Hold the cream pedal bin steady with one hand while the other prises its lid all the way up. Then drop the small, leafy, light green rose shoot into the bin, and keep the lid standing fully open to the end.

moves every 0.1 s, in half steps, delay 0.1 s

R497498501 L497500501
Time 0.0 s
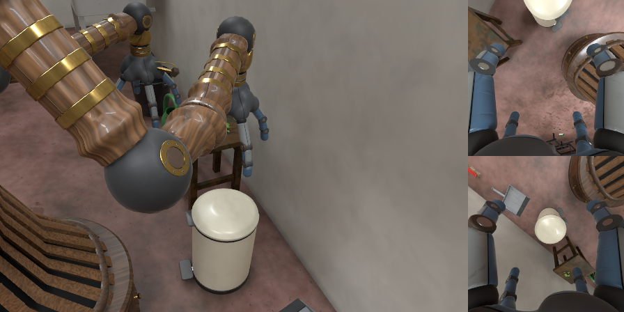C538 R507641440500600500456500590195t500390679i609500679m500609679r391500679e478577341 L440659509500600500544500410195t500610679i610500679m500390679r390500679e374594428

R497500501
R498506499e501506503 L497506501e501508503
R498512499e502514501 L498514499e501516503
R497518501e501520503 L498520499e501522503
R497524501e501526503 L497524501e501528503
R497530501e501534503 L497530501e501536503
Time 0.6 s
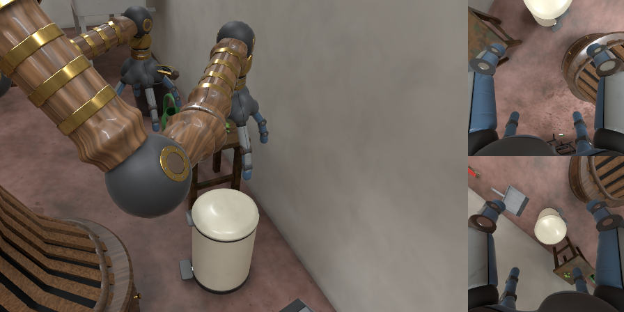C538 R507645440500600500456500590195t500390679i609500679m500609679r391500679e478581341 L440663509500600500544500410195t500610679i610500679m500390679r390500679e374599428

R498536499e501538503 L497538501e501542503
R497542501e501540503 L498544499e501542503
R499548502e499542502 L498548499e501542503
R497548501e499542502 L497548501e501542503
R498544499e499542502 L499544502e501542504
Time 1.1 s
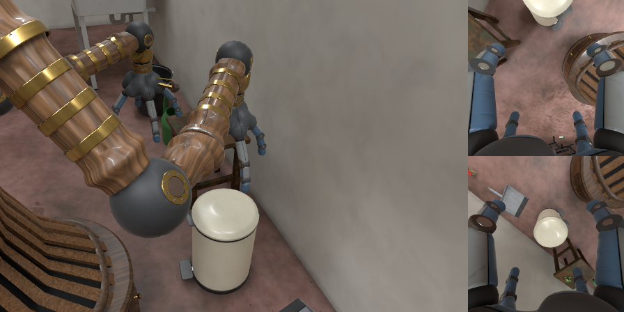C538 R507657441500600500456500590195t500390679i609500679m500609679r391500679e478593341 L440675509500600500544500410195t500610679i610500679m500390679r390500679e374610428

R498538499e499540502 L499540502e501542504
R497536501e501540503 L498538499e501540503
R497538501e501540503 L498540499e502540501
R500540500e501540503 L497540501e501542503
R500538500e502540501 L497538501e501542503
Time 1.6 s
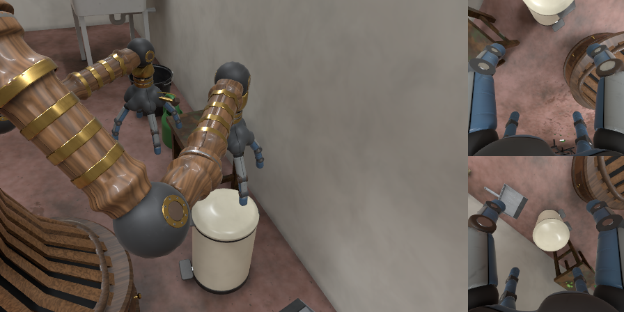C538 R507668440500600500456500590195t500390679i609500679m500609679r391500679e478604341 L441687509500600500544500410195t500610679i610500679m500390679r390500679e374621429

R497538501e502540501 L497538501e501542503
R497536501e501540503 L498538499e501542503
R497538501e501540503 L498540499e501542503
R497538501e502540501 L499540502e501542503
R498542499e502540501 L499542502e501542503
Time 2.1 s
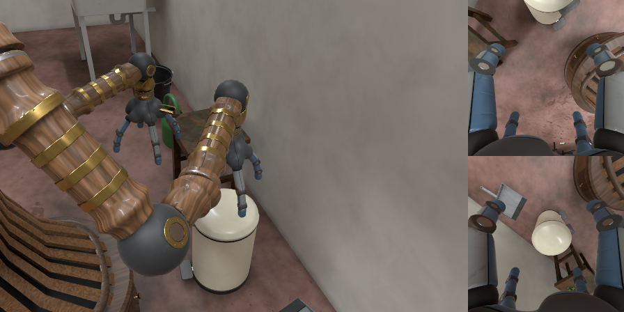C538 R507680441500600500456500590195t500390679i609500679m500609679r391500679e478615341 L440698509500600500544500410195t500610679i610500679m500390679r390500679e374632429

R498540499e501540503 L497542501e501542503
R498538499e501540503 L498540499e499542502
R497536501e501540503 L498536499e501542503
R499540502e501542503 L497540501e501542503
R499540502e501542503 L497542501e501542503
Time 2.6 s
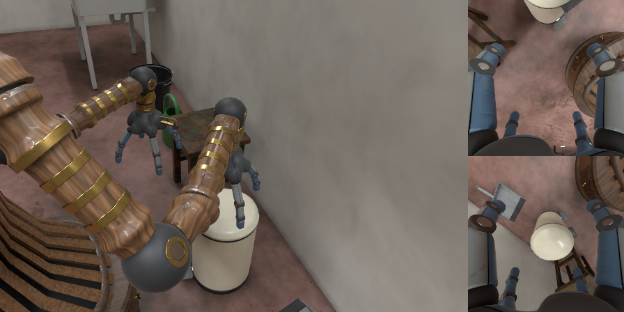C538 R507691441500600500456500590195t500390679i609500679m500609679r391500679e478627341 L440709509500600500544500410195t500610679i610500679m500390679r390500679e374644429

R498538499e502540501 L500540500e501542503
R498538499e500540500 L500540500e501542503
R498538499e499540502 L498540499e501542503
R497538501e501540503 L497538501e501542503
R499538502e501540503 L497538501e501542503
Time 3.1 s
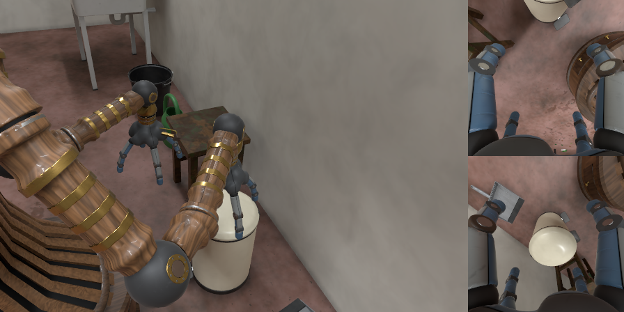C538 R507702440500600500456500590195t500390679i609500679m500609679r391500679e478638341 L440721509500600500544500410195t500610679i610500679m500390679r390500679e374655429

R499540502e501540503 L498540499e501542503
R498542499e499540502 L500542500e501542503
R498538499e500540500 L500538500e501540503
R498536499e502538501 L497536501e501540503
R498536499e502538501 L497538501e501540503
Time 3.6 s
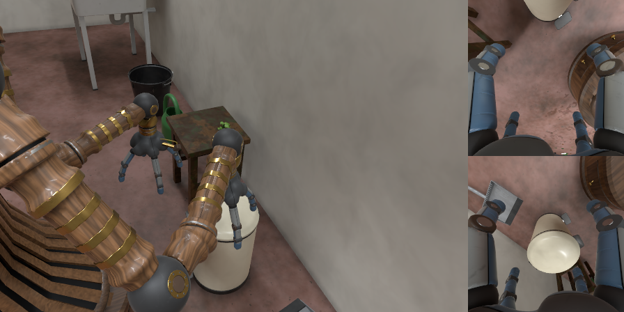C538 R507714440500600500456500590195t500390679i609500679m500609679r391500679e478649341 L440732509500600500544500410195t500610679i610500679m500390679r390500679e374666429

R499538502e501540503 L498540499e501540503
R499536502e501540503 L500538500e501540503
R497536501e501540503 L500538500e501540503
R498538499e500540500 L497538501e501540503
R498538499e500540500 L497538501e499540502
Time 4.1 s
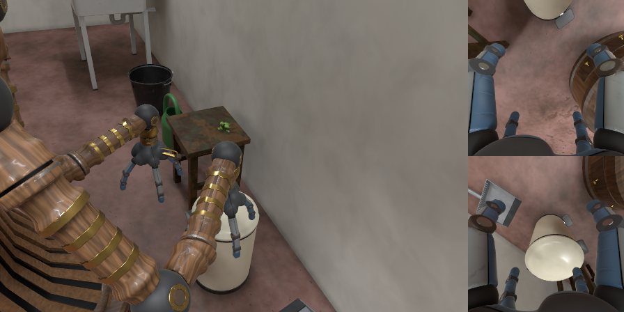C538 R507724441500600500456500590195t500390679i609500679m500609679r391500679e478660341 L440743509500600500544500410195t500610679i610500679m500390679r390500679e374677429

R500538500e502540501 L500538500e501540503
R499536502e501540503 L500538500e501542503
R497532501e504540501 L498534499e502542501
R498526499e504536501 L498528499e502540501
R500520500e502526501 L500522500e501530503
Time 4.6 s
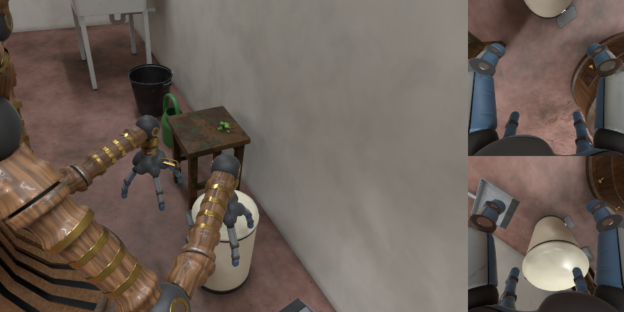C538 R507735441500600500456500590195t500390679i609500679m500609679r391500679e478671341 L440753509500600500544500410195t500610679i610500679m500390679r390500679e374688428

R500514500e501516503 L499514502e501518503
R497508501 L497508501e501508503
hold
hold
L500500500
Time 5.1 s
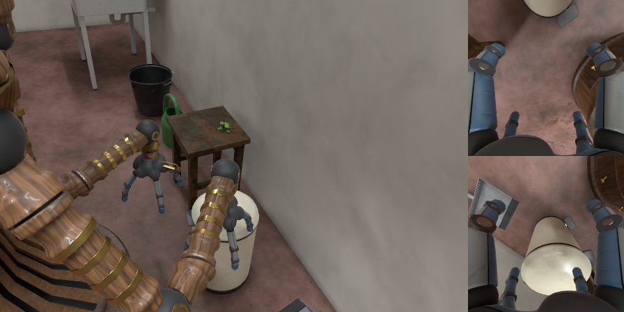C538 R507737441500600500456500590195t500390679i609500679m500609679r391500679e478673341 L440755509500600500544500410195t500610679i610500679m500390679r390500679e374691429

hold
hold
Le494504506
Le481512519
Le470518530
Le469520533
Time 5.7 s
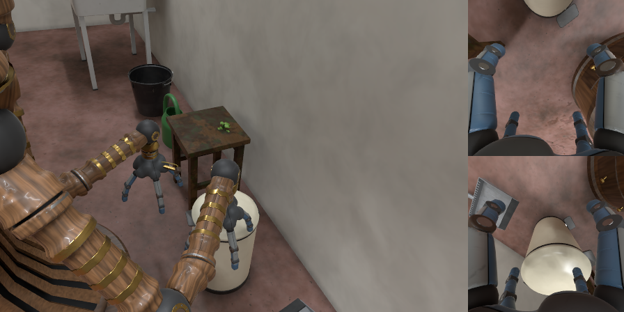C538 R507737441500600500456500590195t500390679i609500679m500609679r391500679e478673341 L440755509500600500544501410195t500610679i610500679m500390679r390500679e370693432

Le471518534
Le473516535
Le473514533
Le476512532
Le478512532
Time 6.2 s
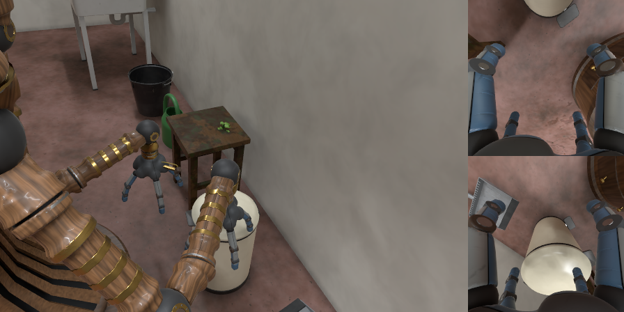C538 R507737441500600500456500590195t500390679i609500679m500609679r391500679e478673341 L440755509500600501544501410195t500610679i610500679m500390679r390500679e363697440

L498500499e478512531
Le480510531
Le481508529
Le483508530
Le486508527
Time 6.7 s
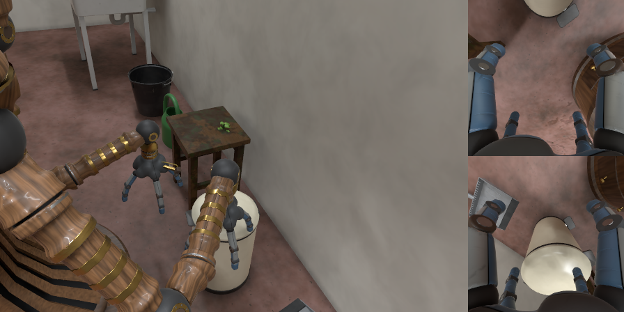C538 R507737441500600500456500590195t500390679i609500679m500609679r391500679e478673341 L440755509500600500544501410195t500610679i610500679m500390679r390500679e357699448

Le486506527
Le487506525
Le487506523
Le489504524
Le489504524
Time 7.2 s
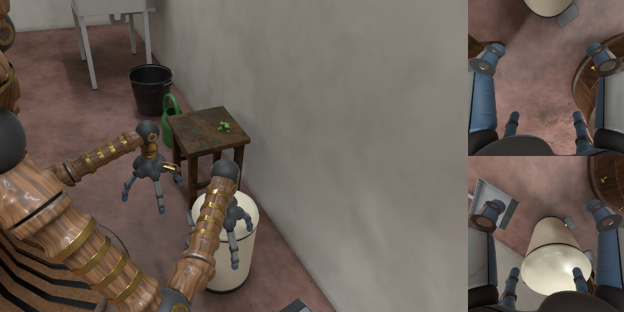C538 R507737441500600500456500590195t500390679i609500679m500609679r391500679e478673341 L440755509500600500544500410195t500610679i610500679m500390679r390500679e353700454

Le490504522
Le491504520
hold
Le493502519
Le490502522
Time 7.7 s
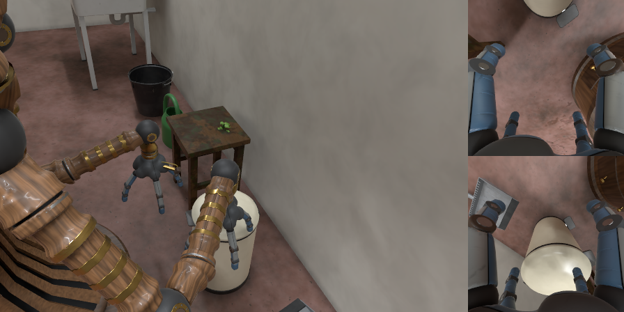C538 R507737441500600500456500590195t500390679i609500679m500609679r391500679e478673341 L440755509500600500544500410195t500610679i610500679m500390679r390500679e351701458

Le493502521
hold
Le494502517
hold
R501498496500502500500 Lt500494500i494500500m500506500r506500500e495502513
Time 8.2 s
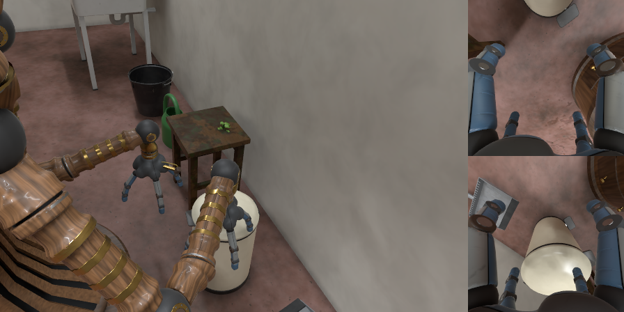C538 R507737441500600500456500590195t500390679i609500679m500609679r391500679e478673341 L440756509500600500544500410195t500610679i610500679m500390679r390500679e349701462

R505498493499504502500 L501498498501500498500t500489500i489500500m500511500r511500500
R510498484500510506500 L502498494501500496500t500489500i488500500m500512500r512500500
R516496474500518511500 L501496490502500494500t500491500i489500500m500511500r511500500
R524496462501526515500 L504496484503502492500t500494500i489500500m500511500r511500500
R533498455501536522500 L507496481504502489500t500495500i489500500m500511500r511500500
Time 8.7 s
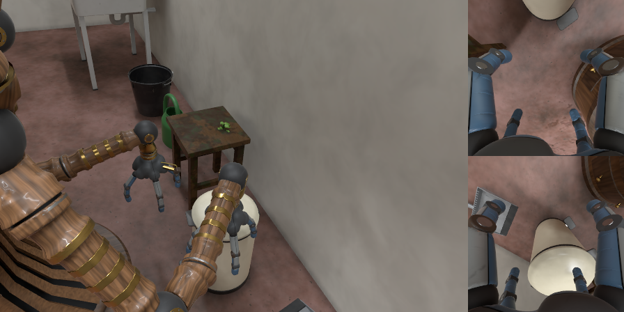C538 R510737435492600501469497595195t500390679i609500679m500609679r391500679e476674338 L441755507504600502543500410168t500595679i593500679m500407679r407500679e346701461

R537500450501542526500 L510492478505502487500t500495500i489500500m500511500r511500500
R539502446501546528500 L512490472505504485500t500493500i489500500m500511500r511500500
R538504448501548528500 L516492467507504481500t500492500i496500500m500504500r504500500
R535508455500550530500 L518490466507504479500t500491500i495500500m500505500r505500500
R532512463502550530500e497502501 L522488463509504476500t500491500i496500500e454490479
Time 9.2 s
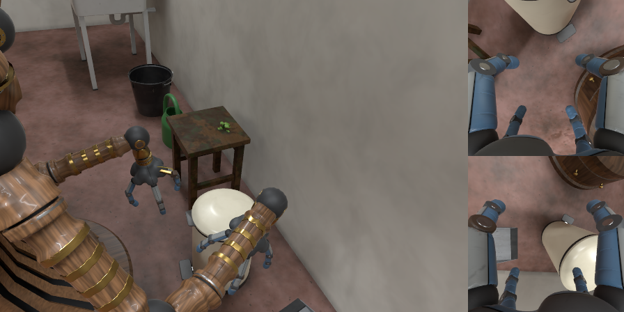C538 R520738421468594511515493599195t500390679i609500679m500609679r391500679e472677337 L446753499519598507540499409145t500584679i581500679m500419679r419500679e338699454

R529516468503548529500e499502502 L525488460509504474500t500501500i495500500m500505500r505500500e450488486
R525520473501548528500e496504505 L529488460511504474500t500492500i481500499m500519499r519500499e451488495
R519524481500550530500e496506511 L533488461510506472500t500499500i499500500m500501500r501500500e454488498
R517530489501550528500e493508513 L535490462510506472500t500496500i498500500m500502500r502500500e460488494
R514534497501550528500 L536488464509504474500i509500500m500491500r491500500
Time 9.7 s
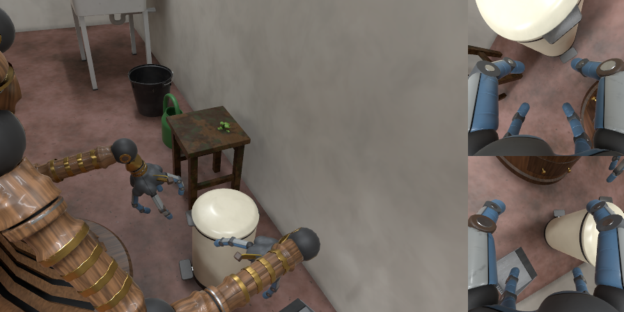C538 R526744416452581533560503580195t500390679i609500679m500609679r391500679e471678339 L456749488542589515536498407130t500578679i572500679m500428679r428500679e325696452

R510536501501550528500 L539488467509504474500
R505540510501548528500 L541490468509504474500
R500544517501548528500 L541490470509506474500
R496548522501550528500 L544490473509506476500
R494552530501550528500 L543490475508504477500
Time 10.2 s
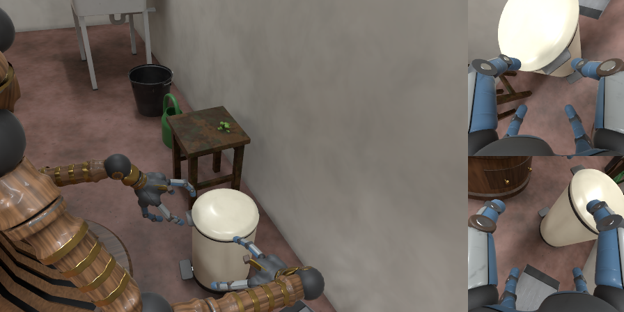C538 R528756420452567557586525544195t500390679i609500679m500609679r391500679e468682344 L468746480562576520531499405134t500577679i577500679m500423679r423500679e322695451

R490556539501550528500 L540490478507504479500
R486560546501550526500e463526521 L534492482507504481500
R482562551501550526500 L531494484506502483500e503504510
R481562553501548526500 L527496489505502485500e505506515
R481558553501544522500 L523496489504504489500
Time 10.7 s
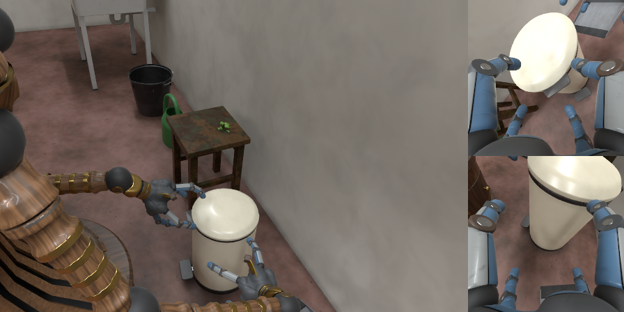C538 R524772433466554577586550503195t500390679i609500679m500609679r391500679e459689351 L478744475574564522529500404134t500577679i577500679m500423679r423500679e323695452

R481548546500536517500 L518496492501502490500
R484538539502528513500 L515496495501502492500
R490526528501520509500 L510496497502502494500
R494516517499512504500 L505498498
R497506509499506502500
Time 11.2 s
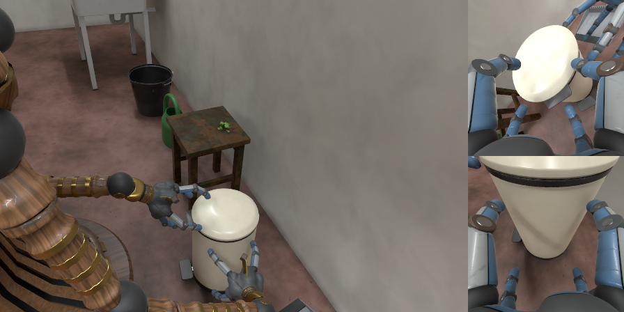C538 R521782443478550584578561484195t500390679i609500679m500609679r391500679e452693357 L482743474578559522527500404134t500577679i577500679m500423679r423500679e324696452

L500498500
hold
hold
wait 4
R497496501 L497498501
hold
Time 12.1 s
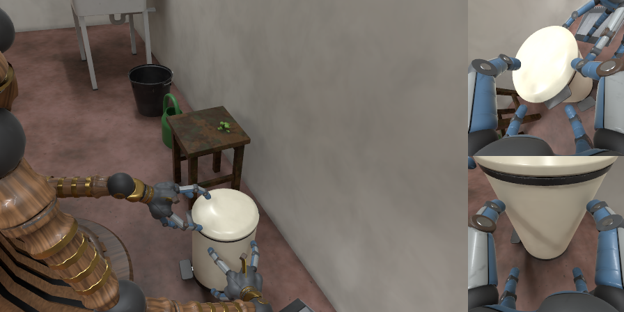C538 R521782443479550584577561483195t500390679i609500679m500609679r391500679e451693357 L482743474578559522527500404134t500577679i577500679m500423679r423500679e324696452

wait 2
R499498502
R498500506
R497500508
hold
R499498502
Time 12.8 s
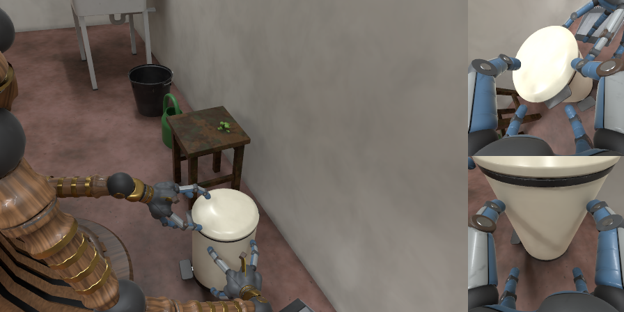C538 R521782444479550584577561483195t500390679i609500679m500609679r391500679e451693357 L482743474578559522527500404134t500577679i577500679m500423679r423500679e324696452

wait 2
R499498502
hold
R497498501
R497498501
hold
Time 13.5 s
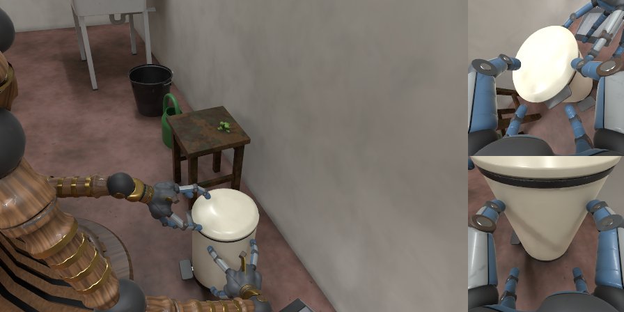C538 R521782445479550584577561483195t500390679i609500679m500609679r391500679e451693357 L482743474578559522527500404134t500577679i577500679m500423679r423500679e324696452

R499498502
hold
R499498502
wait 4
R499498502
R499498502499500497500
hold
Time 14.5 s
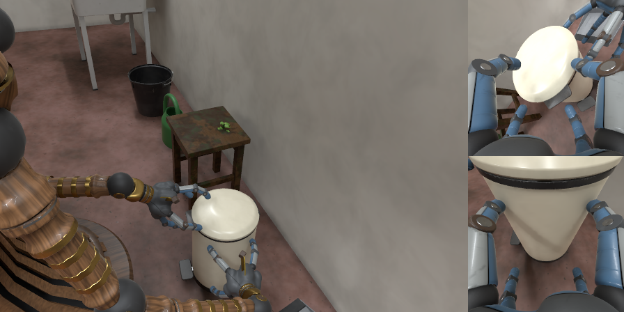C538 R521782445479550584578561483195t500390679i609500679m500609679r391500679e451693357 L482743474578559522527500404134t500577679i577500679m500423679r423500679e324696452

R497498501
hold
hold
R499498502
hold
hold
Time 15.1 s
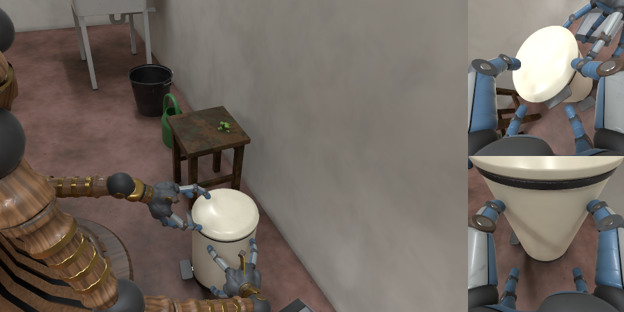C538 R521782446479551584578561483195t500390679i609500679m500609679r391500679e451693358 L482743474578559522527500404134t500577679i577500679m500423679r423500679e324696452

hold
hold
R497498501501500503500
hold
hold
R499498502
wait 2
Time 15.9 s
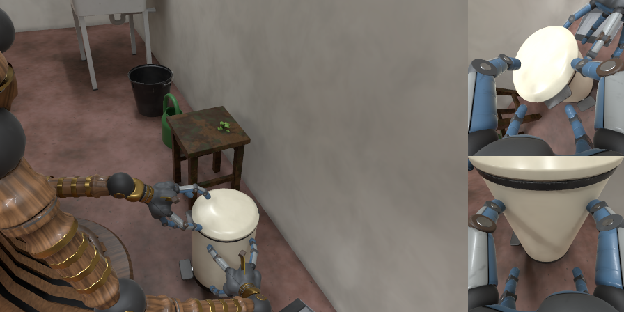C538 R520782446479550584577562483195t500390679i609500679m500609679r391500679e451693358 L482743474578559522527500404134t500577679i577500679m500423679r423500679e324696452

R499498502
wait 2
L506498502
L513498505
L523500508
L526498509
L523488508501498498500
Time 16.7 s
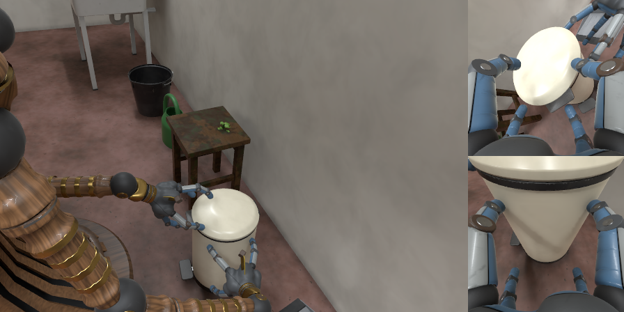C538 R520782446479550584577562483195t500390679i609500679m500609679r391500679e452693358 L486743475578559522527500404134t500577679i577500679m500423679r423500679e328697454

L513478505
L504468501
L502456501
L504440501
Ri501499500 L508426503
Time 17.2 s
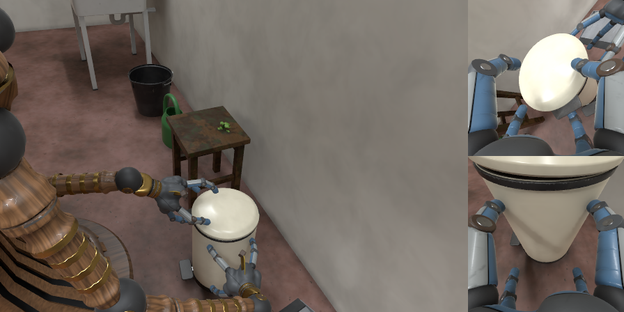C538 R520782446479550584577562483195t500390679i609500679m500609679r391500679e452693358 L489734476578558523528500404134t500577679i577500679m500423679r422500679e330698455

L513414505r502500500
L521408507
L528408510
L536410511r503500500
L542412513
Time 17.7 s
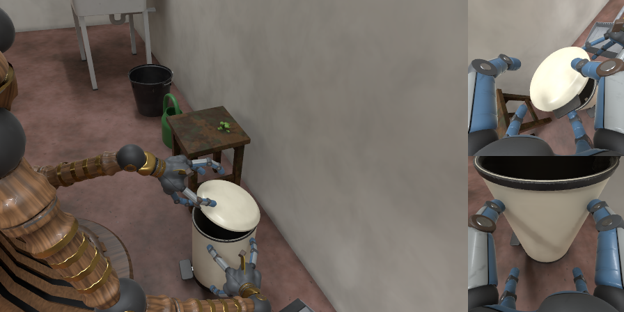C538 R520782446479550584577562483195t500390679i610500679m500609679r391500679e452693358 L495711478578558523528500404134t500577679i577500679m500423679r421500679e342701461

L548416515r504500500
L555422518
L562428518
Ri500500499 L565432519
L569438521r504499500
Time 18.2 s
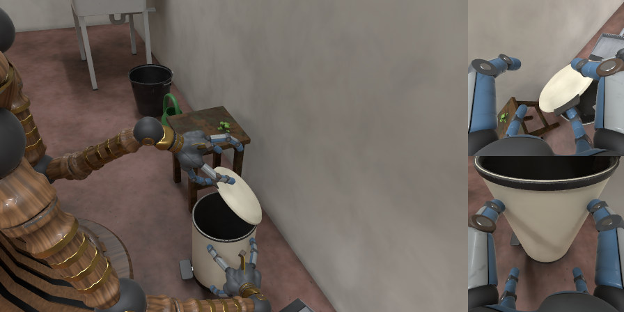C538 R520783446479550584577562483195t500390679i610500679m500609679r391500679e452693358 L510690482578558523529500404134t500577679i577500679m500423679r422500679e369701476

L575444523
L579450524
Ri500500501 L582458525
L584466526
L580472525
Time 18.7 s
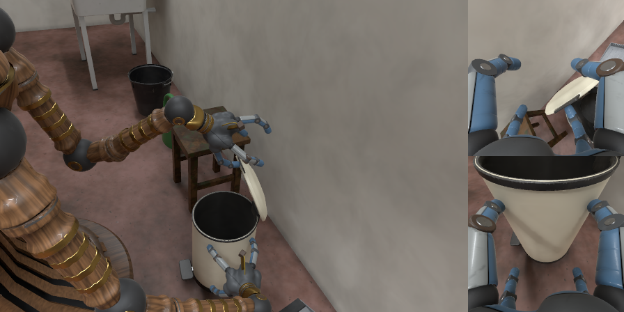C538 R520783446478550584577562483195t500390679i611500678m500609679r391500679e451693358 L532677488578559524529500404134t500577679i577500679m500423679r424500679e396693490

Ri499500500 L573480522r502500500
L561488520
L550494516
Ri499500500 L536498511r499500500
L526498509
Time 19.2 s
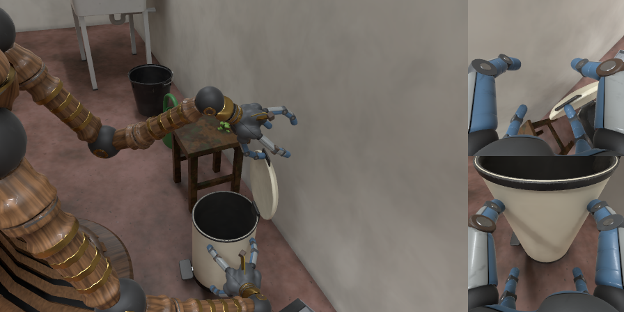C538 R520783446479550584577562483195t500390679i610500679m500609679r391500679e451693358 L550673493578559523529500404134t500577679i577500679m500423679r425500679e410686495

L516500508r498500500
L509500503
Rt500501500
Lr500501500
R499498502
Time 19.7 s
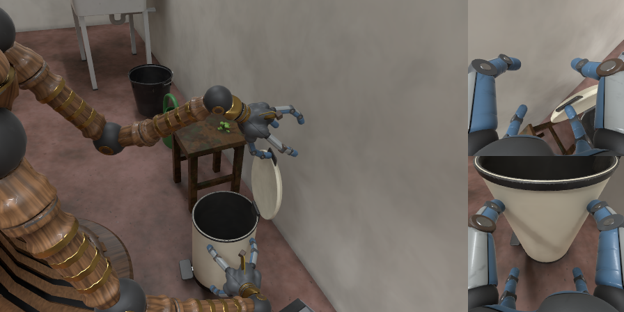C538 R520782446478550584577562484195t500390679i610500679m500609679r391500679e451693358 L554673494578559523528500404134t500577679i577500679m500423679r422499678e411685495

Ri500500501
Lr501501501
R499498497 L496498501
R501498492i500499500 L489498500t500498500i497500500m500503500
R504496484 L478500503499500502500t500493500i491500500m500509500r500501500
R504494476t500499500 L468502512499500504500t500489500i488500500m500512500
R506488470 L461504533497500508500t500489499i488500500m500512500
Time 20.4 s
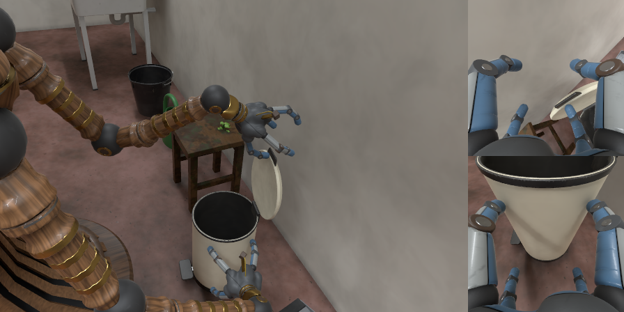C538 R521782443479550584577561483195t500391679i610500679m500609679r391500679e451693357 L550673495577560523528500404121t500571679i570500679m500430679r423500679e409686495

R508482467 L459506555496500511500t500489500i495500500m500510500
R508478467 L460508577495500515500t500494499i490500499m500510499r513500499
R505476468 L462514593493500519500t500499500i498500500m500501500r502500500e497492539
R506478472 L463516597493500521500t500499500i497500500m500501500r505500500e501486545
R506480477 L463516597494500521500r506500500e504484542
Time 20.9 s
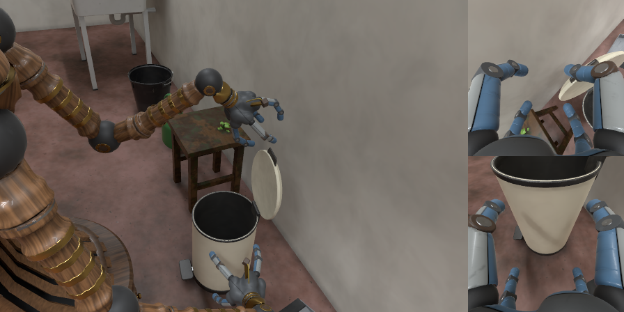C538 R523777434479550584577561483195t500390679i610500679m500609679r391500679e448694353 L539677516567571519528500404102t500562679i561500679m500440679r428500679e406686503

R503486486 L463518597494500521500t500498500r512500500e507484541
R501490492 L463524597494498521500t500496499i494500499m500506499r505500499e507482541
L466526596494498521500t500487497i481500496m500518496r515500497
L466526594492500523500t500501500i501500500m500499500r503500500
L464530593492500523500t500504501r502500501
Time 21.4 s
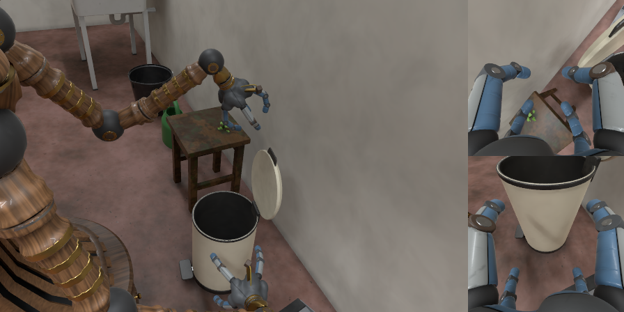C538 R524775432479550584577562483195t500390679i610500679m500609679r391500679e447694352 L529685542552584515528500404082t500553677i549500677m500451677r443500677e407681513

L464532593494500523500
L467536592494500523500i504500501
L468538590494500523500
L468542588494500523500e512466549
L468544588494498523500e512462549
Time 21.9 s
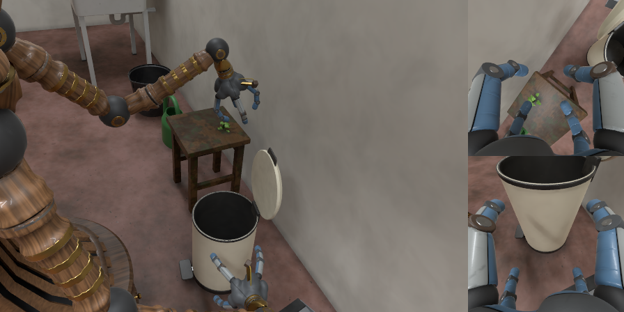C538 R524775432479550584577562483195t500390679i610500679m500609679r391500679e447694352 L520696568532594509527500404099t500559679i560500679m500440678r440500679e410674525

L469548587494498523500e518458545
L472550583494500523500e521454543
L473554582494500523500
L474554578494500521500
L476550566495500519500
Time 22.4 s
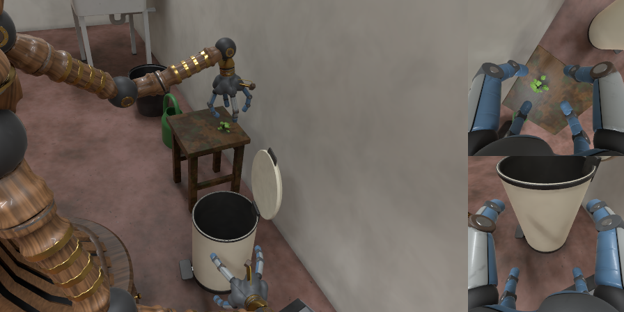C538 R524775432479550584577562483195t500390679i610500679m500609679r391500679e447694352 L511712591510600501527499404099t500559679i560500679m500440678r440500679e416660537

L482542555498500516500
L489526536500500511500
L493512519501500504500
L496504505
hold
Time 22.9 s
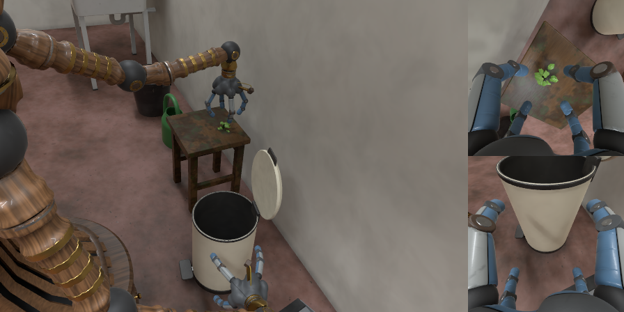C538 R524775432479550584577562483195t500390679i610500679m500609679r391500679e447694352 L508719600500600499527499404099t500559679i560500679m500440678r440500679e421651542

hold
L500498500
hold
hold
L499508497500506500500
L499522496500514500500
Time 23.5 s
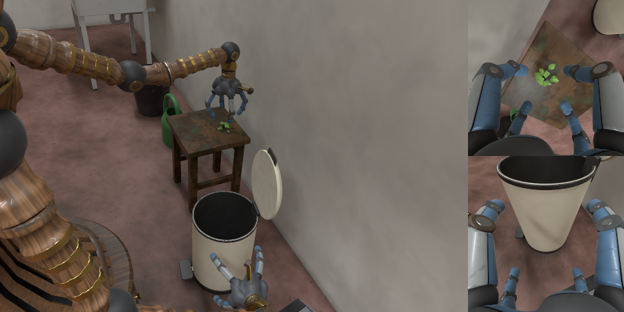C538 R524775432479550584577562483195t500390679i610500679m500609679r391500679e447694352 L508720600500600500526499403099t500559679i560500679m500440678r440500679e421651542

L501538496502522501500
L501550496502526501500t500498500i497500500m500502500r503500500
L499552497500520500500t500492500i492500500m500508500r508500500
L496544499500512500500t500488500i488500500m500511500r512500500
L498530499501508498500t500499500i498500500m500501500r501500500
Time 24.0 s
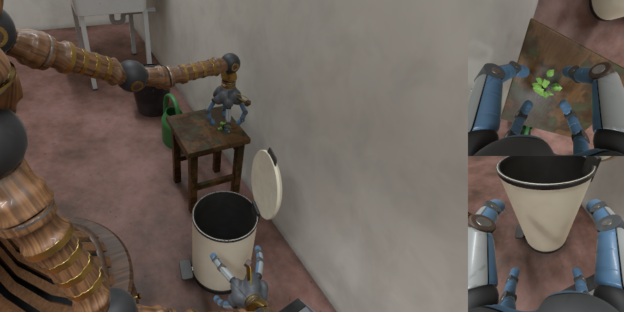C538 R524775432479550584577562483195t500390679i610500679m500609679r391500679e447694352 L508733599499600500508500400086t500552679i553500679m500447678r447500679e423650541

L501516498t500496499i493500499m500506499r507500499
L499506497t500498500i498500500m500501500r502500500
Li496500500m500504500r505500500
Lt500498501m500503501
Lt500498500i495500499m500504500r504500499
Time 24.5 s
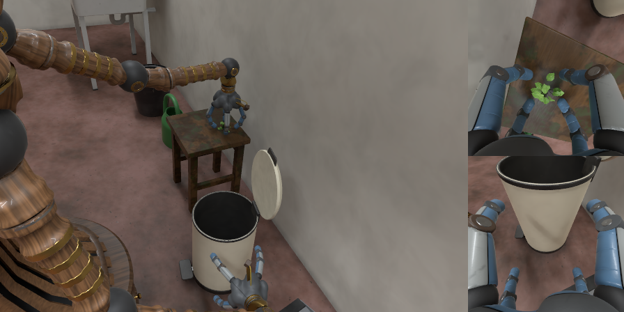C538 R524775432479550584577562483195t500390679i610500679m500609679r391500679e447694352 L508736599500600500506500400078t500548679i548500679m500451678r452500679e423650540

Li498500500m500501500r502500500
Lt500493500i494500500m500505500r506500500
Lt500489500i490500500m500510500r510500500
Li495500500m500511500r509500500
Li496500500m500505500r504500500
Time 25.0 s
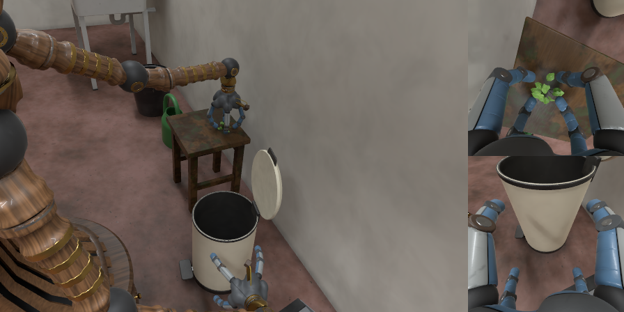C538 R524775432479550584577562483195t500390679i610500679m500609679r391500679e447694352 L508736599500600500506500400058t500538679i539500678m500460679r462500678e423650540

Lt500499500i500500501r499500500
Lt500497499i495500499m500504499r504500499
Lt500499500i498500500m500502500r502500500
Lt500498499i497500499m500503499r502500499
Lt500497499i495500499m500504499r504500499
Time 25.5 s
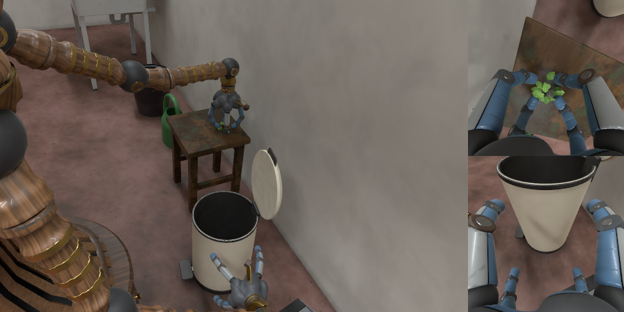C538 R524775432479550584577562483195t500390679i610500679m500609679r391500679e447694352 L508736599500600500506500400051t500535678i536500678m500464678r464500678e423650540

Lt500496501i496500501m500504501r503500501
Li497500501m500503501
Lt500497501i497500501m500503501r503500501
Lt500495500i495500500m500505500r505500500
Lt500494500i494500500m500505500r505500500
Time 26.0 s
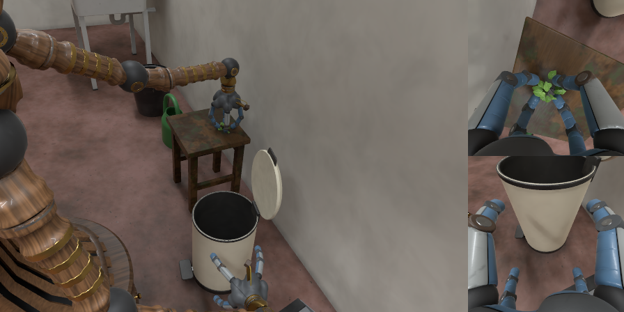C538 R524775432479550584577562483195t500390679i610500679m500609679r391500679e447694352 L508736599500600500506500400041t500529679i531500679m500469679r469500679e423650540

Lt500495500i494500500m500505500r505500500
Lt500500499i499500500m500501500r505500500
Li500500499r506500500
Lt500495498i494500498m500505498r503500499
Lt500491498i489500496m500509496r505500497
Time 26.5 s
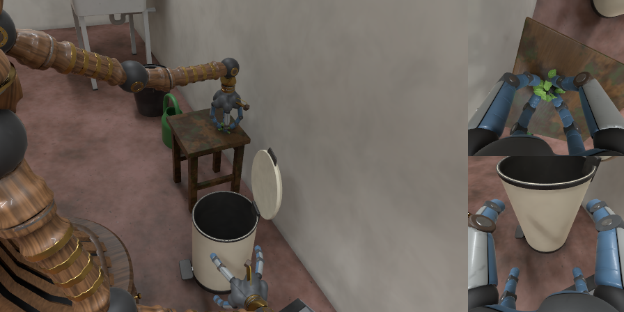C538 R524775432479550584577562483195t500390679i610500679m500609679r391500679e447694352 L508735599500600500506500400037t500528679i529500680m500471679r475500679e423651540

Lt500492498
hold
Li493502497m502508497r503500498
Li495502498
Lt500497498i497502498m501503499r499500500
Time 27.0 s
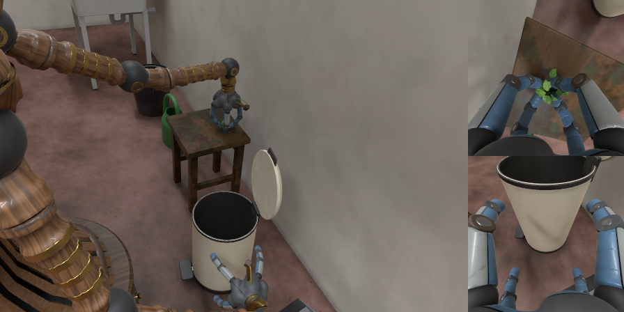C538 R524775432479550584577562483195t500390679i610500679m500609679r391500679e447694352 L508735599500600500506500400030t500524679i524499678m500475678r479500676e423651540

Li497502499
Lt500497499
hold
hold
hold
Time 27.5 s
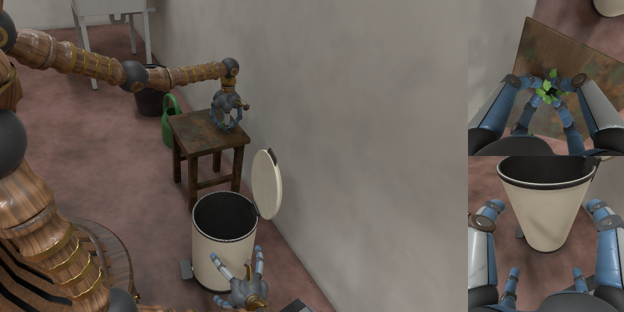C538 R524775432479550584577562483195t500390679i610500679m500609679r391500679e447694352 L508735599500600500506500400030t500524679i524499679m500475678r478500676e423651540

hold
L497498497
hold
L499498497
Li497503498m500502499
L498498499500502500500
L498494499
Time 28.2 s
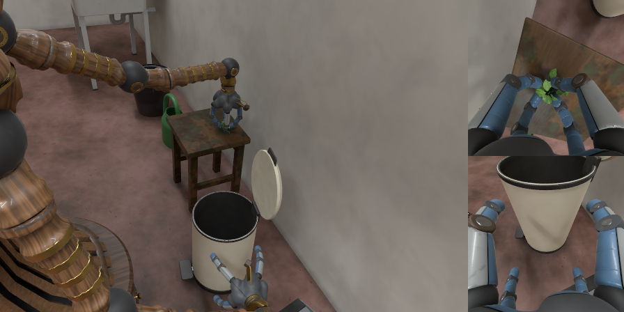C538 R524775432479550584577562483195t500390679i610500679m500609679r391500679e447694352 L508735599500600500505500400030t500524679i524500678m500475678r478500676e423651540

L499486497500500500500
L499474497
L497460497
L495452485
L493450468
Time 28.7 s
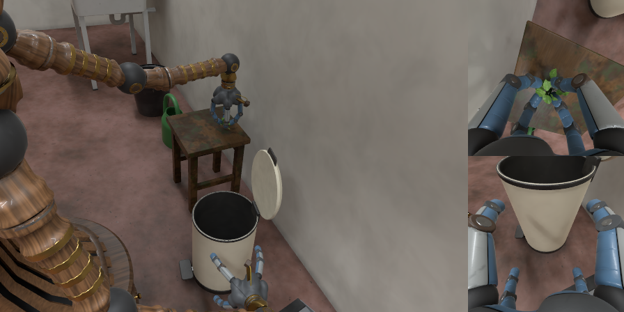C538 R524775432479550584577562483195t500390679i610500679m500609679r391500679e447694352 L508728597500600500506500400030t500524679i524500678m500474678r478500676e420654540

L489460443t500495497m501503499r501500500e476538485
L485474418i496503499m501504499r502500500
L482488402
L483494394
L484498390i496502498m500505498
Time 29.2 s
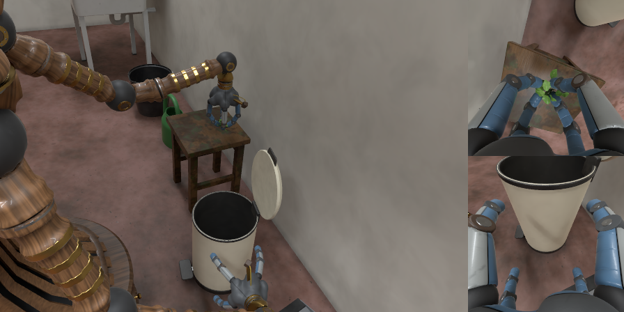C538 R524775432479550584577562483195t500390679i610500679m500609679r391500679e447694352 L504721575501600501506501400029t500523678i524500678m500474678r480500676e411670531

L487500389
L489502390
L491504390e488530457
L495508390e489526460
L497510390
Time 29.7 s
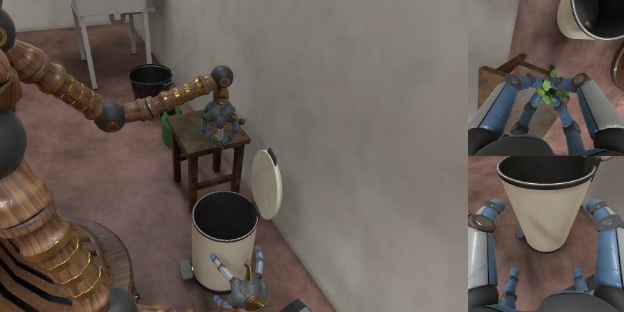C538 R524775432479550584577562483195t500390679i610500679m500609679r391500679e448694352 L502722545501600501506501400029t500523678i523500678m500475678r480500676e405681517

L499514389
L501516392
L502518393
L506520394t500497499m500504498
L509524393i498502499r499500500
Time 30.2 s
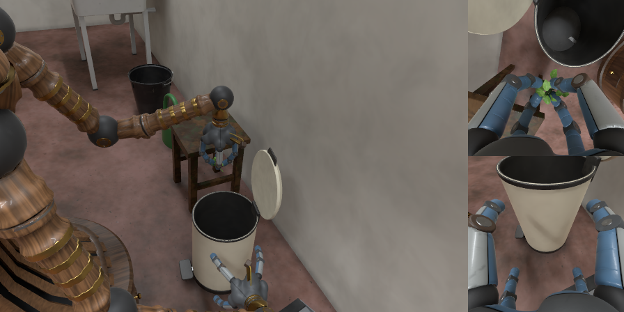C538 R524775432479550584577562483195t500390679i610500679m500609679r391500679e448694352 L502727515500600501506501400029t500523678i523500678m500475678r480500676e403687504

L510526395i497502499
L511530398i496502498m500505498r500500499e508504471
L516534402t500496498e511500474
L516540414e511500474
L512548430m500504498
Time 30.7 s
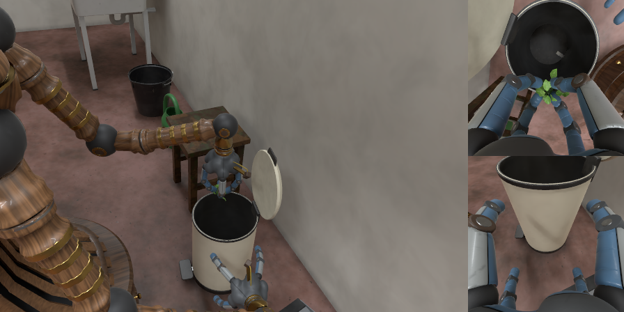C538 R524775432479550584577562483195t500390679i610500679m500609679r391500679e448694352 L506736488499600501506501400028t500523678i523500678m499475678r480500675e405688495

L508558454
L504568476
L501570492
L498564499
L497550501
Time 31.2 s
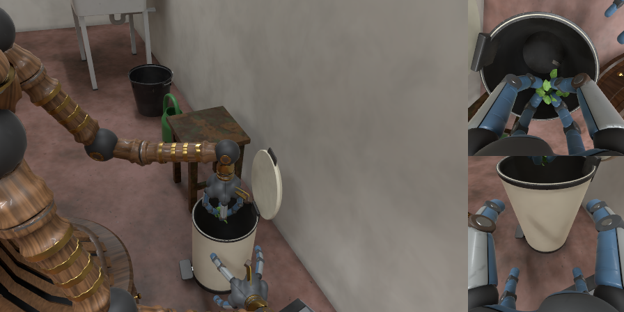C538 R524775432479550584577562483195t500390679i610500679m500609679r391500679e448694352 L508754481499600500506500400028t500523678i523500678m499475678r480500675e405689492

L497532503
L499514504
L499504502t500497499i498501499r499500501
Lt500498499i499501499m501502499r498500501
hold
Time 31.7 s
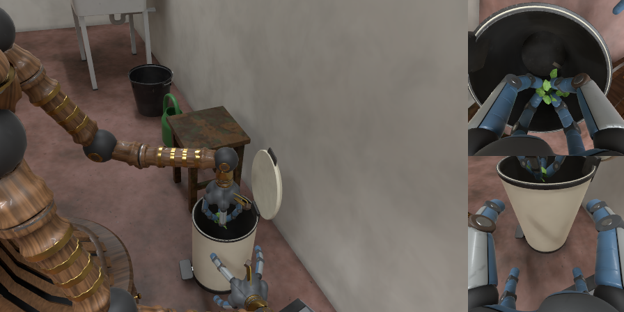C538 R524775432479550584577562483195t500390679i610500679m500609679r391500679e448694352 L508759481500600500505500400029t500523678i524500678m499475678r479500676e404689491

hold
Li498501500m500503499
hold
L499498502
hold
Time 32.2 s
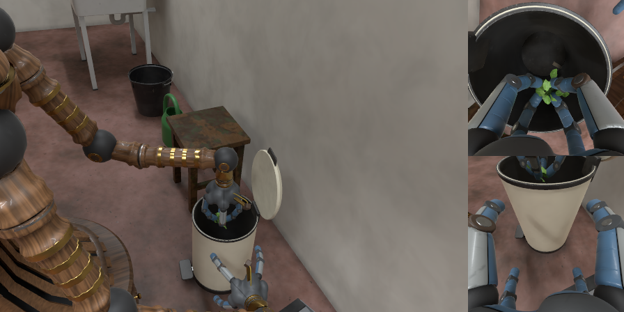C538 R524775432479550584577562483195t500390679i610500679m500609679r391500679e448694352 L508759481500600500505500400029t500523678i524500679m500475678r478500676e404689491

L499498502
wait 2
Lt500499499i499501499m500502499
Lt500501500i499500500m500501500
Li501500500m500499500r499500500
Lt500501500i502500500m500498500r498500500
Lt500502500i503500500m500497500r497500500
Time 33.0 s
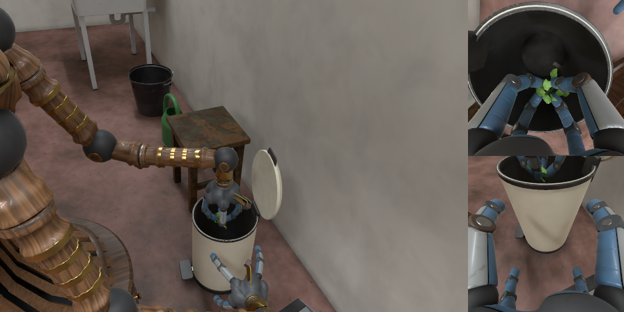C538 R524775432479550584577562483195t500390679i610500679m500609679r391500679e448694352 L508759481500600500505500400031t500525678i525500679m500474679r477500676e404689491

Lt500503500i504500500m500496500r496500500
Lt500511500i510500500m500491500r490500501
Lt500518500i514500500m500486500r484500502
Lt500524499i518500500m500483500r480500502
Lt500527499i519500501m500481501r479500502
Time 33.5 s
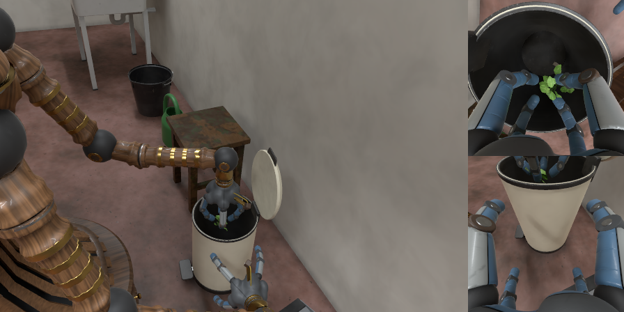C538 R524775432479550584577562483195t500390679i610500679m500609679r391500679e448694352 L508759481500600500505500400064t500544678i539500678m500460678r462500678e404689491

Lt500527498i519500500m500481500r479500501
Lt500523498i515500500m500486500r485500500
hold
Lt500505500
Lt500498501
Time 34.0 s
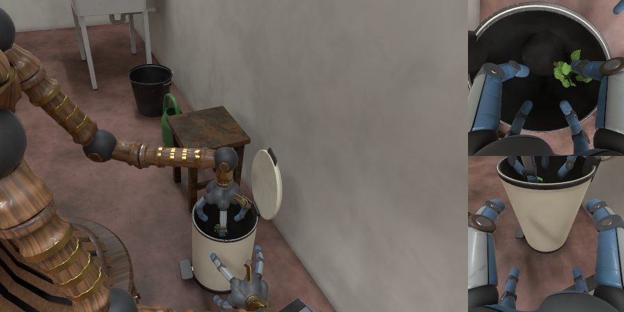C538 R524775432479550584577562483195t500390679i610500679m500609679r391500679e448694352 L508759481500600500505500400114t500575676i559500679m500441679r441500679e404689491

Lt500495502
Lt500492502
Lt500492502
Lt500492501
Lt500493501
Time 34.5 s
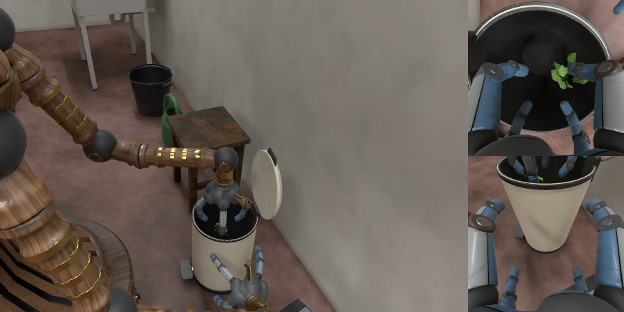C538 R524775432479550584577562483195t500390679i610500679m500609679r391500679e448694352 L508759481500600500505500400104t500564679i559500679m500441679r440500679e404689491

Lt500495500
Lt500496500
hold
hold
hold
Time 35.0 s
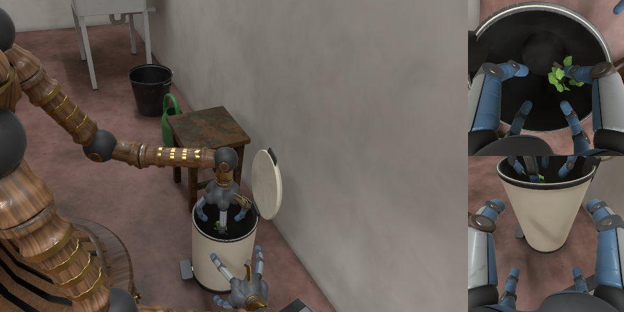C538 R524775432479550584577562483195t500390679i610500679m500609679r391500679e448694352 L508759481500600500505500400098t500558679i559500679m500441679r440500679e404689491

Lt500499500i497500500m500503500r502500500
Lt500499500i492500500m500508500r508500500
Lt500501500i488500500m500512500r512500500
Lt500501500i488500500m500512500r512500500
Li488500500m500512500r512500500
Li488500500m500512500r512500500
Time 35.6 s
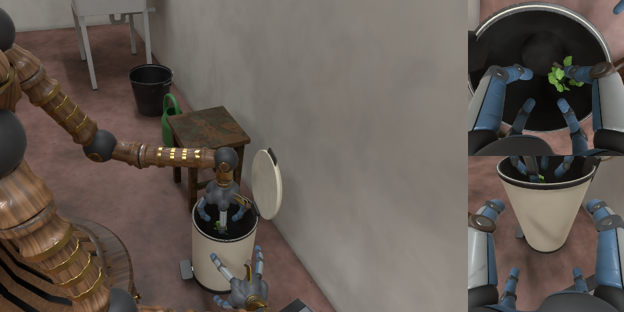C538 R524775432479550584577562483195t500390679i610500679m500609679r391500679e448694352 L508759481500600500505500400084t500558679i546500679m500454679r454500679e404689491

Li488500500m500512500r512500500
Li488500500m500512500r512500500
Li488500500m500512500r512500500
Li487500500m500512500r512500500
Li487500500m500513500r513500500
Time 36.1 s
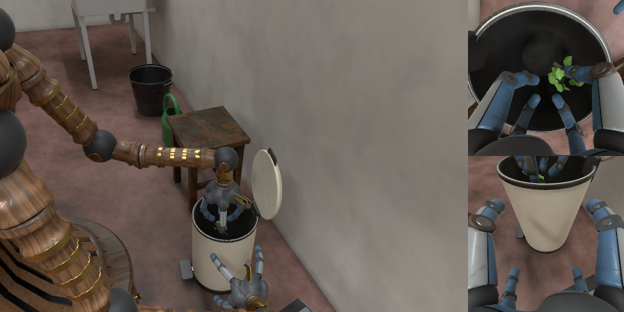C538 R524775432479550584577562483195t500390679i610500679m500609679r391500679e448694352 L508759481500600500505500400067t500558679i528500679m500472679r471500679e404689491

Li487500500m500513500r513500500
Li488500499m500512499r513500499
Lt500496499i497500497m500503497r503500497
Lt500492498i494500494m500505494r505500494
Lt500488497i491500491m500509491r508500491
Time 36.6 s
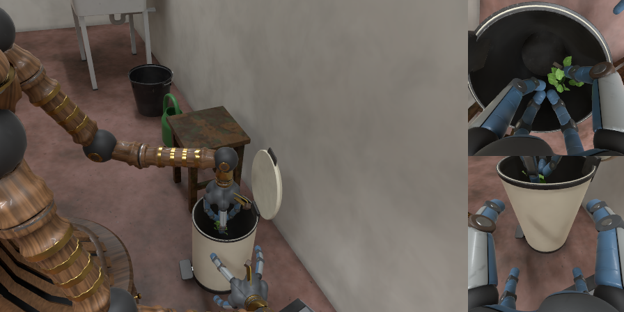C538 R524775432479550584577562483195t500390679i610500679m500609679r391500679e448694352 L508759481500600500505500400050t500555678i514500676m500485676r485500676e404689491

Lt500490498i490500493m500509493r509500493
Lt500491499i491500496m500509496r509499496
hold
Lt500495499i492498497m501509497r508499497
Lt500494498i491498496m500511495r510499496
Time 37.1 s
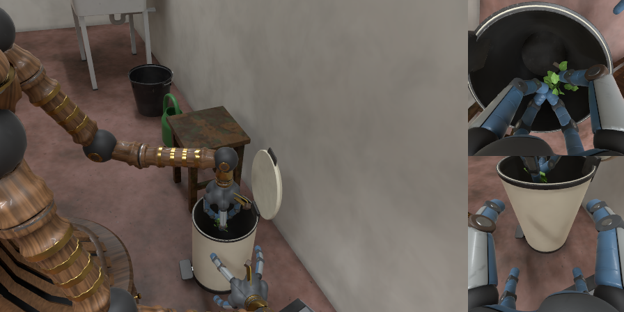C538 R524775432479550584577562483195t500390679i610500679m500609679r391500679e448694352 L508759481500600500505500400036t500545677i508502673m500489674r489501674e404689491

Li491498496
Li491498495m500512494r511499494
Lt500494499i490498495r511499494
hold
Lt500491497i487497492m500516490r515499491
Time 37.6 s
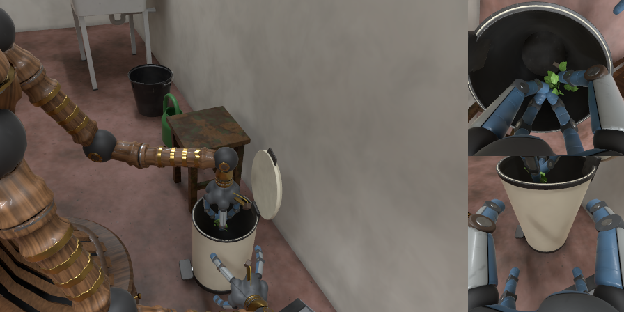C538 R524775432479550584577562483195t500390679i610500679m500609679r391500679e448694352 L508759481500600500505500400034t500543677i506503674m500489676r489500675e404689491

Lt500483493i478497483m500527481r526500482
Lt500481492i475497480m500530478r529500479
Lt500481493i474497481m500531478r530500479
Lr530500478
Lm498530478r532500477
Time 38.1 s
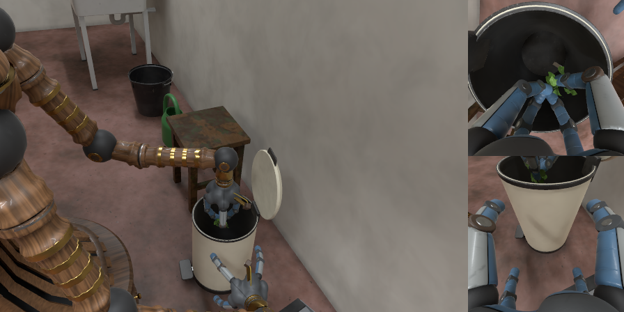C538 R524775432479550584577562483195t500390679i610500679m500609679r391500679e448694352 L508759481500600500505500400023t500535674i501506671m502492675r489499676e404689491

Lt500487494i477494482m498531477r533501476
Li476494482
Lt500486494r534501475
Lm497531476
Li476494481
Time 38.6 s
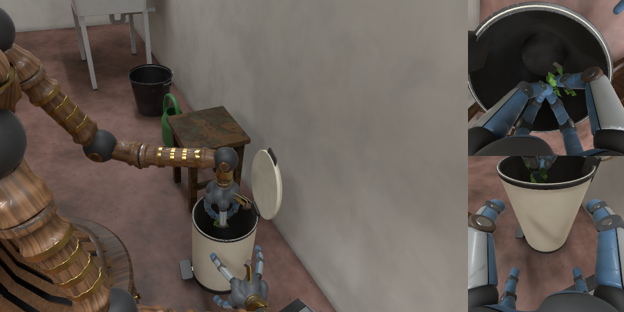C538 R524775432479550584577562483195t500390679i610500679m500609679r391500679e448694352 L508759481500600500505500400021t500533673i500506672m503493676r490499677e404689491

Lt500487495i477496481m497531476
Lt500494499i497492496m496512489r517504486
Lt500503505i530492514m495482505r489504500
Lt500506507i541496517m494470509r472504505
Lt500508506i547497519m496466510r474507505
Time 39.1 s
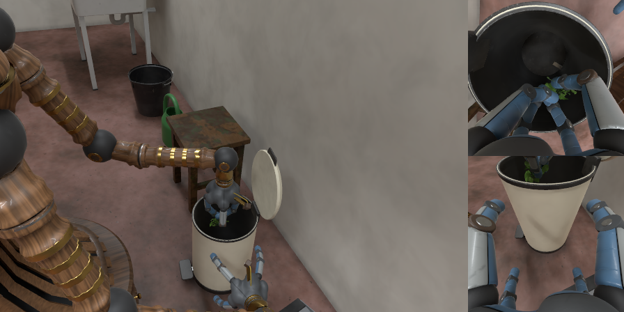C538 R524775432479550584577562483195t500390679i610500679m500609679r391500679e448694352 L508759481500600500505500400021t500530676i501505668m507489673r487494674e404689491

Lt500506503i532497511m496476505r478506504
Li517496504m496486503r489503502
Lt500500499
Lt500499499
Lm499499500
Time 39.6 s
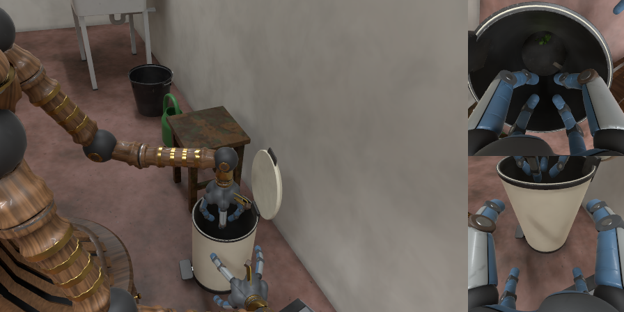C538 R524775432479550584577562483195t500390679i610500679m500609679r391500679e448694352 L508759481500600500505500400049t500535679i535500679m501466679r466500679e404689491

hold
hold
hold
L500492500t500506500i505500500m500494500r494500500
L500482500t500512500i511500500m500489500r488500500
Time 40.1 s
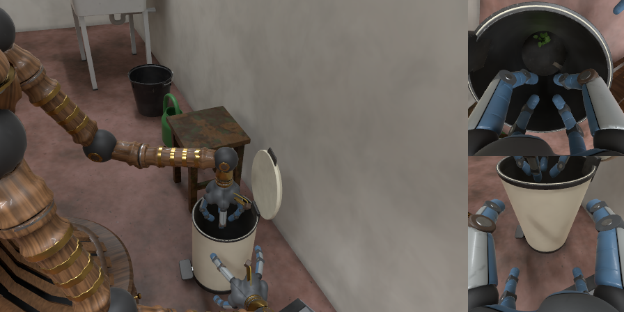C538 R524775432479550584577562483195t500390679i610500679m500609679r391500679e448694352 L508758481500600500505500400052t500536679i536500679m500464679r464500679e404689491

L497466501t500516500i516500500m500484500r484500500
L497450501t500517500i518500500m500482500r482500500
L496436501t500517500i519500500m500481500r482500500
L492426497t500517500i519500500m500481500r481500500
L485424495t500517500i519500500m500482500r481500500e507496511
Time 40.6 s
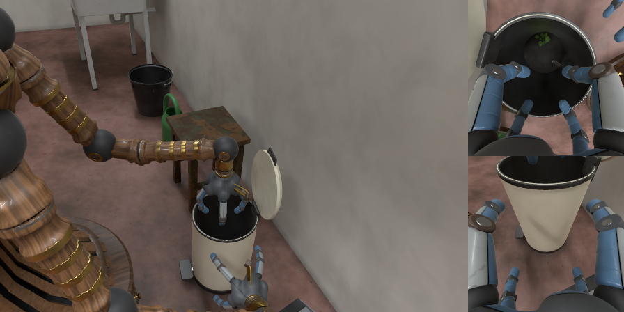C538 R524775432479550584577562483195t500390679i610500679m500609679r391500679e448694352 L507744481501600500505500400103t500562679i561500679m500439679r439500679e404689492

L477424494t500518500i519500500m500482500r481500500
L470426494t500517500i518500500m500482500r482500500
L467430490
L476446491t500506500e507490534
L483466494e512480566
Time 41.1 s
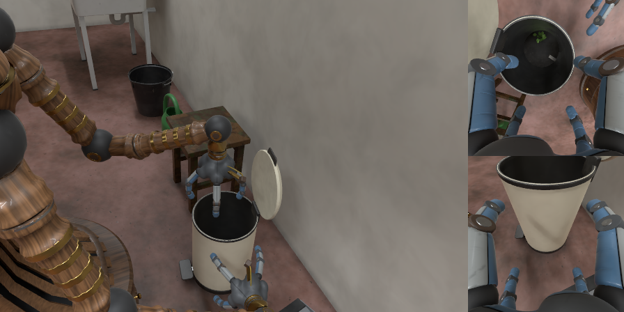C538 R524775432479550584577562483195t500390679i610500679m500609679r391500679e448694352 L500725479501600500505500400148t500584679i584500679m500416679r416500679e403689495

L485476501e512476572
L485478499e510476561
L488482498e510480544
L492488499e507486528
hold
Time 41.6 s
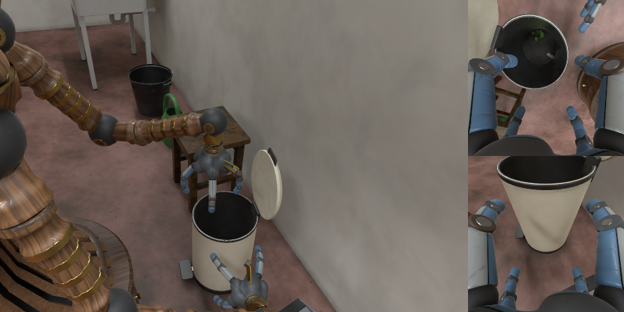C538 R524775432479550584577562483195t500390679i610500679m500609679r391500679e448694352 L497720478501600501506501400149t500585679i584500679m500416679r416500679e404685509

hold
hold
hold
hold
hold
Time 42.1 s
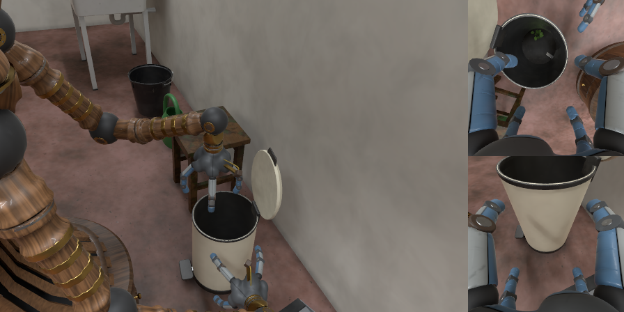C538 R524775432479550584577562483195t500390679i610500679m500609679r391500679e448694352 L497720478500600500505500400149t500585679i584500679m500416679r416500679e404685509

hold
hold
hold
hold
hold
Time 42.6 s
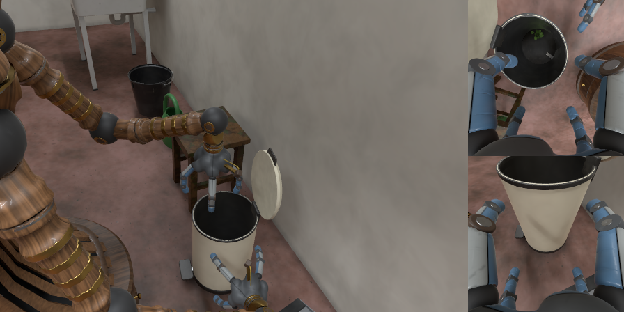C538 R524775432479550584577562483195t500390679i610500679m500609679r391500679e448694352 L497720478500600500505500400149t500585679i584500679m500416679r416500679e404685509

done
